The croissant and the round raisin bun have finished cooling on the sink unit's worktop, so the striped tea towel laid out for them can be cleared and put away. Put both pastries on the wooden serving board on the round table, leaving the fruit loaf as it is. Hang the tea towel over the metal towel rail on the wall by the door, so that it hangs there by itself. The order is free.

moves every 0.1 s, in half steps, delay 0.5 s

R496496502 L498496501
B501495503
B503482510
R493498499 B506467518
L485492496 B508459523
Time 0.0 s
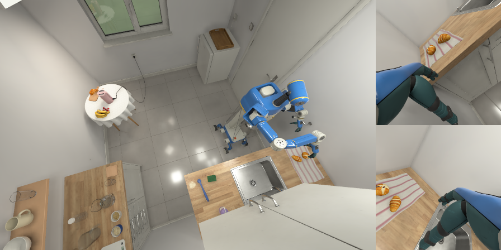C570 R786795295500600500534500406096t515488623i521606624m504606625e696761302 L837865379500600500466500594096t515512623i521394624m504394625e807826481

B508460522
B506471516
B503487509
B503496512
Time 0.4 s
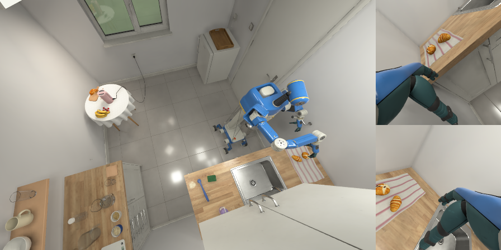C570 R787795295499600500536500407096t515488623i521606624m504606625e694761300 L836866380499600500464500593096t515512623i521394624m504394625e804826481

B505494527
B508487543
B510482553
B511480554
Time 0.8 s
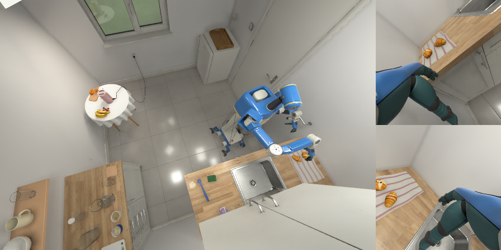C570 R774794287501600501541500409096t515488623i521606624m504606625e686761290 L820863376501600501459500591096t515512623i521394624m504394625e786827477

B509482546
B506487532
hold
hold
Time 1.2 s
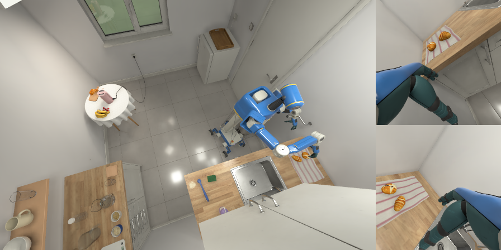C570 R790795296499600499550500414096t515488623i521606624m504606625e695761287 L825866387499600500450500586096t515512623i521394624m504394625e778826481

L509504511
hold
hold
hold
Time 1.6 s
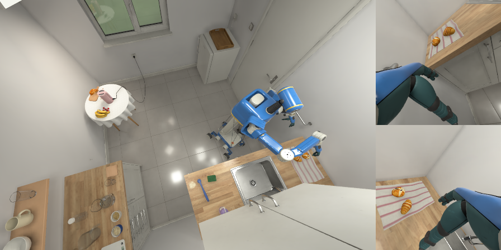C570 R793794297500600501560500420096t515488623i521606624m504606625e706761280 L818864394500600500440500580096t515512623i521394624m504394625e762826484

hold
hold
hold
hold
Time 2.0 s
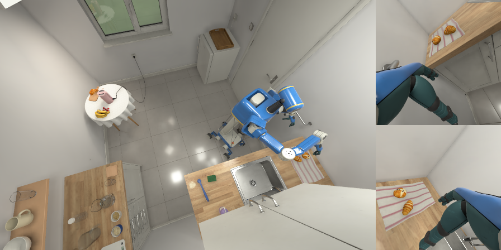C570 R796795300499600500560500420096t515488623i521606624m504606625e707761281 L821865396499600500440500580096t515512623i521394624m504394625e762826484

hold
R499498503
R498502505505500498500
R501508513515502495500
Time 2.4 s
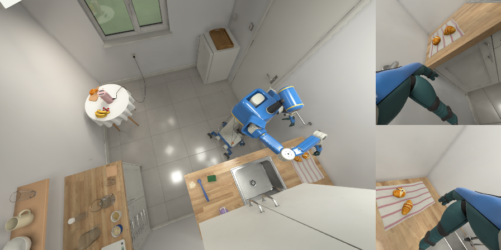C570 R795795299500600500560500420096t515488623i521606624m504606625e706761280 L820865395500600500440500580096t515512623i521394624m504394625e762826484

R506512524525502493500e498512496
R511516535535504489500e498516495
R516518546546508486500e494522492
R518516556559510485500e493530490
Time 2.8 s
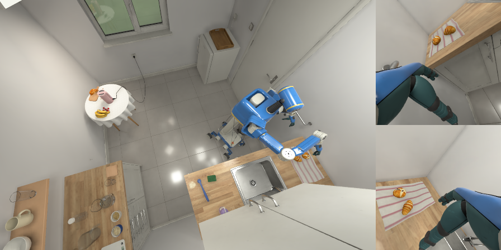C570 R796795300500600500560500420096t515488623i521606624m504606625e707761280 L820865395500600500440500580096t515512623i521394624m504394625e762826484

R521508563570514485500e493536490
R523496567579520485500e491540489
R524480566589524485500e488546488
R526462560601530486500e485554487
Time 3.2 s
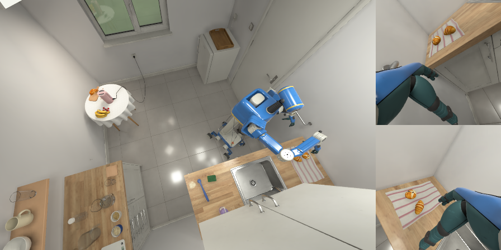C570 R798798306506598521558514420096t515488623i521606624m504606625e706764279 L820865395500600500440500580096t515512623i521394624m504394625e762826484

R529442546612538491500e484556488 Le502502499
R530426524620542496500e483556490
R533414496630544502500e482562493
R534404468636542506500e486562497
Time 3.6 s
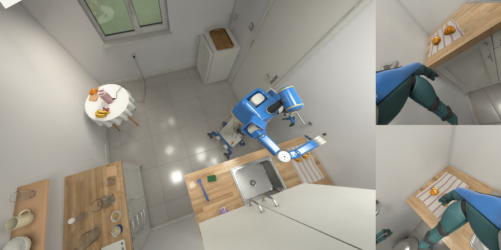C570 R804799322522572566553548430096t515488623i521606624m504606625e704771277 L820865395500600500440500580096t515512623i521394624m504394625e762826484

R538410446639538509500e491566504
R538424433638534512500e503562512
R543444424635530515500e511564521
R546472421632526517500e521560528
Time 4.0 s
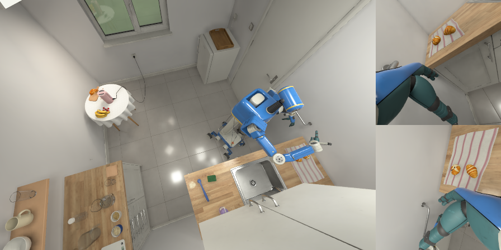C570 R813783330548501588542587476096t515488623i521606624m504606625e701782275 L820865395500600500440500580096t515512623i521394624m504394625e762827484

R548500416628524518500e525556533
R549526413623526523500
R546542416615528528500
R542550427605528531500e535522535
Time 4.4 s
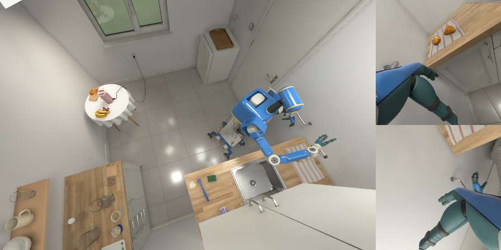C570 R822763316570437535539574554096t515488623i521606624m504606625e699795275 L820865395500600500440500580096t515512623i521394624m504394625e762827484

R536552447591530532500e539510535
R529554472573526538500e540498533
R519552494561520541500e539488529
R511560510554516544500e535484526
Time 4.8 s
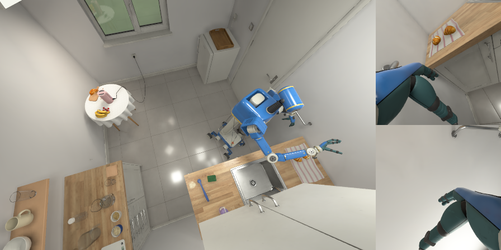C570 R834766295579450463547510587096t515488623i521606624m504606625e704806281 L820865395500600500440500580096t515512623i521394624m504394625e762826484

R500570520551512547500e532484523
R488578516548510549500e523486518
R473586503546510550500
R459592485544512551500
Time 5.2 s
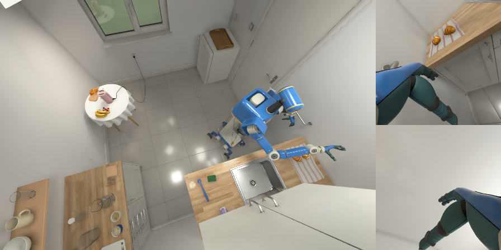C570 R841780283573505432567473569096t515488623i521606624m504606625e711809288 L820865395500600500440500580096t515512623i521394624m504394625e762826484

R449588472540512546500e495490489
R445576465535514539500e491488484
R446566460530514535500e488488483
R450552465526512530500e490490487
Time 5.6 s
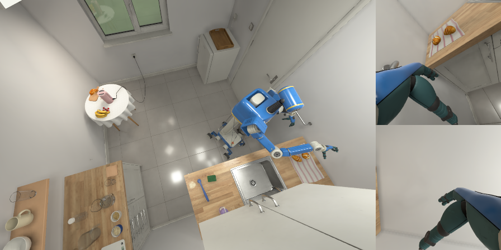C570 R841798286557553437581476553096t515488623i521606624m504606625e717806293 L820865395500600500440500580096t515512623i521394624m504394625e762826484

R457540471521510523500e492494491
R467524479515508515500e495496493
R477514488510506509500e496498495
Re499498498
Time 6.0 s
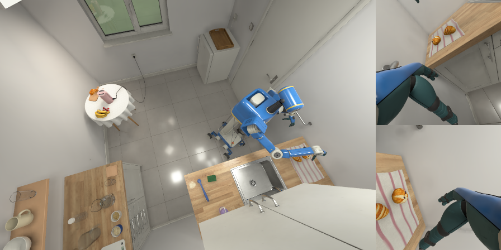C570 R830818281529583453591491540096t515488623i521606624m504606625e716804291 L820865395500600500440500580096t515512623i521394624m504394625e762827484

hold
hold
hold
hold
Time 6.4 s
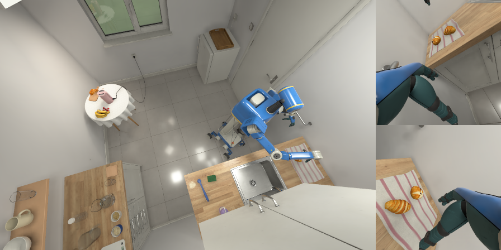C570 R821827276513592464594499533096t515488623i521606624m504606625e714803288 L820865395500600500440500580096t515512623i521394624m504394625e762826484

hold
R494496501
R494494501
R493494499
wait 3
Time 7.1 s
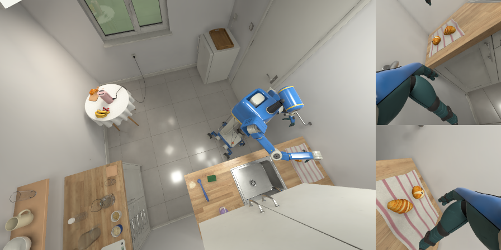C570 R821827276512593465595500532096t515488623i521606624m504606625e713803288 L820865395500600500440500580096t515512623i521394624m504394625e762826484

R504508509495488498500t500505501i500495501m500495500 L514488461
R511518515491474495500 L529478422
R517526514491466493500t500504501i500493501m500495500 L538472403
R519528514490466491500t500505500i500495500m500495500 L538474403
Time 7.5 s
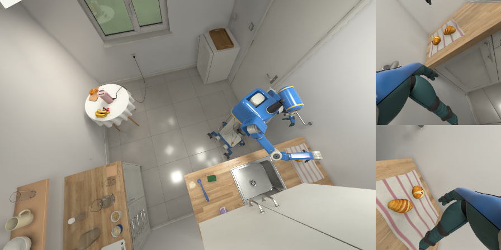C570 R820827276512593465595500532096t515488623i521606624m504606625e713803287 L820865395500600500440500580096t515512623i521394624m504394625e762826484

R515526515490468491500t500502500i500499500m500499500 L535474404
R512522517490468491500t500511502i500495501m500497500 L533472405
R512520517491468493500t500501500i500499500m500499500 L534472407
R512522519491466493500t500510501i500493501m500496500 L535472406
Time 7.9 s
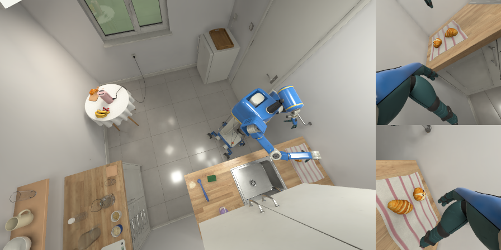C570 R822829278519591463590499543094t515492624i521601625m504602625e713804288 L824862384500600500440500580096t515512623i521394624m504394625e771830479

R514524518490466491500t500515501i500490501m500494501 L535472404
R513524514492470491500t500497499i500502499m500499500 L535472406
R506514508494482496500 L535474406
R499500503497494499500i500508499 L534474407
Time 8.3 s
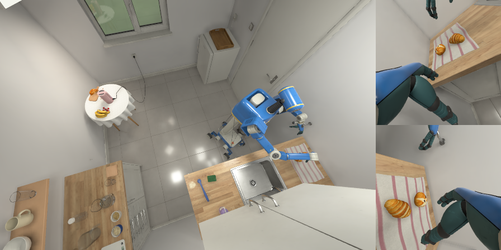C570 R827835281533587462577499564084t515498625i521596626m504599625e714807290 L832858364499600501440499580096t515512623i521394624m504394625e792833462

R496494502 L532472408
L534472407
L534472407
L534472407
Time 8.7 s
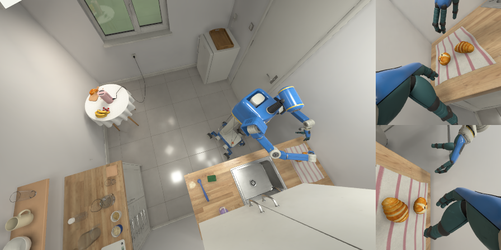C570 R831841284546582466561500580073t515505626i521591626m504595626e716809293 L840853343499600501440499580096t515512623i521394624m504394625e806833441

L534474407
L534474409
L534474409
L532474414
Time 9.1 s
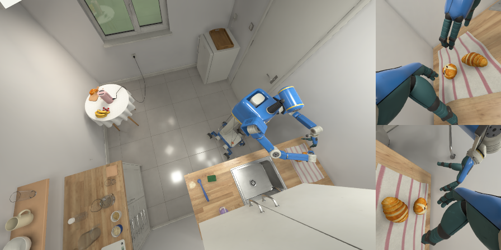C570 R831841284546582465560500580085t515497624i521597626m504597625e716809293 L848848323499600501440499580096t515512623i521394624m504394625e814830420

L518482446
hold
hold
hold
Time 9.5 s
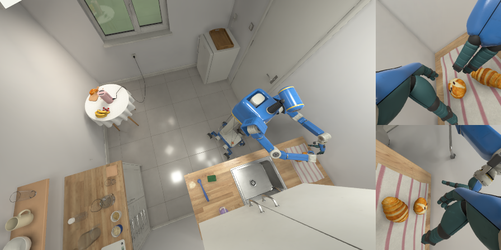C570 R831841284546582465560500580085t515497624i521597626m504597625e716809293 L856843303499600501440499580096t515512623i521394624m504394625e817824399

hold
hold
hold
L495496498
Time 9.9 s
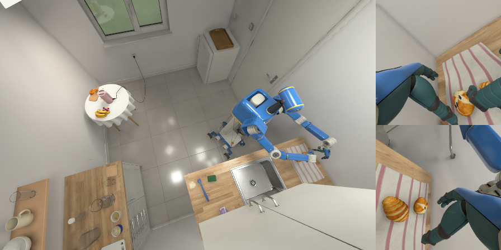C570 R831841284546582466560500580085t515497624i521597626m504597625e716809293 L860840293499600501440499580096t515512623i521394624m504394625e817817386

hold
hold
hold
R496502500 L496500502
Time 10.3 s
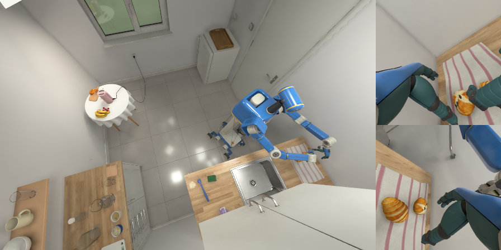C570 R831841284546582465560500580085t515497624i521597626m504597625e716809293 L860840293500600500440500580096t515512623i521394624m504394625e817818387

R496514500e503512501 L496512502e498518495
R496530502e503530503 L496530502e498536495
R496544500e504542505 L496546500e498546496
R497548499e504544505 L497548499e497544499
R498546501e504540505 L498544501e499544498
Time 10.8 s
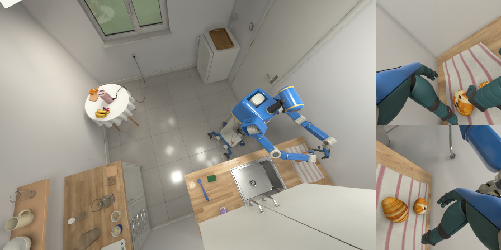C570 R831841284546582465560500580085t515497624i521597626m504597625e716809293 L860840293500600500440500580096t515512623i521394624m504394625e817818387

R497538503e503538503 L498538501e499542498
R495530502e503536501 L496532502e500538496
R494520501e504532500 L496522502e502532495
R496508500
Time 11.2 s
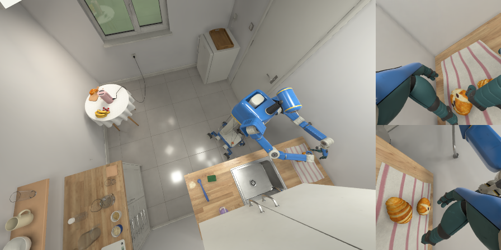C570 R831847284546582465560500580085t515497624i521597626m504597625e716815293 L859847293500600500440500580096t515512623i521394624m504394625e817824387

hold
hold
hold
hold
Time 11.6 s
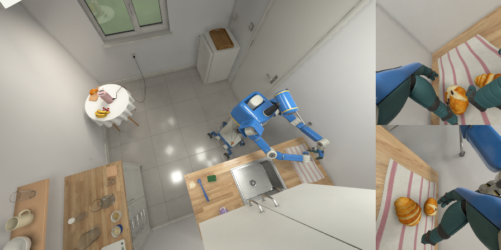C570 R831857284546582465560500580085t515497624i521597626m504597625e716824293 L860856293500600500440500580096t515512623i521394624m504394625e817833387

R496542500500494500500 L498542496499498498500
R493580499502490499500 L500582496
R495576498 L501580497
R497546499 L499550498
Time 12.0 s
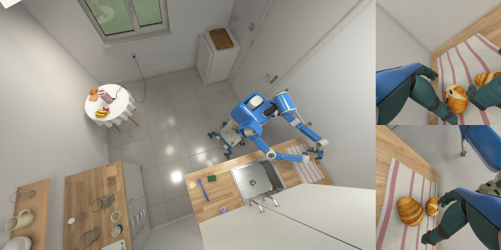C570 R831858284546582465560500580085t515497624i521597626m504597625e716826293 L860857293500600500440500580096t515512623i521394624m504394625e817835386

R496532502 L496534502
R495528502 L495528502
R495516502 L496516500
R496504502 L497506499
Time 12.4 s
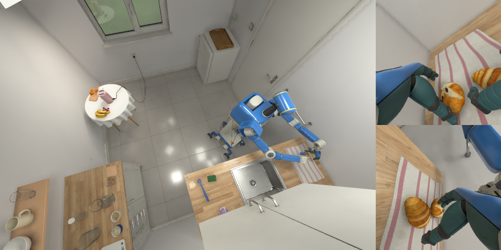C570 R830867284547582468557500582085t515497624i521597626m504597625e716830295 L860866293500600500439500579096t515512623i521394624m504394625e815839387

hold
Rt500507500i500495500m500494500 Lt500495501i500505501m500506500
Rt500513500i500489500m500488500 Lt500489501i500512501m500512500
Rt500513500i500489500m500488500 Li500514501m500512500
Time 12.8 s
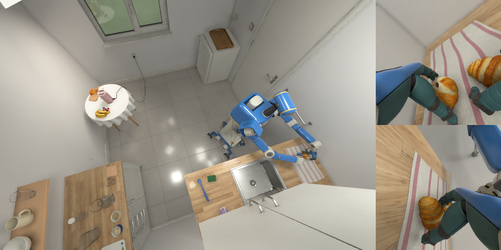C570 R831876284548582468556499583085t515497624i521597626m504597625e717832298 L860876293500600500439501579096t515512623i521394624m504394625e813842388

Rt500511500i500489500m500488500 Lt500497500i500503500m500499500
Rt500505500i500496500m500495500 Lt500495500i500501500m500501500
Rt500504500i500496500m500495500 L496496502t500494501i500502500m500501500
Rt500501500i500500499m500499500
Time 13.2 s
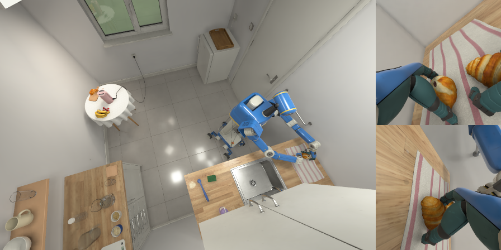C570 R831877284548582468556499583083t515498624i521596626m504596625e717833298 L860877292500600500439500579096t515511623i521395625m504395625e813843388

Rt500503500i500498500m500498500
Rt500504500i500498500 Lt500497500m500501500
Ri500497500m500498500 Lm500501500
Rt500504500
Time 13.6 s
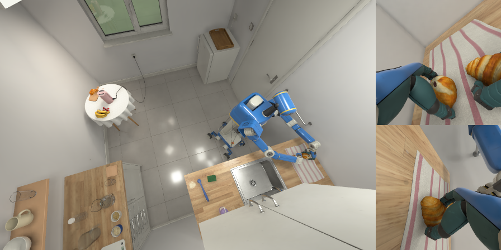C570 R831877284548582468556500583057t515511624i521583626m504582625e717833298 L860877292500600500439500579084t515503624i521405626m504402625e813843388

Ri500497500m500497500 Lt500498500i500502500m500502500
R496492500t500504500 L497492499
R496474500 L497472499t500497500i500502500
R493452499i500498500m500498500 L496450502i500502500
R477442488 L496436502m500502500
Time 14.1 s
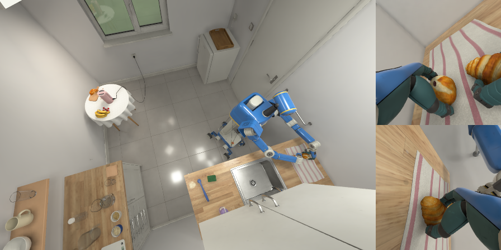C570 R831877284548582468556500583052t515514624i521581625m504581625e717833298 L860877292500600500439500579075t515497625i521408625m504405625e813843388

R461444476t500501500 L495436502t500497500i500502500
R449448468 L487438499i500502500
R444450468500502500500 L477446497
R435458472500512500500 L463454496497494497500i500502500m500502500
R426464476500524500500e429516457 L455464496495488493500t500499500
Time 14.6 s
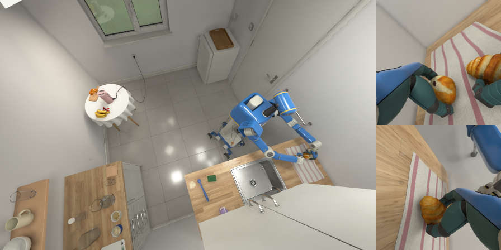C570 R831873284548582468556500583049t516515624i521580625m504579626e716832297 L860872292500600500439501579073t515496625i521409625m504407625e814841387

R417468480500532500500 L444472496494484492500m500501500
R411472480500536500500 L434474494492484491500
R410474483500536500500 L431476493492484491500
R410474483500536500500 L431478493492484491500i500501500
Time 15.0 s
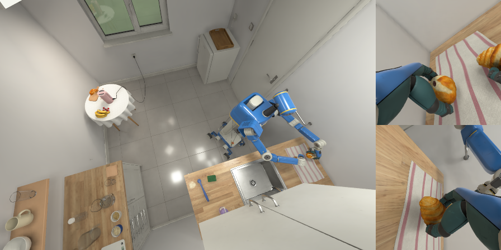C570 R821862278547582468557500582049t516515625i521579625m504578626e708832289 L858860292500600500439501579071t515495625i521410625m504408625e816837386

R411474482500536500500 L431478493492486492500t500499500
R411476480502538499500 L431478493492486492500
R411474480502538499500 L431478493494484492500
R409474481501538502500 L431478493493484490500
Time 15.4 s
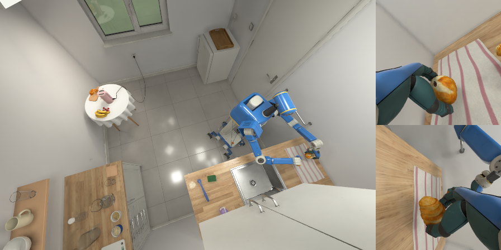C570 R804856272539582458573500568049t516515625i521579625m504578626e691836280 L847854291506600495432508572070t515495625i521410625m504409625e814841387

R410474478501536502500 L431476493492484491500e484502472
R411476480501536502500 L436478493492486492500t500499500
R412476479500536500500e455506502 L460486498496492495500
R420476481498534501500 L485494500
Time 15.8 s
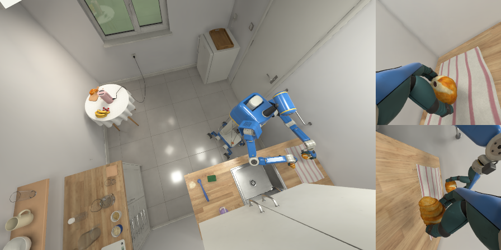C570 R785851268527582449589499546049t516515625i521579625m504578626e675840277 L834850289513599490425517564070t515495625i521411625m504409625e810845384

R450484491499522503500
R482492499 Lt500499500
R499496503500502500500
R502496504500500500500
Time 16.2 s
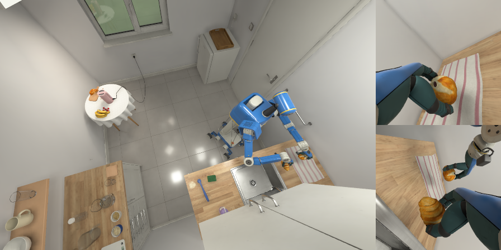C570 R765846263512582444598500521049t516515625i521579625m504578626e663841276 L820846287521597486419525553070t515495625i521411625m504409625e806846379

hold
hold
R502498504 L500496504
hold
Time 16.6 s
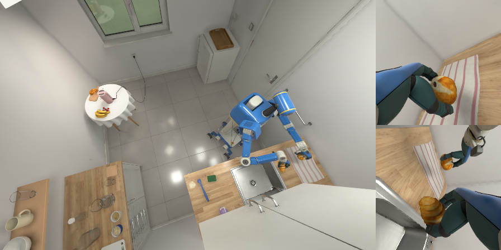C570 R753843260502582443600500504049t516515625i521579625m504578626e657841277 L818845287522596486419526552071t515495625i521411625m504409625e806846378

R502498504
hold
hold
R499496503
Le487510495
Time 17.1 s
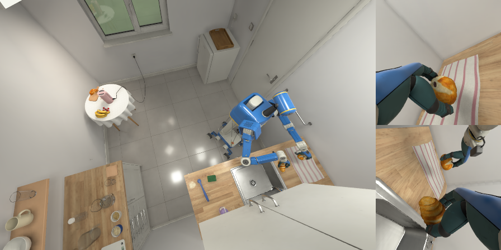C570 R754843261502582443600500504049t516515625i521579625m504578626e657841277 L818846287522597486419526552071t515495625i521411625m504409625e806846378

Le464530487
Le447542479
Le439542476
Le435538476
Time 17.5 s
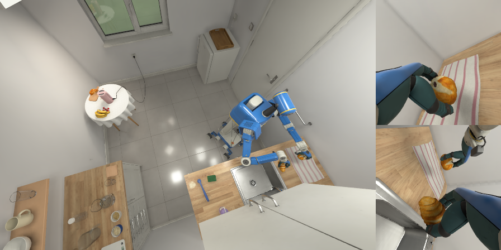C570 R754843261502582443600500504049t516515625i521579625m504578626e658841277 L818846287522597486419526552071t515495625i521411625m504409625e806846378

Le432532475
Le447524479
hold
hold
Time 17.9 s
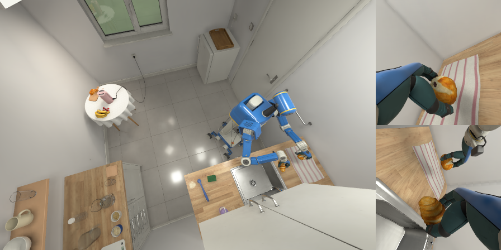C570 R754843261502582443600500504049t516515625i521579625m504578626e658841277 L818846287522597486419526553071t515495625i521411625m504409625e799851376

hold
L500496504
hold
B499497497
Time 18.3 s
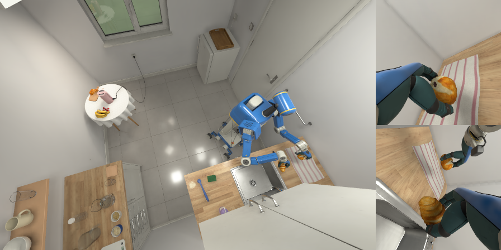C570 R754843261502582443600500504049t516515625i521579625m504578626e658841277 L818846287522597486419526553071t515495625i521411625m504409625e786859371

B495491488
B489484477
B484476466
B480468455
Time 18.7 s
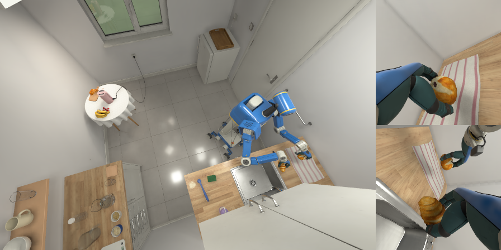C570 R754843261502582443600500504049t516515625i521579625m504578626e658841277 L818846287522597486419526553071t515495625i521411625m504409625e786859371

B475461445
B471457438
B467453431
B465450426
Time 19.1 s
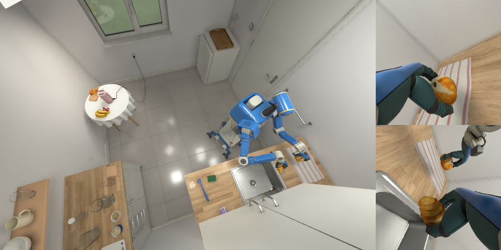C570 R744843258499582443600501499049t516515625i521579625m504578626e649841278 L809846281520597485421525556071t515495625i521411625m504409625e781859368

B464449424
B464449424
B463448424
B465450426
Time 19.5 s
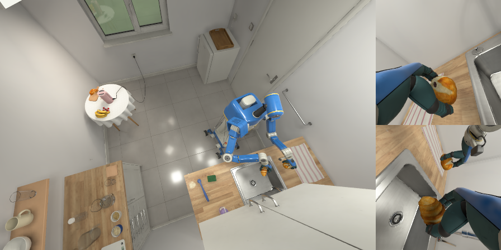C570 R696844250490582444598500482049t516515625i521579625m504578626e611841286 L764846262518597482433526569071t515495625i521411625m504409625e755859353

B468454432
B471458438
B475463446
B479469454
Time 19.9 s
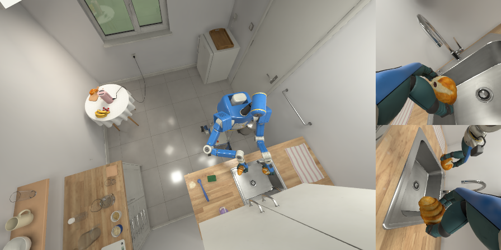C570 R634843254477582448591500459049t516515625i521579625m504578626e561841307 L703846249514597478451526583071t515495625i521411625m504409625e717859340

B485476465
B490484476
B495491487
B500497494
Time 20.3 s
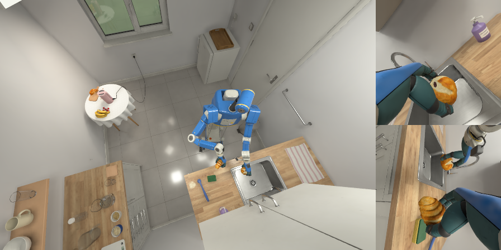C570 R581843269467582454581499442049t516515625i521579625m504578626e520841337 L648845251509596475469526591071t515495625i521411625m504409625e679859336

B504497493
B508493485
B512488476
B516483468
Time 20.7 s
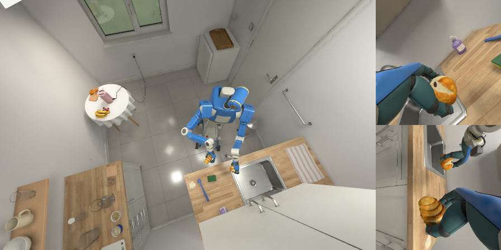C570 R559843280463582457575499434049t516515625i521579625m504578626e502841356 L623845255507596474477526594071t515495625i521411625m504409625e660859338

B519479460
B522477453
B525474447
B528472441
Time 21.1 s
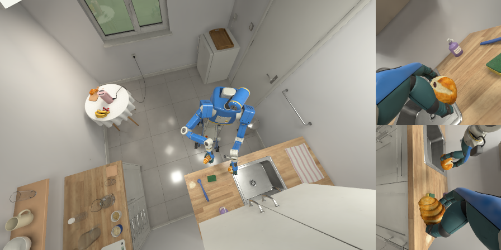C570 R554843279460582458573500432049t516515625i521579625m504578626e497841358 L618846252505597474480526595071t515495625i521411625m504409625e655859335

B531468435
B532466431
B534463426
B535462423
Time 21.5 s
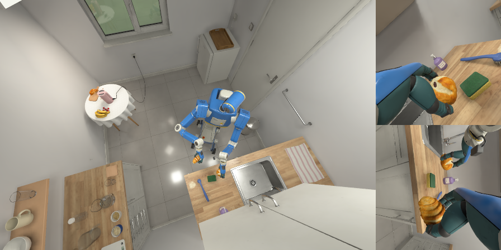C570 R524843280456582464563500423049t516515625i521579625m504578626e481841366 L583846245502597474493526596071t515495625i521411625m504409625e634859323

B536460421
B537459419
B537459419
B537460419
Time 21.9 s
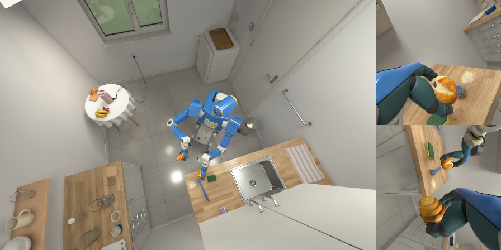C570 R482843288449582474546500411049t516515625i521579625m504578626e457841380 L533846242496597474513526596071t515495625i521411625m504409625e599859309

B537460419
B536461421
B535462423
B533464428
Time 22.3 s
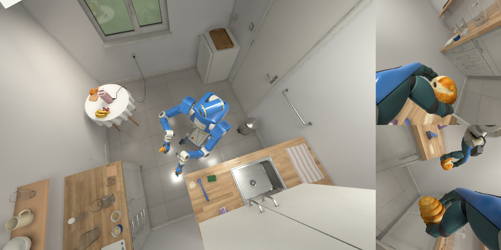C570 R433843310445582487523500403049t516515625i521579625m504578626e432841405 L471846253491597476536526590071t515495625i521411625m504409625e553859301

B532465431
B529469437
B527472442
B525475448
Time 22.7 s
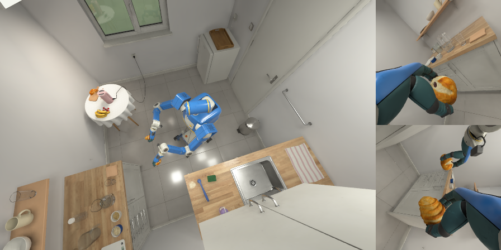C570 R391843343443582500499500400049t516515625i521579625m504578626e413841435 L415846278485597479556526578071t515495625i521411625m504409625e505859305

B522477454
B518481461
B514485469
B511489477
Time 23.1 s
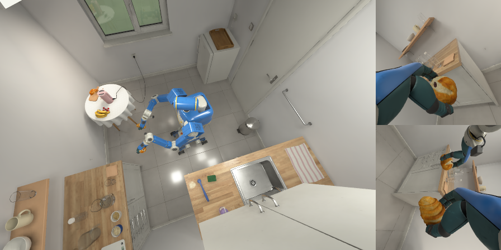C570 R363844378445582512479500402049t516515625i521579625m504578626e404841464 L373846310481597482571526565071t515495625i521411625m504409625e466859318

B507493485
hold
B503501496
B507504491
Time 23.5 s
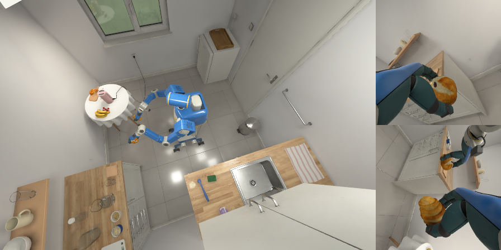C570 R349844404447582519466500406049t516515625i521579625m504578626e401841485 L350846335479597485579526555071t515495625i521411625m504409625e442859331

B512507482
B518509474
B523511466
B529514459
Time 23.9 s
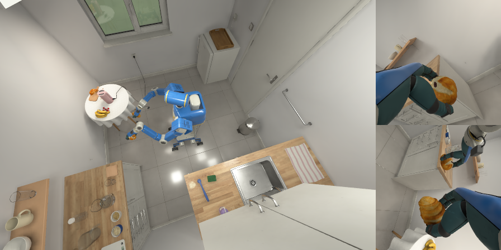C570 R346843411447582521462500407049t516515625i521579625m504578626e401841492 L344846342478597486581526552071t515495625i521411625m504409625e434859336

B534517452
B538518446
B542520440
B547522433
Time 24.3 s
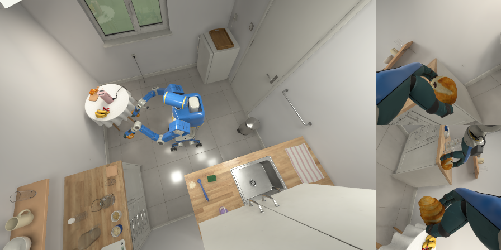C570 R342843416448582525457500410049t516515625i521579625m504578626e401841493 L335845347477596487584526547071t515495625i521411625m504409625e426859336

B549523429
B552523425
B554524423
B557526420
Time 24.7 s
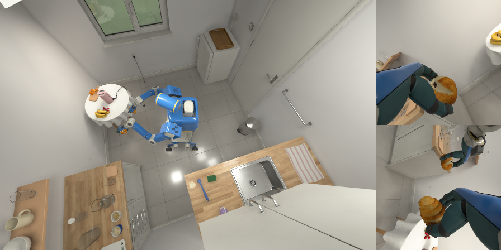C570 R331843429453582532443500418049t516515625i521579625m504578626e401841496 L313845362476597491591526533071t515495625i521411625m504409625e403859337

B557526419
B558526418
B558525418
B557525420
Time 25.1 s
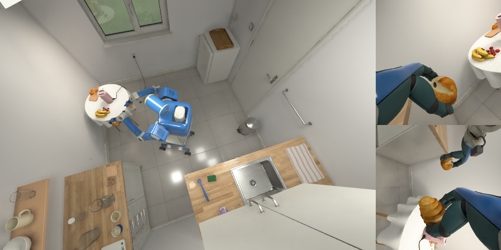C570 R318843451461582542426500432049t516515625i521579625m504578626e402841501 L287846389474597497596526512071t515495625i521411625m504409625e370859345

B555525421
B553524423
B551523427
B549522431
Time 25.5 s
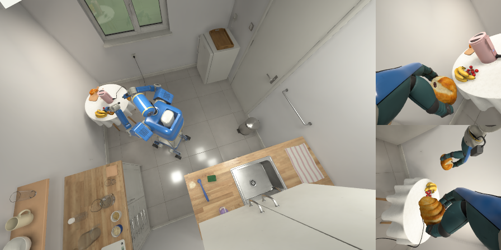C570 R310843478473582550412500452049t516515625i521579625m504578626e404841506 L265846426474597503596526488071t515495625i521411625m504409625e335859363

B544521437
B541520441
B536518447
B531515455
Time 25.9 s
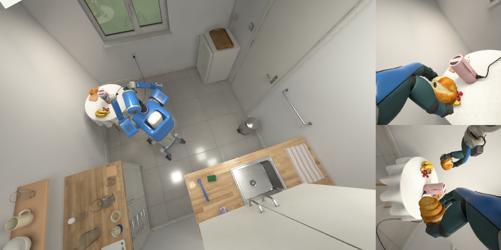C570 R310843506486582555403500475049t516515625i521579625m504578626e408841510 L253846466476597509590526466071t515495625i521411625m504409625e306859388

B527512462
B522510469
B515508477
B510506485
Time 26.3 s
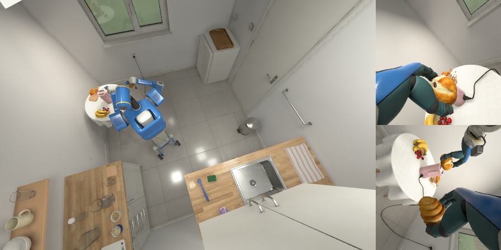C570 R314843527496582557400500494049t516515625i521579625m504578626e411841513 L251846499478597513582526449071t515495625i521411625m504409625e287859413

B505503493
hold
hold
hold
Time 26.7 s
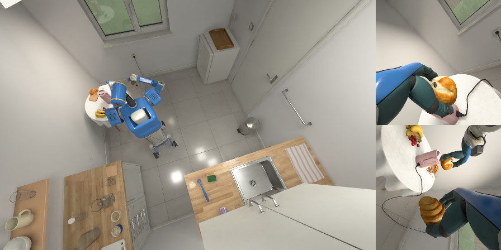C570 R318843539503582557400500505049t516515625i521579625m504578626e413841515 L252846518480597516576526441071t515495625i521411625m504409625e278859430

hold
hold
hold
hold
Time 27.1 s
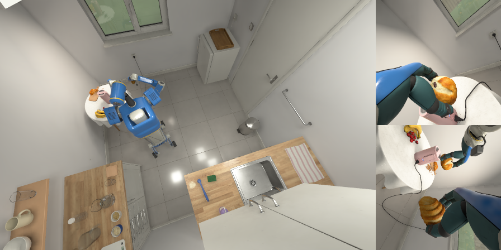C570 R319843541504582557400500507049t516515625i521579625m504578626e414841515 L253846521480597516575526439071t515495625i521411625m504409625e276859434

hold
B500501500
B501505499
B502512497
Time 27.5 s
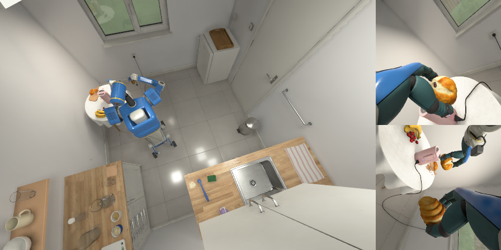C570 R319843541504582557400500507049t516515625i521579625m504578626e414841515 L253846521480597516575526439071t515495625i521411625m504409625e276859434

B504519495
B505527494
B506533493
B507539491
B509545490
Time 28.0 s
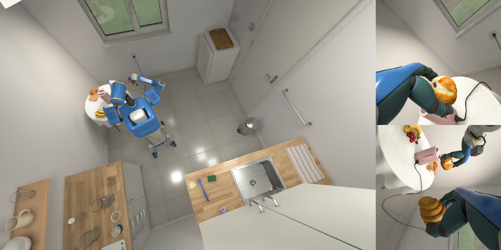C570 R319843541503582557400500507049t516515625i521579625m504578626e413841515 L253845521479596516575526439071t515495625i521411625m504409625e275859434

B510550489
B511555488
B512558487
B512561486
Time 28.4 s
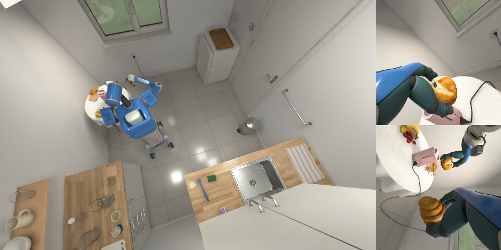C570 R310843537505582557400500509049t516515625i521579625m504578626e404841510 L243845519480597517574526438071t515495625i521411625m504409625e265859432

B513565485
B513568484
B514569484
B514571484
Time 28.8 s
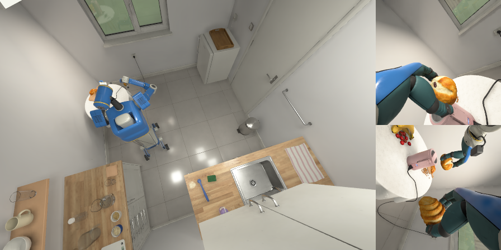C570 R293843531507582557401500512049t516515625i521579625m504578626e387841501 L225845516480597517571526435071t515495625i521411625m504409625e246859428

B514570485
B514570485
B514568485
B513566485
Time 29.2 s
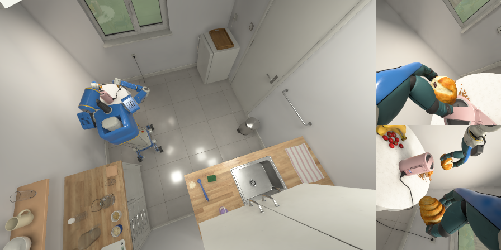C570 R271843525509582556401500517049t516515625i521579625m504578626e365841491 L203846512481597518568526432071t515495625i521411625m504409625e220859424

B512563485
B512560486
B511556487
B510551489
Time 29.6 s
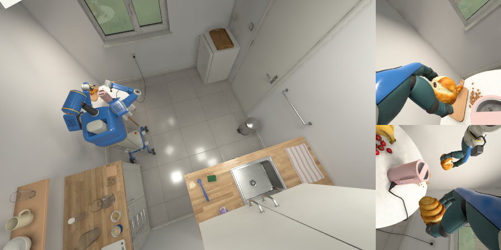C570 R247843519512582556402500522049t516515625i521579625m504578626e339841481 L178846510482597519565526429071t515495625i521411625m504409625e192859421

B509547490
B508541491
B507535492
B506528493
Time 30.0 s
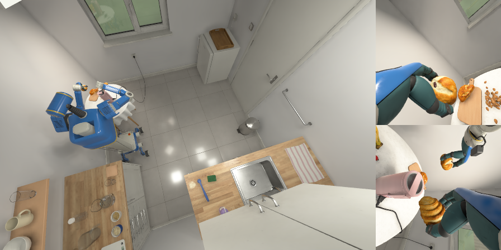C570 R226843515515582555403500526049t516515625i521579625m504578626e316841472 L157846509483597520562526426071t515495625i521411625m504409625e166859419

B504521495
B502515497
B501508498
hold
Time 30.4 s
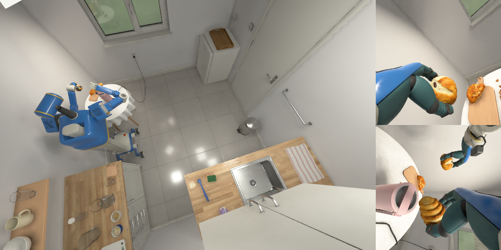C570 R210843513517582555404500529049t516515625i521579625m504578626e298841467 L140846508484597521560526424071t515495625i521411625m504409625e146859419

hold
hold
hold
hold
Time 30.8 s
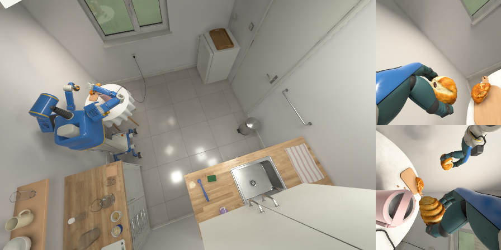C570 R203843512517582554405500530049t516515625i521579625m504578626e290841464 L134846508484597521558526423071t515495625i521411625m504409625e137859419

hold
L493538503496500495500e474498492
L489582509490498491500e459500481
L484602514486496489500e470504481
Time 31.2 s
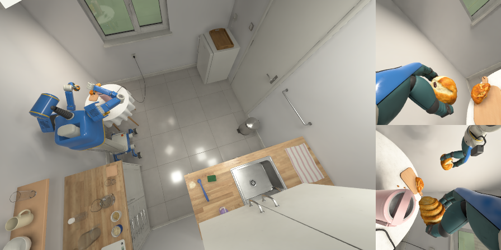C570 R204843512517582554405500530049t516515625i521579625m504578626e290841464 L135846509484597521558526423071t515495625i521411625m504409625e137859419

L484600514486496489500e491510484
L486598513488498488500
L488598512488498488500
L488596512487498490500
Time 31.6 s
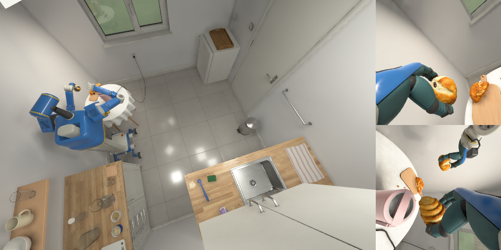C570 R204843512517582554405500530049t516515625i521579625m504578626e289841464 L134851509486597518559523423071t515495625i521411625m504409625e135859418

L490594511489498490500
L492598508492498492500e489498496
L493602503e488500492
L493600499e500506491
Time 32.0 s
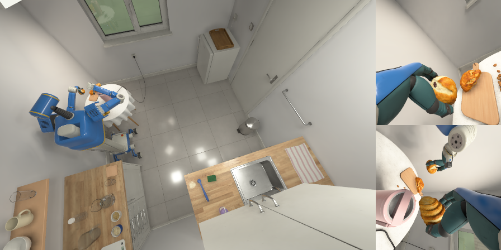C570 R204843512517582554405500530049t516515625i521579625m504578626e289841464 L131874512494600508562510422071t515495625i521411625m504409625e131861414

L499588498
L503562497
L504534498
L499520498
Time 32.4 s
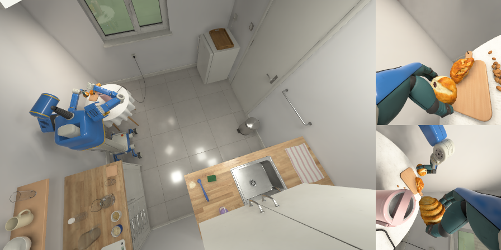C570 R204843512517582554405500530049t516515625i521579625m504578626e289841464 L129896515500600500564500423071t515495625i521411625m504409625e132862414

L499518498e493496503
L499510498
hold
L501496497t500503500i500497501m500497500
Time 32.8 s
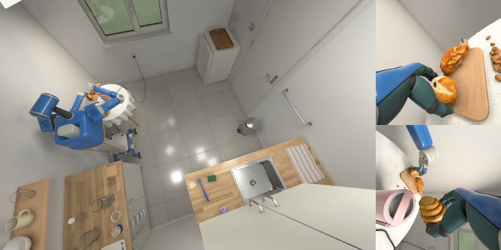C570 R204843512517582554405500530049t516515625i521579625m504578626e289841464 L129913515500600500564500423071t515495625i521411625m504409625e134863412

Lt500510500i500493501m500491500
Lt500514499i500487500m500488500
Lt500512499i500491500m500490500
Li500493499
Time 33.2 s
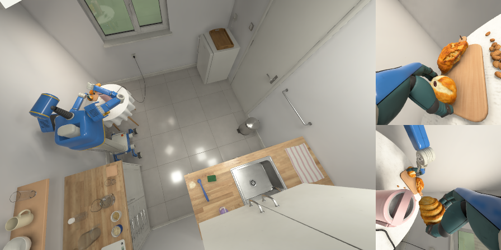C570 R204843512517582554405500530049t516515625i521579625m504578626e289841464 L129916515500600500564500423071t515495625i521411625m504409625e133863412

hold
hold
L499492498
L499464498
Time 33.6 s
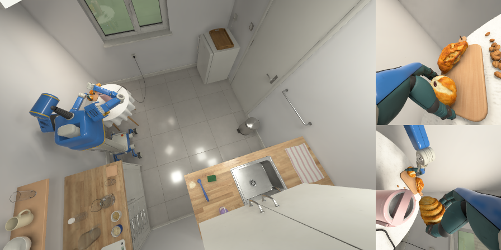C570 R204843512517582554405500530049t516515625i521579625m504578626e289841464 L129916515500600500564500423092t515506624i521400626m504399626e133863412

L499434498
L501420497
L499418498
L499410498
L499400498
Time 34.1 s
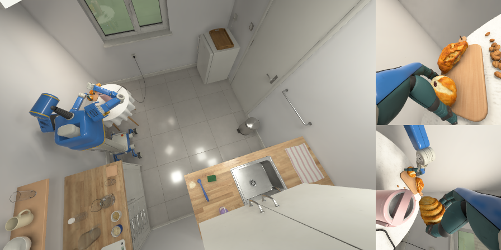C570 R204843512517582554405500530049t516515625i521579625m504578626e289841464 L129916515500600500564500423096t515511624i521398625m504396626e133863412

L498394501
L496392502t500492501i500503500m500505500e482464530
L491394508503500503500t500486501i500510500m500511500
R494500501 L486394513509502507500t500487501m500511500
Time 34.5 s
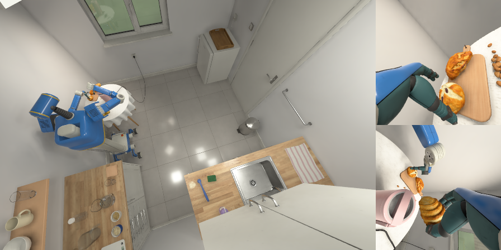C570 R204843512517582554405500530049t516515625i521579625m504578626e289841464 L129901515500600501564501423096t515511624i521398625m504396626e130862413

R464510513500502500500 L482396519511502510500t500489500m500511500
R433522527500506500500 L477398523511502510500t500490500i500507499m500512500
R415530535500506500500 L475400524513502510500t500499500i500505500m500507500
R413530536502506499500 L475402524513502510500t500497500i500503500m500501500
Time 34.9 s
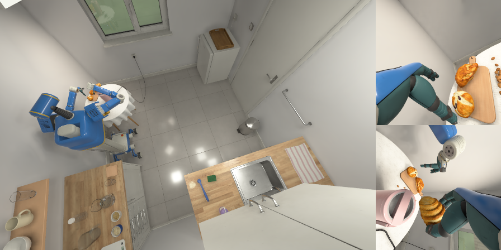C570 R204843512517582554405500530049t516515625i521579625m504578626e289841464 L129880515500600501564500423096t515509624i521399626m504397626e127856417

R412530534502506499500 L475396524513502510500t500497500i500503500m500504500
R416528532503506501500 L479398522513502510500t500498500i500504500
R415528535501506502500 L479396522513502510500t500497500m500504500
R418528536501506502500 L479400522511502510500t500501500i500500499m500501500e487442525
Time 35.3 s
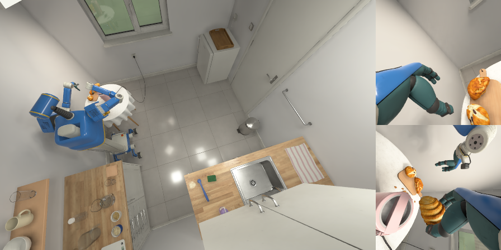C570 R197846515518582554405500532049t516515625i521579625m504578626e282842466 L125857520494599508563510423069t515494625i521409626m504411626e124848423

R416530537501506502500 L479398522513502510500t500497500i500502500m500501500
R420528533502506499500 L479404522513502510500t500498500i500502500
R451516517 L488438512
R485502505 L496476502503500503500
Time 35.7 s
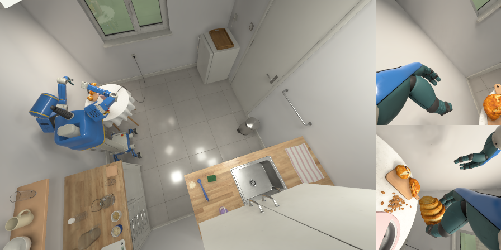C570 R178853523521582553407500537049t516515625i521579625m504578626e265841469 L120836526487598518560522423060t515490625i521414626m504417626e122838429

hold
hold
R504498498 L505498498
hold
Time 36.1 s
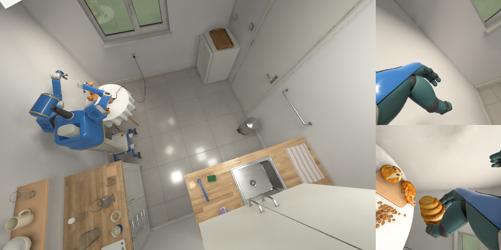C570 R161860531524582552409501541049t516515625i521579625m504578626e247838469 L115816532481595526557532425056t515489625i521417625m504418626e120826434

L504500498
Lm500499500
hold
L504496498
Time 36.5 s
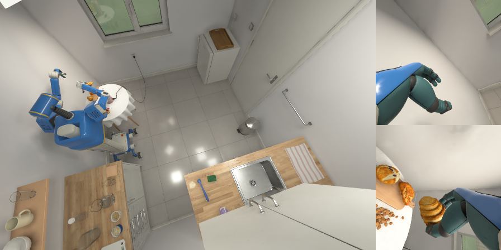C570 R159861532524582552409501541049t516515625i521579625m504578626e245837469 L114813532480594528557534425055t515488625i521418625m504419626e120825435

hold
hold
R484534494
R468572488501500502500
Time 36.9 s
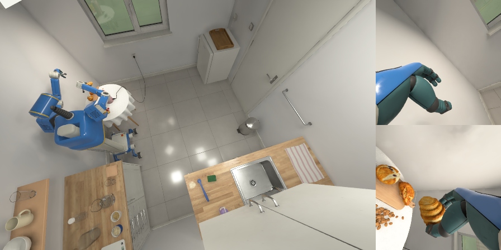C570 R159861532524582552409500541049t516515625i521579625m504578626e245837469 L114813532480594527557534425055t515488625i521418625m504418626e120825435

R461588485
R461588486
R468590488
R477592488
R488594492
R496594495499500503500
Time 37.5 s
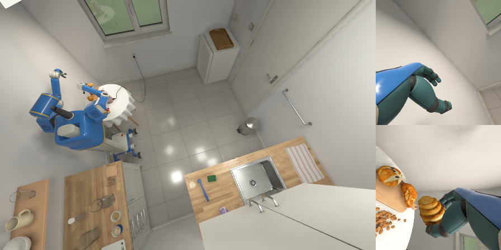C570 R155869531524582552409500541049t516515625i521579625m504578626e242840467 L114813532480594528557534425055t515488625i521418625m504418626e120825435

R501590497
R501578497
R503556497500498500500
R503532497e481490495
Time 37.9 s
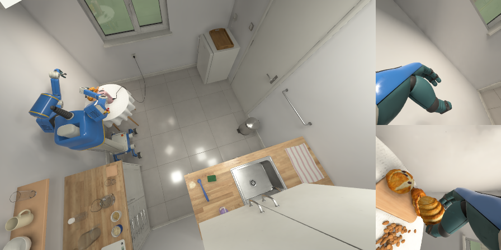C570 R148889529524582552409500541049t516515625i521579625m504578626e235845461 L114813532480594527557534425055t515488625i521418625m504418626e120825435

R501520497e483486501
R502516499e482488499
R504510498
Rt499500500
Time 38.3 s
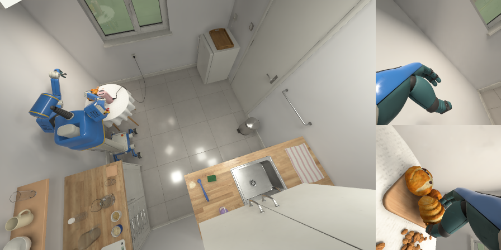C570 R147909529523582552409500542049t516515625i521579625m504578626e229847455 L114813532480594527557534425055t515488625i521418625m504418626e120825435

Rt499497500i500503500m500502500
Rt499491500i500509500m500509500
Rt500488500i500512500m500513500
Rt500490500i500510500
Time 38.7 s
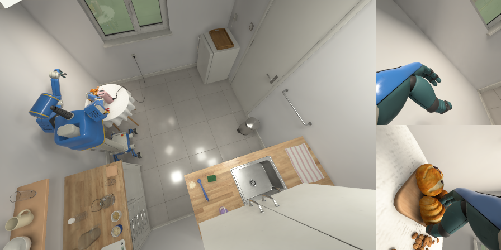C570 R147915529523582552409500541049t516515625i521579625m504578626e225846455 L114813532480594528557534425055t515488625i521418625m504418626e120825435

hold
hold
hold
R503490497
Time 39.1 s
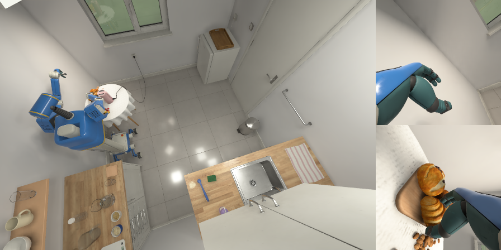C570 R147916529523582552409500541059t515510625i521584626m504583626e225846454 L114813532480594528557534425055t515488625i521418625m504418626e120825435

R504464498
R504434498
R504420498
R505416498
R512408501
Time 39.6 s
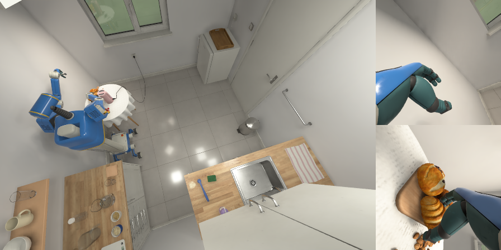C570 R147916529523582552409500541074t515502625i521592626m504591626e225846454 L114813532480594528557534425055t515488625i521418625m504418626e120825435

R518398505
R522394506e532470534
R527394506
R531396502
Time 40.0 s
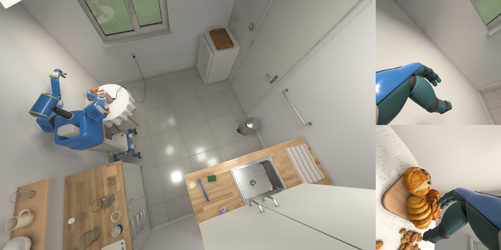C570 R147903529523582552409500541075t515502625i521592626m504591626e231846458 L114813532480594528557534425055t515488625i521418625m504418626e120825435

R536400497498502501500t500505500i500495500m500495500
R551408491493510509500t500510500i500490500
R563420484486516519500i500496500
R573428477483518525500t500504500i500496500m500495500
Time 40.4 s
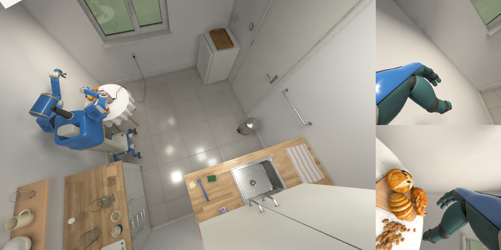C570 R151882530523582552409500541075t515502625i521592626m504591626e239842464 L114813532480594528557534425055t515488625i521418625m504418626e120825435

R580428474482520528500t500498500i500500499m500499500
R582432473481520526500t500502500i500496500m500498500
R579434472481520526500t500502500i500498500m500497500
R579432470481520526500i500498500m500498499
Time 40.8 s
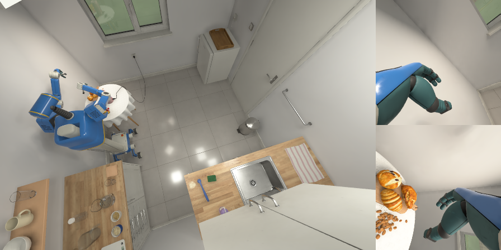C570 R159862529521585549411497545064t515508625i521585626m504587626e247837470 L114813532480594528557534425055t515488625i521418625m504418626e120825435

R573438472482518523500m500498500
R549460483487512515500t500503500i500497500m500499500
Rt500500499i500500501
Rt500500499i500501500
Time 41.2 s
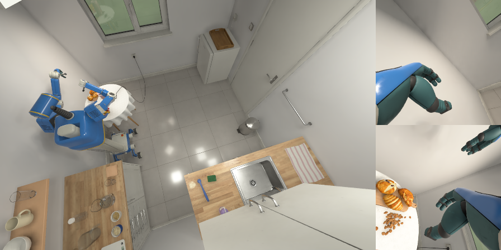C570 R175848523509593535419486557059t515510625i521583625m504585626e261840470 L114813532480594528557534425055t515488625i521418625m504418626e120825435

R497498499t500499500i500501500
B500499500
B499495497
B498487492
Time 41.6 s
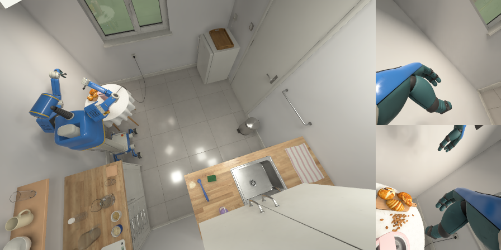C570 R187838518499597524428482567054t515513625i521581625m504582625e270842468 L115813532480594528557534425055t515488625i521418625m504418626e120825435

B497477487
B496467482
B494459476
B493451471
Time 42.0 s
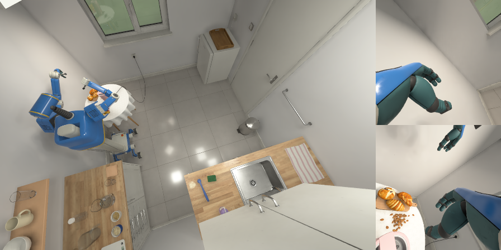C570 R187838518499597524428483567055t515512624i521582625m504582626e270842468 L114813532480594528557534425055t515488625i521418625m504418626e120825435

B492446468
B490440465
B489437463
B489435461
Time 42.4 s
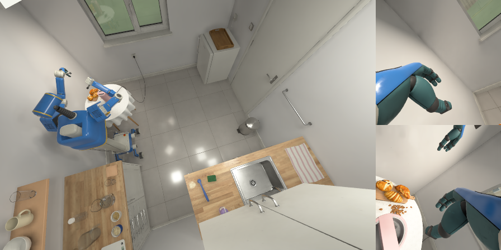C570 R204838521501597524431483570055t515512624i521582625m504582626e284842468 L132814538482594529553534423055t515488625i521418625m504418626e132825440

B489433460
B489433460
B490434461
B490438463
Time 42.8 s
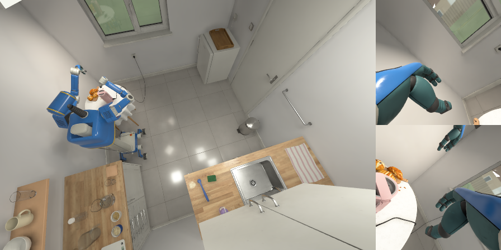C570 R247838524503597524439483577055t515512624i521582625m504582626e317842463 L177813549484594530545534417055t515488625i521418625m504418626e164825451

B491442466
B492448469
B493455473
B494463478
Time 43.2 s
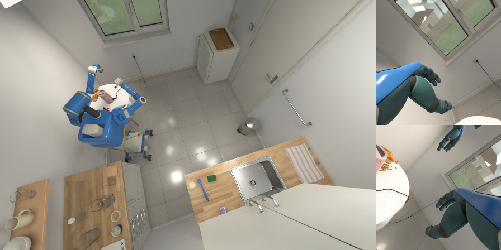C570 R296838523505597523448483584055t515512624i521582625m504582626e357842454 L229813556488594532535534413055t515488625i521418625m504418626e204825460

B496472483
B497481488
B499491494
B501497496
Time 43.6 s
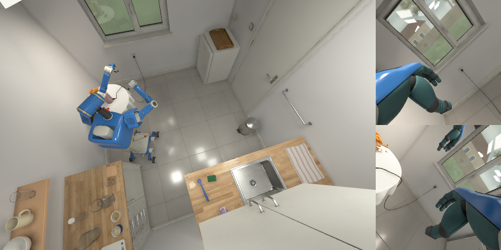C570 R337838517507597523457482589055t515512624i521582625m504582626e392842442 L275813556490594533526534410055t515488625i521418625m504418626e240825464

B505497493
B511493487
B517488481
B521484474
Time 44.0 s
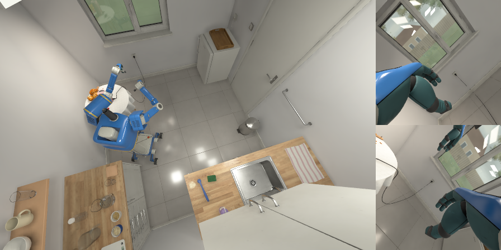C570 R355838512508597522461482590055t515512624i521582625m504582626e409842434 L295813555492594533521534409055t515488625i521418625m504418626e258825464

B526480467
B530477461
B535474455
B539471450
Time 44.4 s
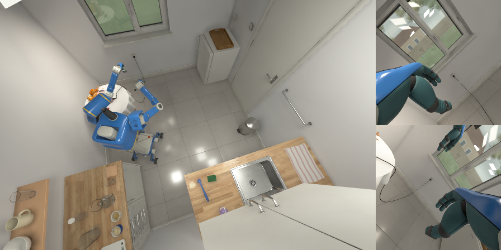C570 R359837514510597522464483592055t515512624i521582625m504582626e413842434 L299813558494594534519534408055t515488625i521418625m504418626e263825467

B542468445
B545466441
B548463436
B550461434
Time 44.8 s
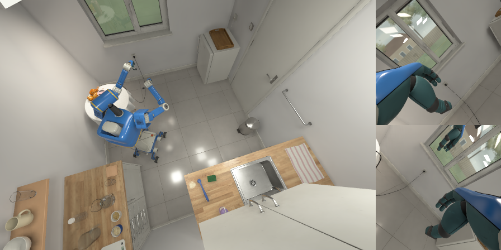C570 R388838519512597521474483595055t515512624i521582625m504582626e430842434 L334813570497594534509534406055t515488625i521418625m504418626e284825482

B553458430
B554457428
B555456427
B557455425
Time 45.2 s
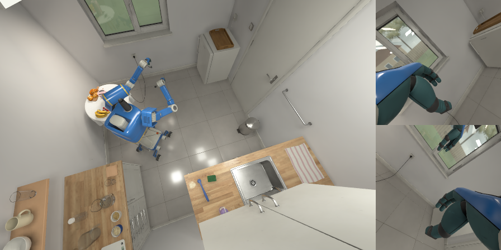C570 R431838522516597519491483598055t515512624i521582625m504582626e457842430 L386813581503594534493534406055t515488625i521418625m504418626e321825502

B556456426
B556456426
B556455426
B554456427
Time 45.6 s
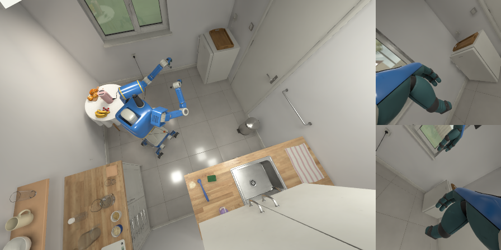C570 R486838513519597515512483598055t515512624i521582625m504582626e490842419 L455814581510594532472534410055t515488625i521418625m504418626e372825518

B553458429
B552459431
B549462435
B546464440
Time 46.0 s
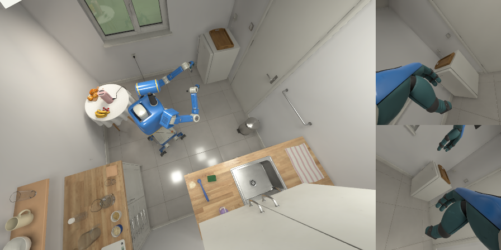C570 R540838492522597510534483592055t515512624i521582625m504582626e523842399 L525813565517594529453534419055t515488625i521418625m504418626e431825522

B544466443
B540469447
B536473452
B531477459
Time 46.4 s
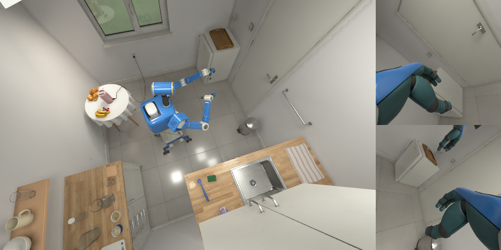C570 R585838462523597505553483583055t515512624i521582625m504582626e549842374 L586814536523594525436534431055t515488625i521418625m504418626e485825514

B527480465
B523483471
B518487477
B512492484
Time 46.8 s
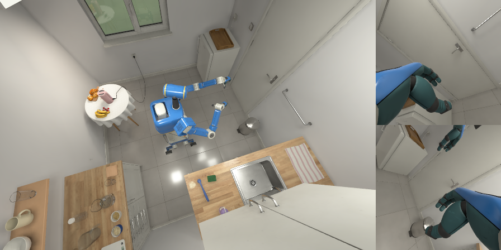C570 R616838430524597501566483573055t515512624i521582625m504582626e565842350 L629813503527594521426534442055t515488625i521418625m504418626e528825499

B507495490
B504498496
B505502496
R495496504 B510506489
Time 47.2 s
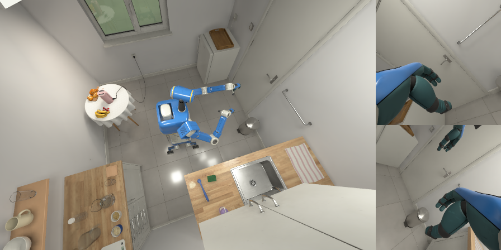C570 R631838409524597499573483566055t515512624i521582625m504582626e573842333 L652813480529594518420534450055t515488625i521418625m504418626e553825486

B518509482
B525511475
B532513469
B538516462
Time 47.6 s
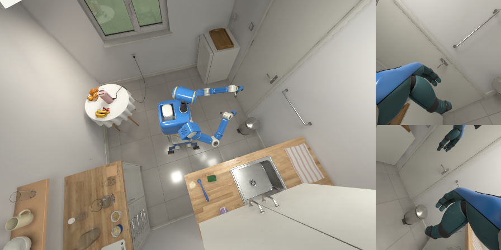C570 R635838404524597498575483564055t515512624i521582625m504582626e576842328 L657813475530594517419534453055t515488625i521418625m504418626e560825481

B543519457
B548521451
B553522447
B557523444
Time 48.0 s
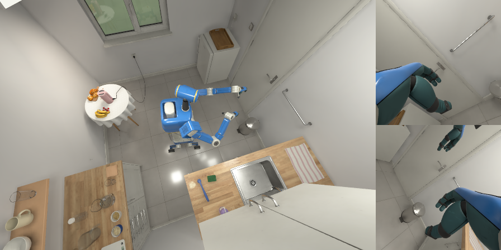C570 R642838400524597497579483559055t515512624i521582625m504582626e579842328 L670813469531594515416534458055t515488625i521418625m504418626e571825482

B560524441
B563526437
B564526435
B565526435
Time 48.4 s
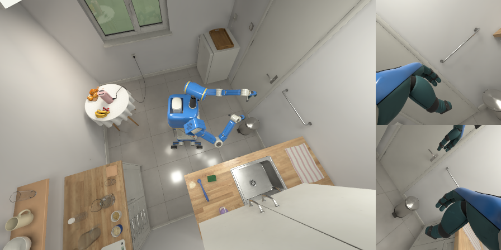C570 R660838389523597493586482547055t515512624i521582625m504582626e586842326 L696813453533594511411534470055t515488625i521418625m504418626e599825479

B567527434
B564526436
B563525437
B562525438
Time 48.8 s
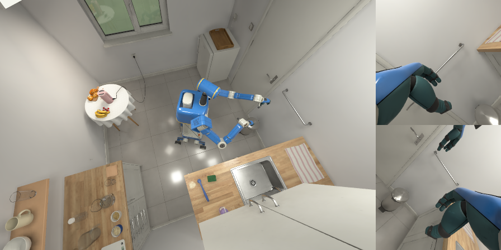C570 R681838370522597489594483531055t515512624i521582625m504582626e596842322 L729813427534594504407534487055t515488625i521418625m504418626e636825470

B558524442
B554522446
B550521450
B546520454
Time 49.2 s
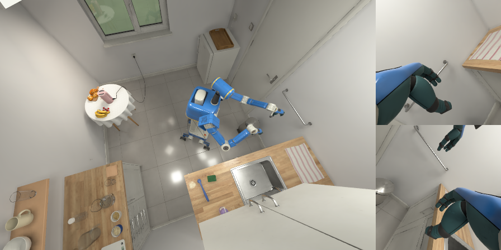C570 R699838346519597485598483511055t515512624i521582625m504582626e606842315 L758814392534594498406534505055t515488625i521418625m504418626e675825453

B540517460
B534514465
B528512471
B521510478
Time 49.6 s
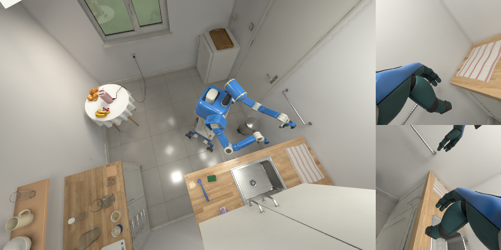C570 R711838321516597482598483494055t515512624i521582625m504582626e614842307 L776814356533594492408534522055t515488625i521418625m504418626e706825430

B515507485
B507504493
hold
hold
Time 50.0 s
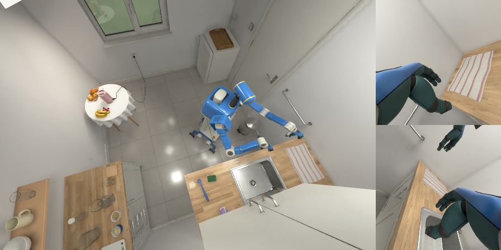C570 R716838304514597480597483483055t515512624i521582625m504582626e619842301 L785814331532594488412534532055t515488625i521418625m504418626e726825411

hold
hold
hold
hold
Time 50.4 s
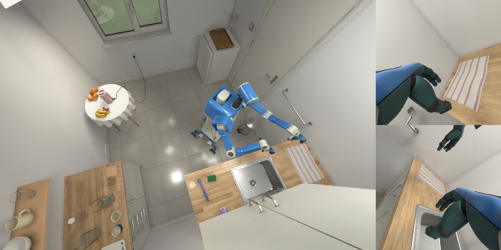C570 R718838298513597480596483479055t515512624i521582625m504582626e620842299 L788814322531594487413534536055t515488625i521418625m504418626e733825404

hold
hold
hold
B506504498
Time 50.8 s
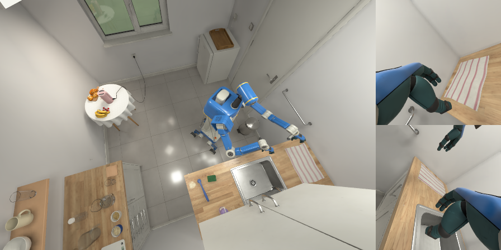C570 R717838298513597480596483479055t515512624i521582625m504582626e620842299 L787813323532594487413534536055t515488625i521418625m504418626e733825404

B515510496
B526516493
B535522490
B543527488
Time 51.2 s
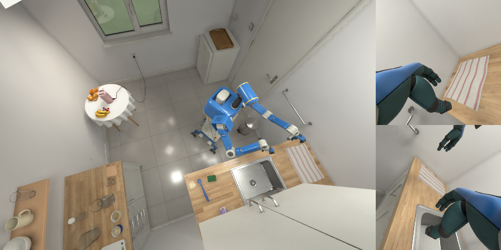C570 R717838298513597480596483479055t515512624i521582625m504582626e620842299 L787813323532594487413534536055t515488625i521418625m504418626e733825404

B548530486
B553533485
B554533485
B553533485
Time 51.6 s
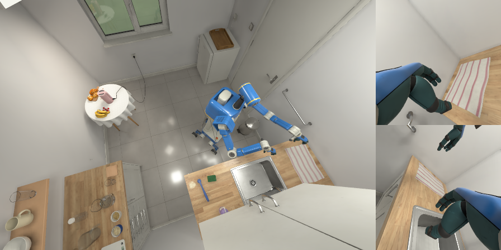C570 R723837295513597480596482477055t515512624i521582625m504582626e626842298 L793812318532594486414535537055t515488625i521418625m504418626e740825401

B549530486
B544527488
B536522490
B527517492
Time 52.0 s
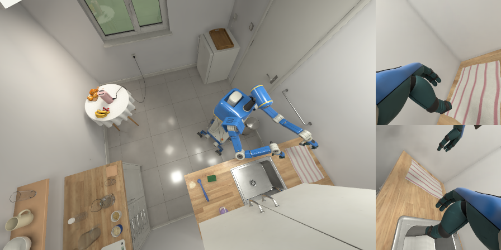C570 R744838286512597479595483473055t515512624i521582625m504582626e646842293 L816813306531594485415534541055t515488625i521418625m504418626e763825392

B516510496
hold
hold
hold
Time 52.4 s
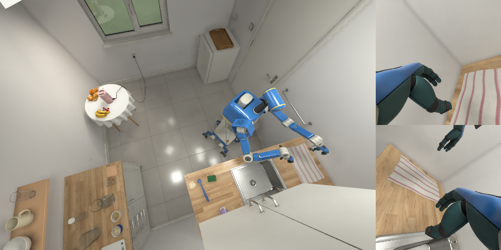C570 R764838276511597479594483470055t515512624i521582625m504582626e665842286 L836814293530594484417534544055t515488625i521418625m504418626e787825380

hold
hold
hold
hold
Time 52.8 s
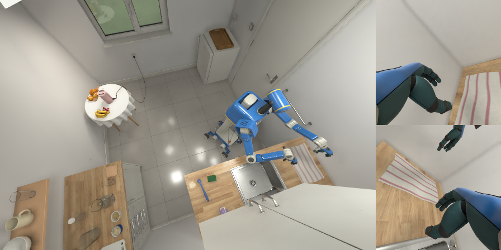C570 R769838273510597478593483469055t515512624i521582625m504582626e672842284 L841814289529594483417534545055t515488625i521418625m504418626e795825376

hold
hold
hold
R503500503500502500500 L502504504500502500500
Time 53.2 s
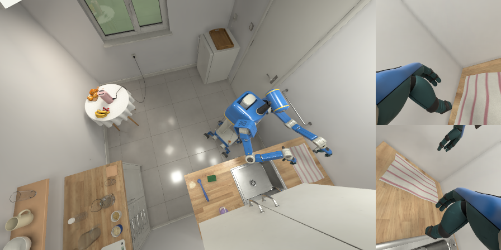C570 R768838273511597479593483469055t515512624i521582625m504582626e672842284 L840813289530594483418534545055t515488625i521418625m504418626e795825376

R531518521504508500500 L517534519504510505500
R561536541508516503500 L535564535508518509500
R577544551511520504500 L546582545510522513500
R580544553510520502500 L547584547510522513500
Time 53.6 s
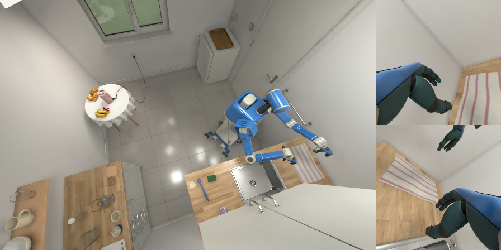C570 R768838273511597478593483469055t515512624i521582625m504582626e672842284 L840813290530594483418534545055t515488625i521418625m504418626e795825376

R577544551510520502500 L543584544511522510500
R574542549510520502500 L540580541511524510500
R574544549510518502500e561474530 L540580541511524510500
R572544549509518500500e557456516 L539580540509522511500
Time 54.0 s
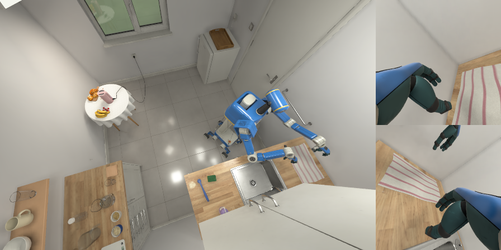C570 R776843278508598482591486461055t515512624i521582625m504582626e678843287 L844823294524596485421529554055t515488625i521418625m504418626e797829381

R572542545511520500500e562460532 L539582540509522511500
R572542545511520500500e567472554 L539582540511522510500
R573544547512520501500e571470567 L540582541511522510500
R568542547510518502500e565456563 L536574537509520511500
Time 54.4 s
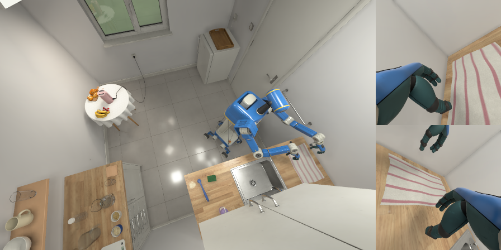C570 R793854289503599489584492447055t515512624i521582625m504582626e694843296 L854841303514599490429517569055t515488625i521418625m504418626e799836391

R541524530506512499500e543464538 L523544523505514507500
L506512508
hold
hold
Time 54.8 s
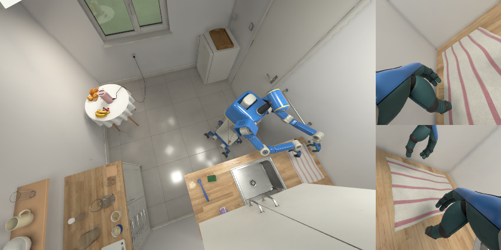C570 R810864299500600496575497434055t515512624i521582625m504582626e707835304 L863860312504600496441505580055t515488625i521418625m504418626e800838397

hold
hold
R498498501
L499496503
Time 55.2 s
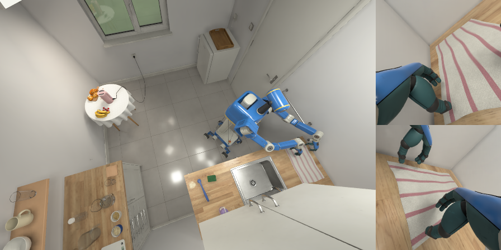C570 R818869304500600500570500429055t515512624i521582625m504582626e716829312 L868869316500600499448500585055t515488625i521418625m504418626e802836398

L498494501
R496496500
hold
hold
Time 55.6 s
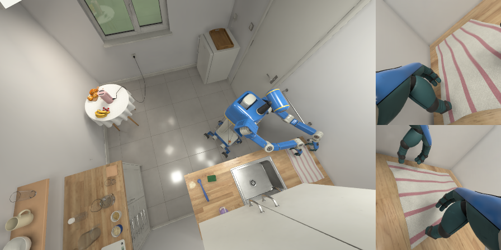C570 R817869304500600500570500429055t515512624i521582625m504582626e716829311 L867869316500600499447500585055t515488625i521418625m504418626e801836398

R496524500e502496499 L496524500502500499500
R495546498e500496496 L493548499
R497544497e501496497 L494546501
R497528499e503496501 L496528500
R496520502e503496501 L496518500
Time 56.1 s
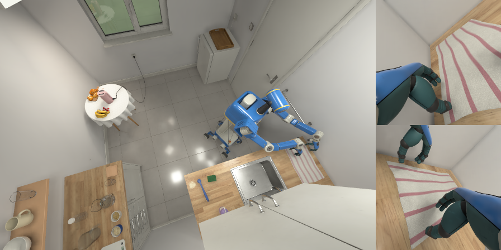C570 R817869304500600500570500429055t515512624i521582625m504582626e716829311 L867868316500600499447500585055t515488625i521418625m504418626e802836398

R496516502t500505500i500495500m500495500e503498503 L496516502t500496500i500505500m500505500
R497508499 L496508502
R498506501i500495500m500495500 Li500505500m500505500
R502506499t500505500i500495500m500495500 L497506499t500496500i500505500m500505500
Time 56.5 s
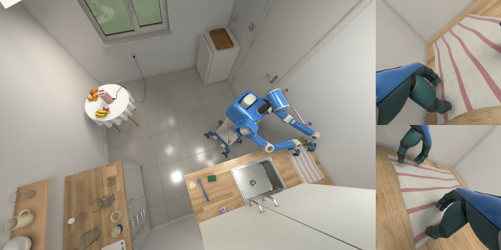C570 R817876303500600500570500429055t515512624i521582625m504582626e715829310 L867876316500600500447500585055t515488625i521418625m504418626e800839397

R504506498i500495500m500495500e507490506 L497506499t500495500i500505500m500505500
R502506499t501505500i500495500m500495500e507488501 L497504499i500505500m500505500
R502506499i500495500m500495500e507488501 L496504500t501495500i500505500m500505500
R503506501t501505500i500495500m500495500e506490504 Lt501495500i500505500m500505500
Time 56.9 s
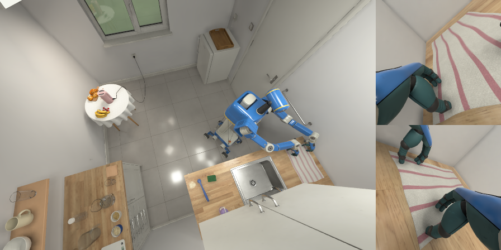C570 R817879304500600500570500429050t515513624i521578625m504579625e715828310 L867879316501600500447500585050t515486625i521421625m504421625e799840397

R503506501t501505500i500495500m500495500e507492506 L497504499t501494500i500505500m500505500
R503506501t501505500i500495500m500495500e506492504 L497504499t501494500i500505500m500505500
Rt501505500i500495500m500495500e505492502 Lt500494500i500505500m500505500
R502506499t501505500i500495500m500495500 L497506499t500494500i500506500m500505500
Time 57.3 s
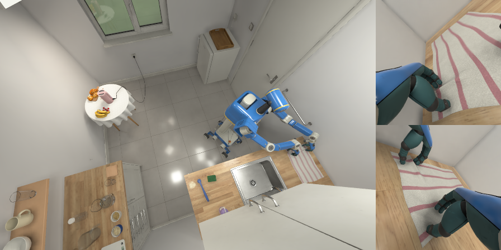C570 R818879304500600500570500429042t514516624i521573625m504573625e716827310 L866879316501600500447500585042t515483625i521427625m504426625e799840397

R502506499t501506500i500495500m500495500 L497506499t500493499i500506500m500505500
R503506501t501506500i500495500m500495500 L496506500t501493499i500506500m500505500
Rt501506500i500495500m500495500 Lt501493500i500506500m500505500
R502506499t501506500i500495500m500495500e506492504 L497504499t501495500i500506500m500505500
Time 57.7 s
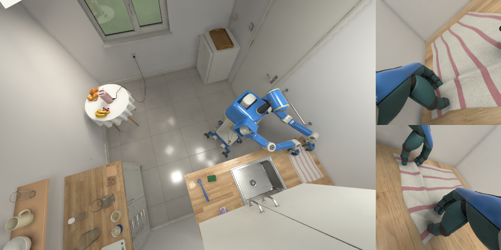C570 R818879304500600500570500429033t514520624i521567625m504567625e717824310 L866879316501600500447500585031t515479625i521433626m504432625e799840397

R503506501498500501500t501506500i500494500m500495500e507486506 L496504500t500496500i500506500m500505500
R504506498t501507500i500494500m500495500e508488508 Lt500494500i500506500m500505500
R503506501t501507500i500494500m500495500e508492508 Li500506500m500505500
R503508501t501507500i500494500m500495500e503494507 L497506499t500494500i500507499m500505500
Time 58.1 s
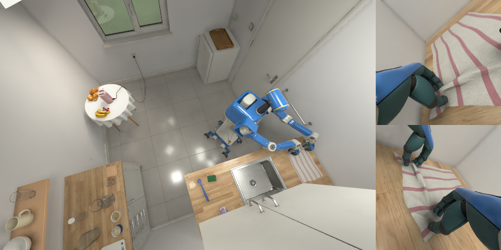C570 R819879304500600500570500429023t514524625i521561626m504562625e718823311 L865879316501600500447500585019t514472624i521439626m504438625e799840397

R502508499t501502500i500494499m500495500e505494507 L497506499t501493500i500507498m500505500
R502508499t501501499i500494498m500494499e505494507 L496506500t501493500m500505500
R504508498t501506499i500497499m500499499e506496508 L497506497t501495500m500505500
Rt503520494i499491496m500497497 Lt503483494i499511496m500505497
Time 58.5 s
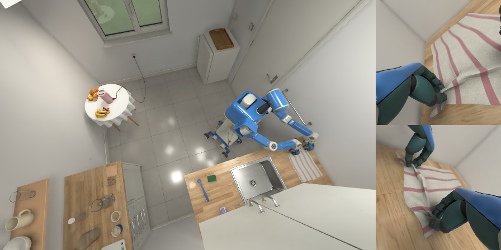C570 R820879304500600500570500429012t514529625i521555626m504556626e719820311 L865879316501600500447501585007t515467625i521446626m504444625e799841398

Rt504533488i498484492m500494495 L496506500t505469486i497520490m501510494
Rt506538482i497478488m501489494 Lt506458478i496526486m501513492
R499504498m501489494 L497502499t506459479
R500488500t506537482 L497488499
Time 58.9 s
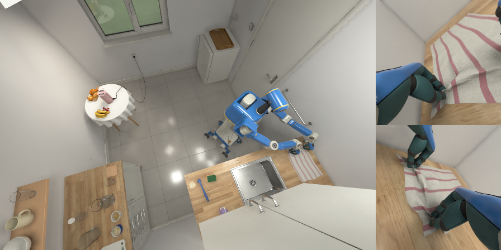C570 R820879305500600500570500429004t514530625i521548625m504550626e720818312 L864879316501600500447501585000t514464626i521449626m504448626e799841398

R502470499t506538481i497477487e503478497 L496470500
R501456502m503489494 L496454500
R499452503 L493450499
R495468504i497477487m503488494 L491466500
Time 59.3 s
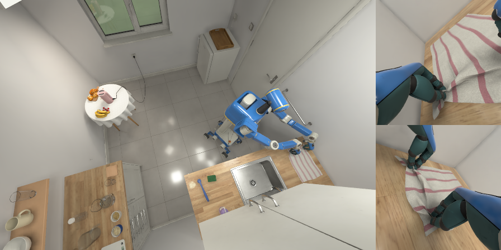C570 R821879305500600500570500429000t514534625i521547625m503550624e721818312 L864879315501600500447500585000t514463625i522451625m505449626e799841398

L494486501
hold
R497498499
hold
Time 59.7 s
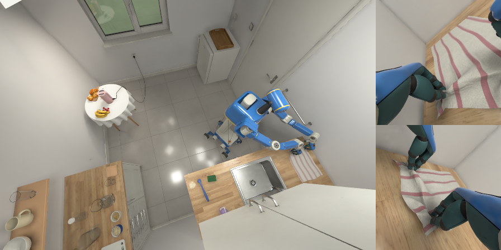C570 R822875304500600500570500429000t514534624i521548625m502550625e721814311 L864875315500600500447500585000t514462625i522450625m504451625e799840398

R496496502
hold
hold
hold
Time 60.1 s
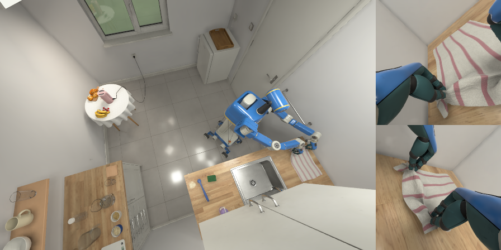C570 R822871305500600500570500429000t514534625i521547625m502549625e721813310 L863871315500600500447500585000t514462625i522450625m504451625e800839398

hold
hold
hold
R483458492496498495500 L482458499495498498500
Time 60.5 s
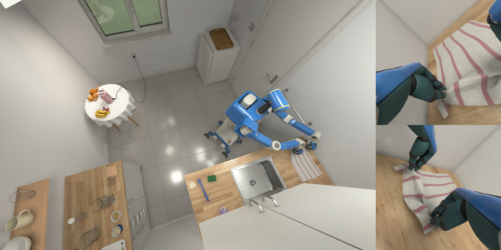C570 R822871305500600500570500429000t514534625i521547625m502549625e721813310 L863871315500600500447500585000t514462625i522450625m504451625e800839398

R472420482493496490500 L469418498489498494500
R465402474490496487500 L462400499487500490500
R464402477490498487500e465458445 L460402498487500490500
R465404480489498490500e469450455 L460404498486500493500
R469406479489496490500 L463404496486500493500
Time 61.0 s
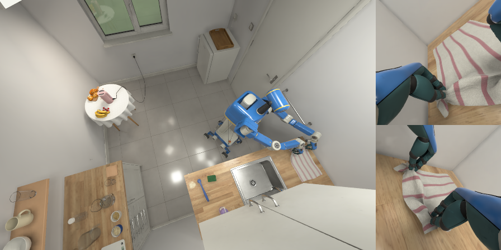C570 R822870305500600499571500429000t514534625i521547625m502549625e721813310 L863870315500600500447500585000t514462625i522450625m504451625e800839398

R472408480489496490500 L464406498488500492500
R471404478490498487500 L464404498487500490500
R469404479490498487500 L462406497485502491500
R467404479491498489500 L461406495486502493500
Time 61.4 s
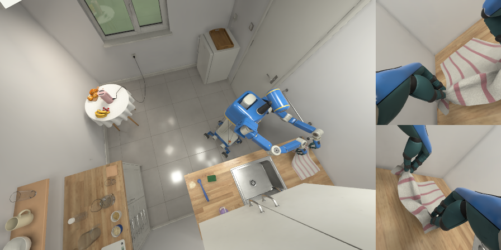C570 R816850299509599492572488431000t514534625i521547625m502550625e713806297 L856850314507599490447512584000t514462625i522450625m504451625e801840403

R469404479489496490500e465456476 L461404495486500493500
R472408480488496488500e467456479 L462406497487500490500
R472406480490496487500 L460404498487500490500
R470408481490496487500 L459406496485500491500
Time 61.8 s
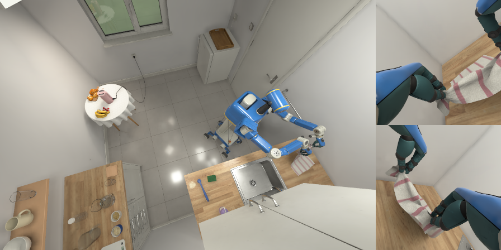C570 R810831295518597484572476435000t514534625i521547625m502550625e705797288 L849831313513597480448524582000t514462625i522450625m504451625e802839403

R469404479490498487500 L461402495485500491500
R469406479490498487500 L461406495487500490500
R471406478490496487500e467466488 L459406496487498490500
R471406478490496487500e466464491 L459406496485498491500
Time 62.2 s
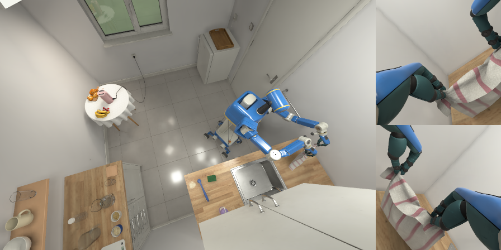C570 R805811290527593477571464439000t514534624i521547625m502550625e698788283 L842811312519594470451535580000t514462625i522450625m504451625e804834401

R472404480490496487500e466466493 L459406496485500491500
R472406480490494487500 L457406497485498491500
R473408479490490487500 L456406495487492490500
R473408477490486487500 L456406495487488490500
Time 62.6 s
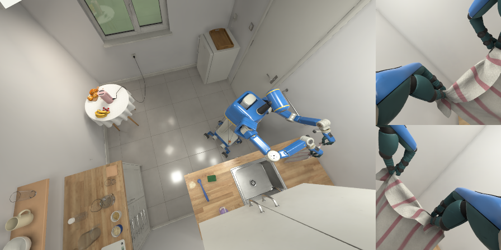C570 R799791285536588471568453444000t514534624i521547625m502550625e690781280 L834791311525589461453546575000t513461625i522450625m504451625e805827396

R470406476490484487500 L456406493487484490500
R470408476492484486500e465482494 L454408494487484490500
R473406477493484484500e467484495 L454406494486484489500
R476412480494484485500e472486497 L457412497489484490500
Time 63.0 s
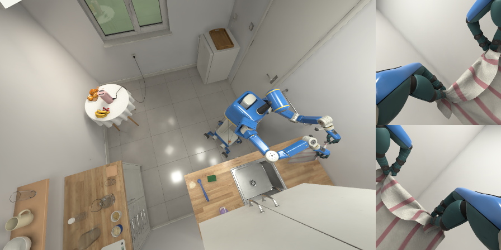C570 R794771280546582466566443451000t514534624i521547625m502550625e683774278 L826771310531582452455557569000t513461625i522451625m504451625e806818391

R484444488494490492500 L471444499493488494500
R494478496
L501498502499500498500
hold
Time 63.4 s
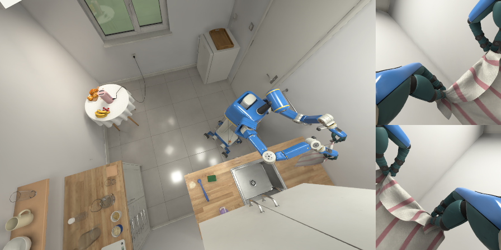C570 R789752275557575467565434462000t514535624i521547625m502550625e675770276 L818751308542575449452566557000t513461625i522451625m504451625e805805383

hold
hold
R495498504 L495496504
R496498506
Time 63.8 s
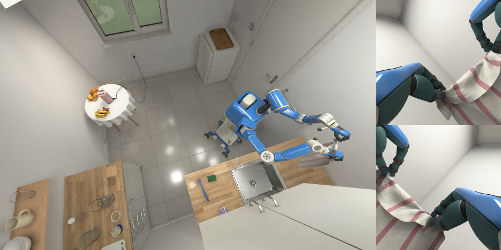C570 R787742273563571468563429468000t514535624i521547625m502550625e671767276 L813742307548571449451570551000t514461625i522451625m504451625e803796379

hold
hold
hold
hold
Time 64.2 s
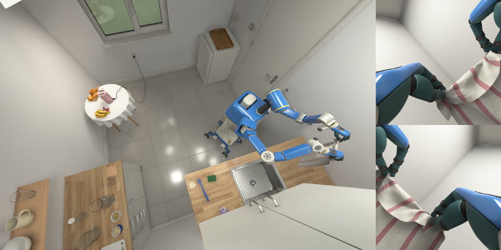C570 R787742273563571468563429468000t514535624i521547625m502550625e671767276 L814742308549571449451571551000t513461625i522451625m504451625e803796379

hold
R496496502
hold
hold
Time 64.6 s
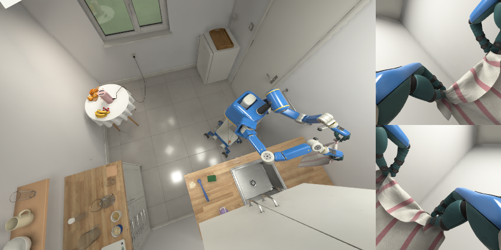C570 R787742273563571468563429468000t514535624i521547625m502550625e671767276 L814742308549571449451571551000t513461625i522451625m504451625e803796379

hold
hold
hold
hold
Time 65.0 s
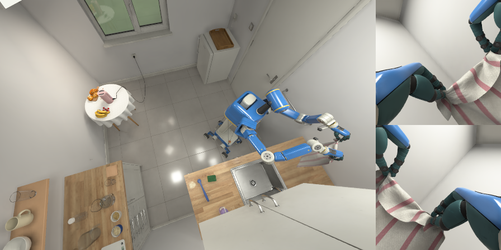C570 R787742273563571468563429468000t514535624i521547625m502550625e671767276 L813742308549571449451571551000t513461625i522451625m504451625e803796379

hold
hold
hold
B499500502
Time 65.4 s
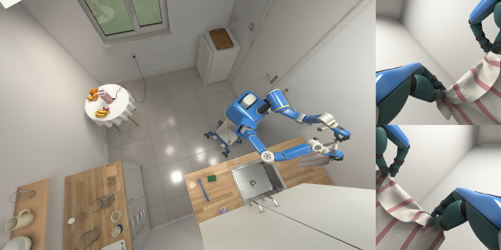C570 R787742273563571468563429468000t514535624i521547625m502550625e671767276 L814742308549571449451571551000t513461625i522451625m504451625e803796379

B495497512
B489491527
L495494509500500500500 B483486543
B478482555
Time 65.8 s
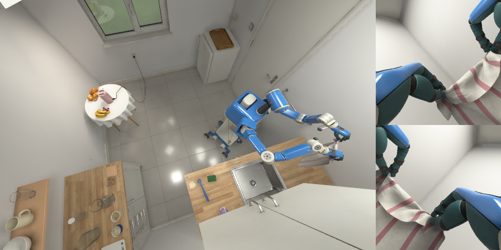C570 R787742273563571468563429468000t514535624i521547625m502550625e671767276 L813742308549571449451571551000t513461625i522451625m504451625e803796379

B474479564
B473478567
B474479565
B477481559
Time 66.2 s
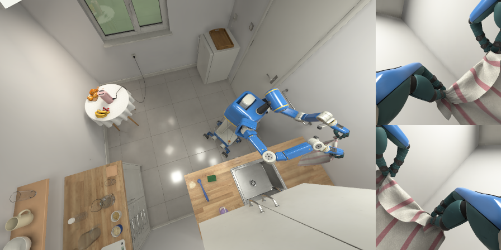C570 R792743280564571472565430472000t514535624i521547625m502550625e674767277 L816743316551571452448570549000t514461625i522451625m504451625e801796385

B481484549
B486489534
B493495517
B497501510
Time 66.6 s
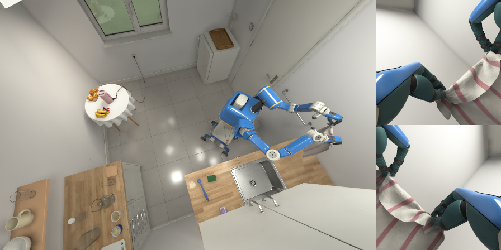C570 R797742307569571485569429485000t514535624i521547625m502550625e683767280 L814742347560571462440571538000t514461625i522451625m504451625e788796409

B497506517
B494511533
B491514548
B489517558
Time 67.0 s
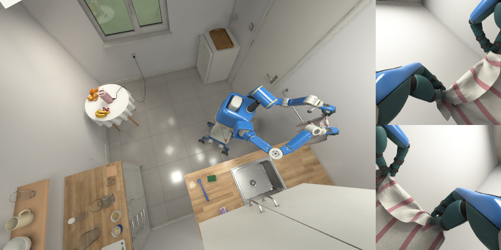C570 R799742324570571494570429494000t514535624i521547625m502550625e690767283 L810742366564571470436571530000t514461625i522450625m504451625e775796427

B487519565
L495496509 B486520568
B487519567
B488517561
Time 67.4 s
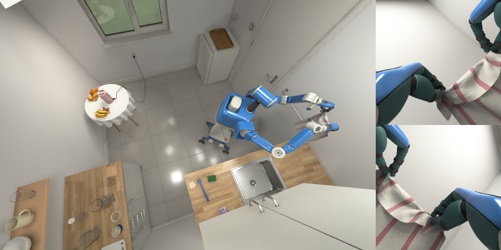C570 R805743336571571500571429499000t514535624i521547625m502550625e697767289 L813742379566571476433570525000t514461625i522450625m504451625e773796438

B490514551
B493510537
B496505520
hold
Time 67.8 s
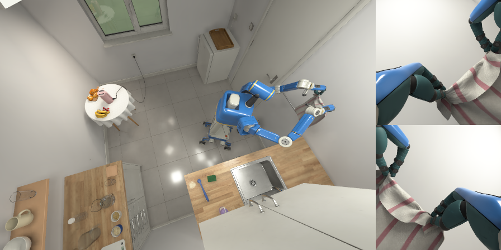C570 R812742382569571513570430514000t514535624i521547625m502549625e716767310 L812742425569571489430570511000t514461625i522450625m504451625e762796470

R501500482503498501500
hold
hold
hold
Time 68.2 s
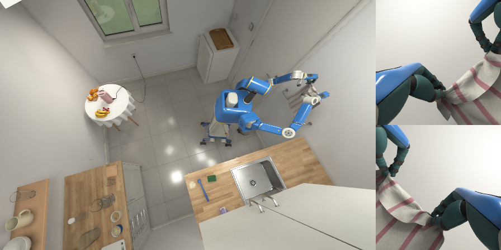C570 R812742412567571522567429523000t514535624i521547625m502549625e729767328 L806742455571571498429571501000t514461625i522450625m504451625e749796494

hold
R495496504 L495496504
hold
L498498496
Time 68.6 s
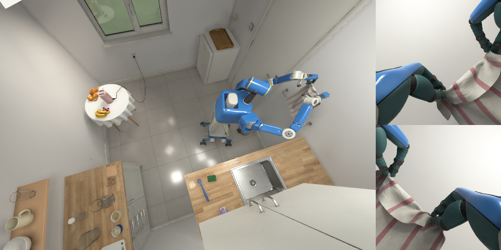C570 R813743409566571524567430523000t514535624i521547625m502549625e729768329 L806742452570571499429570501000t514461625i522450625m504451625e748796495

hold
hold
hold
hold
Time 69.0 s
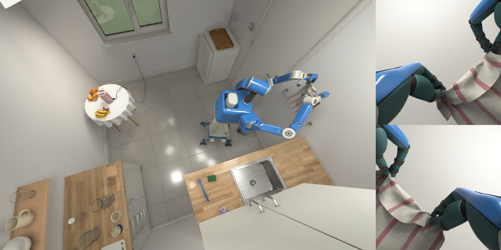C570 R812742411566571524567430523000t514535624i521547625m502549625e730768329 L806742454570571499429570501000t514461625i522450625m504451625e748796496

hold
hold
hold
hold
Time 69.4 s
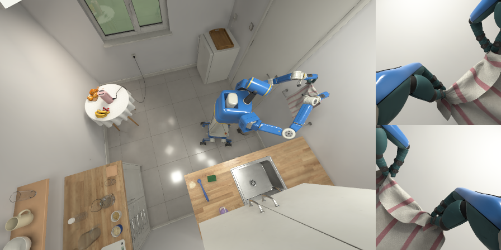C570 R813742410566571524567430523000t514535624i521547625m502549625e729768329 L806742453570571499429570501000t514461625i522450625m504451625e748796495

hold
hold
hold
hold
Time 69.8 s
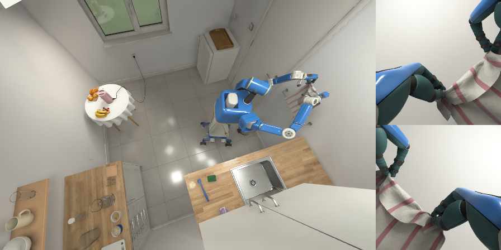C570 R813742410566571524567430523000t514535624i521547625m502549625e729768329 L806742453570571499429570501000t514461625i522450625m504451625e748796495

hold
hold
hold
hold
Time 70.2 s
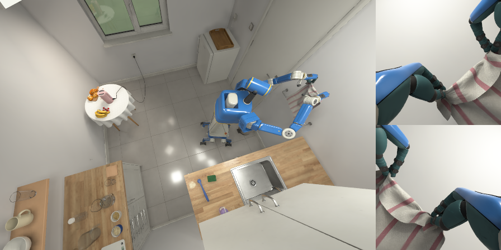C570 R813742410566571524567430523000t514535624i521547625m502549625e729768329 L806742453570571499429570501000t514461625i522450625m504451625e748796495

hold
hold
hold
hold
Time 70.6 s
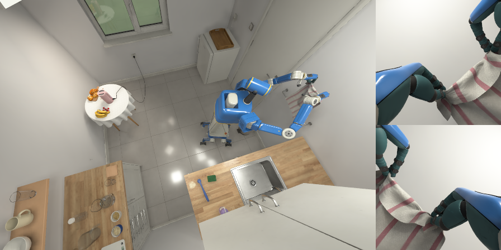C570 R813742410566571524567430523000t514535624i521547625m502549625e729768329 L806742453570571499429570501000t514461625i522450625m504451625e748796495

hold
R541496513501496493500 L532498512499496494500
R584496527503492488500 L568500525501490487500
R609502535504488485500 L588504531499486483500
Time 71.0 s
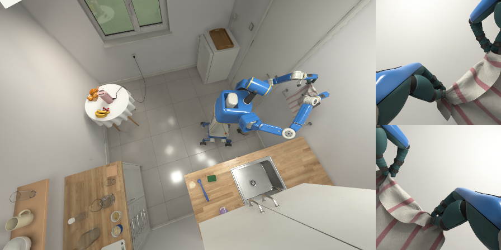C570 R813742410566571524567430523000t514535624i521547625m502549625e729768329 L806742453570571499429570501000t514461625i522450625m504451625e748796495

R612504536506486484500 L588504531499486483500
R599508533506486484500 L577508527501486482500
R581512526506488484500 L562514521502488484500
R548528514506492489500e516520537 L536528513502492490500
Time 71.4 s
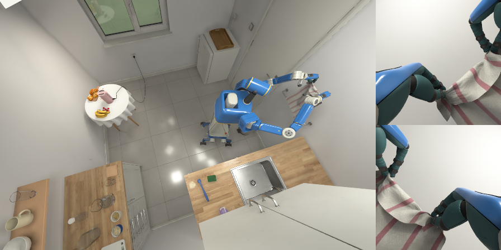C570 R818742412568569526564427524000t514535624i521547625m502550625e731768331 L811741455573569500431573500000t514461625i522450625m504451625e748797496

R519546505 L515542504
R503556497 L501556497
R498562496 L498562495499500498500
R497564497 L497566497
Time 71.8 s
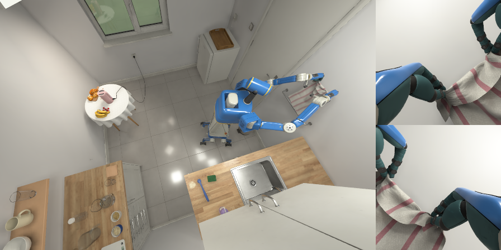C570 R841743419571561535554420527000t514535624i521547625m502550625e738773345 L830744461580560508440580493000t514461625i522451625m504451625e748800496

R496568500 L497570499e484550518
R496578500 L498576501
R496588500 L497586499
R497592499 L497592497
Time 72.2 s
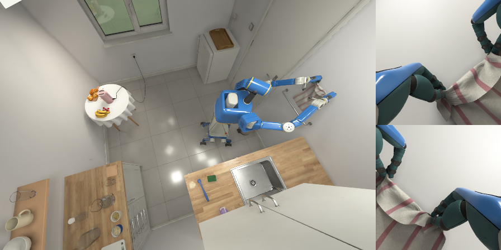C570 R846754421573557538551418527000t514535624i521547625m502550625e740779348 L834754462581557511443582492000t514461625i522451625m504451625e747808498

R497594499 L497594497
R497594499 L497592499
R497592499e492568501 L497592499
R496592500e488568503 L497592499
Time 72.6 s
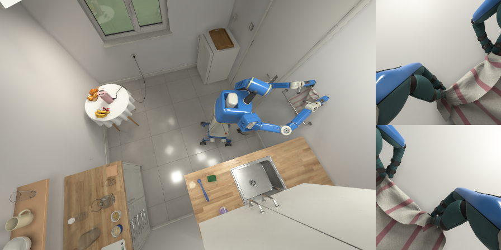C570 R846770421573557538551418527000t514535624i521547625m502550625e741790344 L834770462581557511443582492000t514461625i522451625m504451625e743820501

R496586500e491562508 L497586499
R497552499e492540508 L497552499
R497518499e498514505 L497518499
Re501498502
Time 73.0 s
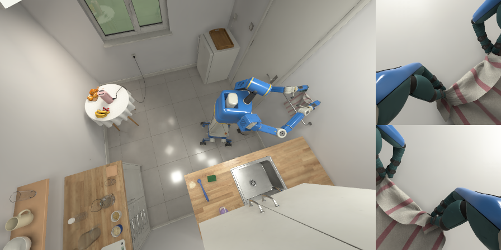C570 R847791421573557538551418526000t514535624i521548625m502550625e740807343 L834791462581557510443582492000t514461625i522451625m504451625e737834503

hold
hold
hold
hold
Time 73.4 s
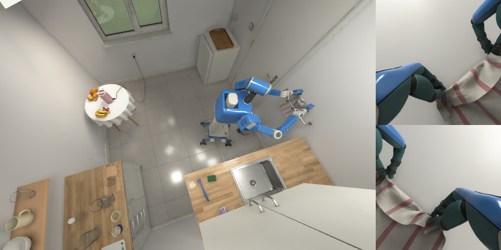C570 R847806421573557538551418526000t514535624i521547625m502550625e738819343 L834806462581557511443582492000t514461625i522451625m504451625e730844504

R498496496 L499496498
hold
R498496496 L498494496
hold
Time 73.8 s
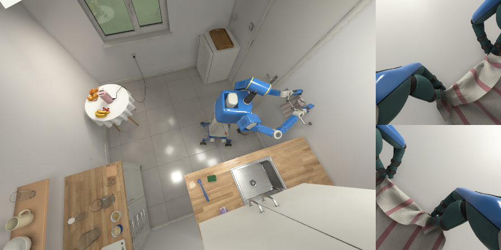C570 R846806421573557538551418527000t514535624i521548625m502550625e738819343 L834806462581557510443582492000t514461625i522451625m504451625e730844504

L497496499
hold
hold
hold
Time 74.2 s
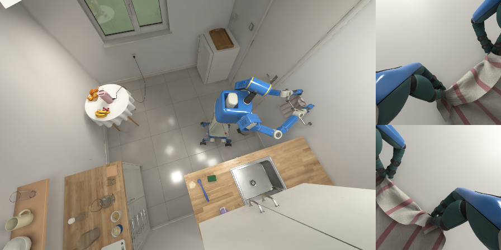C570 R847806421573557538551418527000t514535624i521548625m502550625e738819343 L834806462581557511443582492000t514461625i522451625m504451625e730844504

R492498497 L492498497
R464506487 L464506487
R436514478500502500500 L436514478e476526506
R417518471 L418518472e472530506
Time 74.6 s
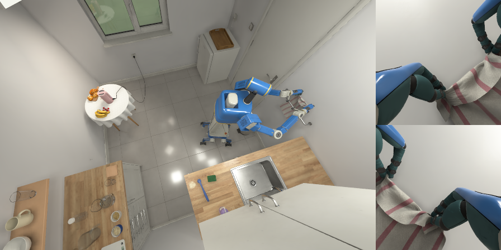C570 R847806420573557538551418527000t514535624i521547625m502550625e738819343 L834806462581557510443582492000t514461625i522451625m504451625e730844504

R417518471 L417518471
R423526475 L423526473
R431534478 L431534476
R437546480e454544465 L437544480
R440554483 L442552482
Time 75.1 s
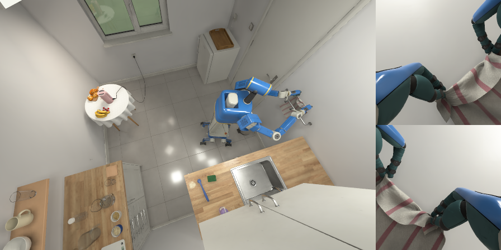C570 R840808418573558537551418526000t514535624i521547625m502550625e735824338 L828808460581557510443582492000t514461625i522451625m504451625e727847505

R447560484 L447560484e453534507
R454564485 L454564485
R466570491 L466570491
R478576494 L478576494
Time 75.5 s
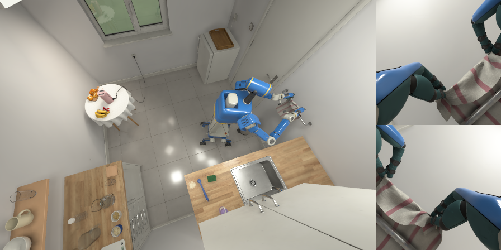C570 R824814413573557537551418526000t514535624i521547625m502550625e725834329 L811814454582557510444582492000t514461625i522451625m504451625e720855505

R490578498 L490580498
R500578500 L500578500501502502500e463516510
R511572504499500503500 L511572504500502504500e476508510
R518564507496500506500 L518564507499500507500e487504506
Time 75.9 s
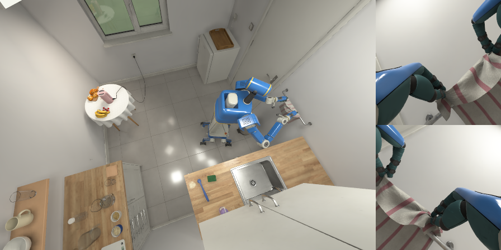C570 R813827409573557537551418526000t514535624i521547625m502550625e715845324 L800827451581557511444582492000t514461625i522451625m504451625e710863506

R526556510495500509500 L526556510500500509500
R533548510493500509500 L533548510499500512500
R536542513494500511500 L536544513497500512500
R539542514494500511500 L539542514497500514500
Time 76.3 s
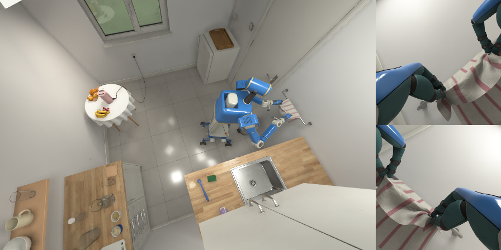C570 R811844408573557537551418526000t514535624i521547625m502550625e706856327 L798844450581557510443582493000t514461625i522451625m504451625e699868507

R541542513494500511500 L541542515499500513500
R538538512494500511500t505537482 L538538512499500512500t506462480
R523522507t504526489i498487493m503495496 L522522506499500507500t504474487i498515492m501504496e515492500
R505506502t502504498i500510501m502511500 L505506502t502498497i499495499m500489500
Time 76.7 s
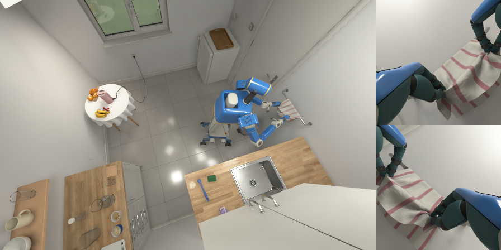C570 R816857410570562535555422529000t514535624i521547625m502550625e707857331 L803857452577563510438578492000t514461625i522450625m504451625e698869507

Rt501488500i500521501m502516500 Lt502516500i500480500m500483500
Rt500484500i499522501m501519500 Lt503519500i502479500m500484500
Rt500483501i499519500m501516500 Lt502520501i501480500m500484501
Rt500492500i500509499m500508500 Lt500509500i500492500m500491501
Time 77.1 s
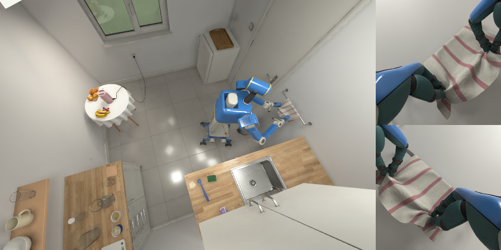C570 R825867413564570533562428532000t514535624i521547625m502550625e715854336 L812867454571570509431572491000t514461625i522450625m504451625e702867506

Rt500498500i500503499 Lt500502500m500496500
Li500501500
Rt500501500
R495496498t500494500i500506500m500506500 L495496498t500505500i500495500m500494500
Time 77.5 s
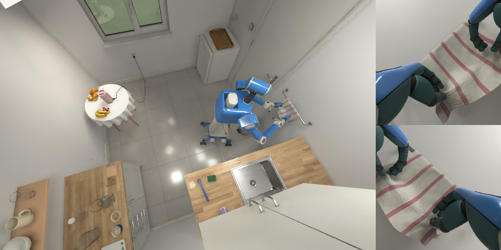C570 R826868413563570532562429532020t515529624i521564626m504564625e716853337 L813868455570571509430571491020t515470624i521435625m504436625e702867507

R481494495t500488500i500512500m500512500 L480494494t500512500i500488500m500487500
R463492490 L464492487
R452490484e476504465 L452488484
R444486481i500503500m500503500e472502460 L444486483t500504500
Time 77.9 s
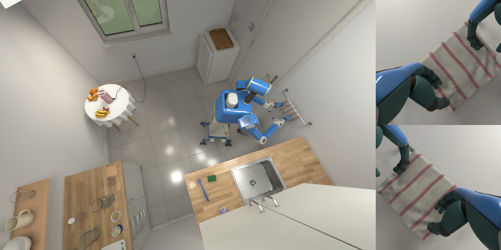C570 R826868413563570532562429532036t515521624i521572625m504572625e716853337 L813868455570571509430571491036t515479624i521427625m504428625e702867507

R434482479t500486500i500513500m500514500e464504457 L434482479t500514500i500487500m500487500
R424476476t500481500i500521500m500522500e454506455 L423476475t500519499i500481499m500478500
R414472472t500481499m500520500 L412470473t500519498i500483499
R413470475t500488499 L414470474e471514493
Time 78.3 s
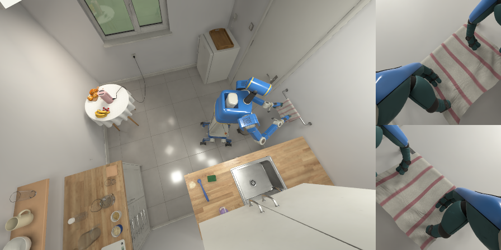C570 R822867412563570532562429532055t515512624i521582625m504582625e713854334 L809868454570571509430571491054t515487624i521418625m504418625e700868507

R443480484498500501500t500495499i500502499 L444480483t500506499i500495499
R480490494 L480492494
hold
R503500503
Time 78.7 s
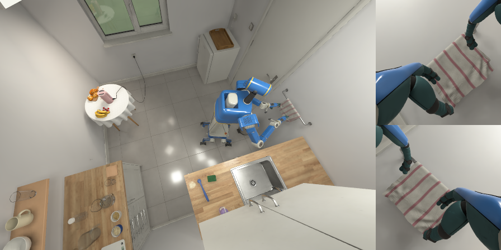C570 R809864408564570532562429532081t515499625i521596626m504595626e705855325 L796864449570571509430571491080t515500625i521405626m504405626e694871507

hold
hold
hold
R496496502 L496496502
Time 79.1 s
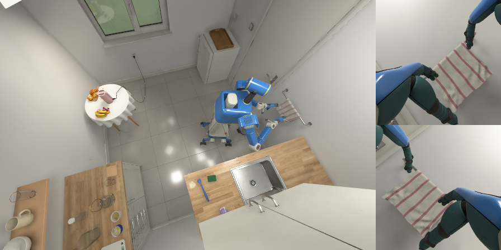C570 R796860404563571532563429533096t515488623i521602625m504606625e697855318 L783860446570570509430571491096t515512623i521395624m504394625e689873506

hold
hold
hold
hold
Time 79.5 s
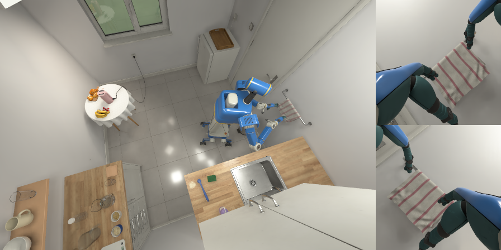C570 R797860404563571531563429533096t515488623i521601626m504606625e697855318 L784860446570571509430571491096t515512623i521394624m504394625e690873506

hold
hold
hold
hold
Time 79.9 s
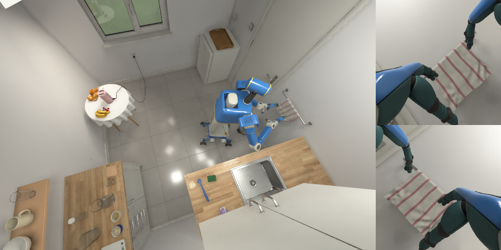C570 R797860404563571532563429533096t515488623i521601626m504606625e697855318 L784860446570571509430571491096t515512623i521394624m504394625e689873506

hold
hold
hold
hold
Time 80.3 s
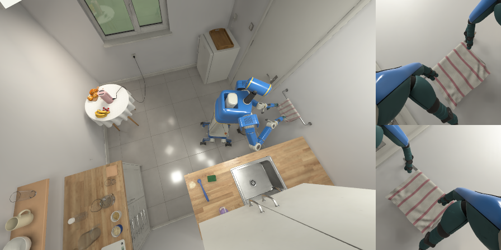C570 R797860404563571532563429533096t515488623i521601626m504606625e697855318 L784860446570571509430571491096t515512623i521394624m504394625e689873506

hold
hold
hold
hold
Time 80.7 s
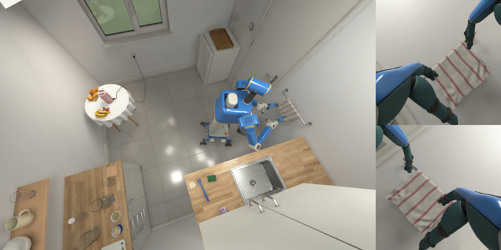C570 R797860404563571532563429533096t515488623i521601626m504606625e697855318 L784860446570571509430571491096t515512623i521394624m504394625e689873506

hold
hold
hold
hold
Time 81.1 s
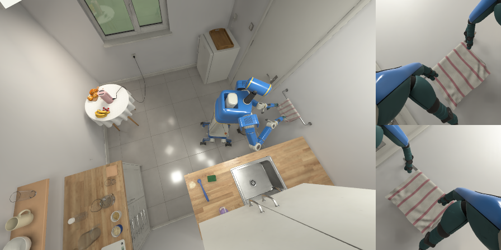C570 R797860404563571532563429533096t515488623i521601626m504606625e697855318 L784860446570571509430571491096t515512623i521394624m504394625e689873506

hold
hold
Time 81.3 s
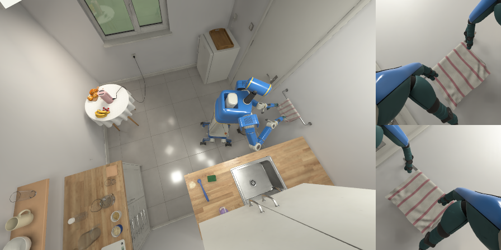C570 R797860404563571532563429533096t515488623i521601626m504606625e697855318 L784860446570571509430571491096t515512623i521394624m504394625e689873506

hold
hold
hold
hold
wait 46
done
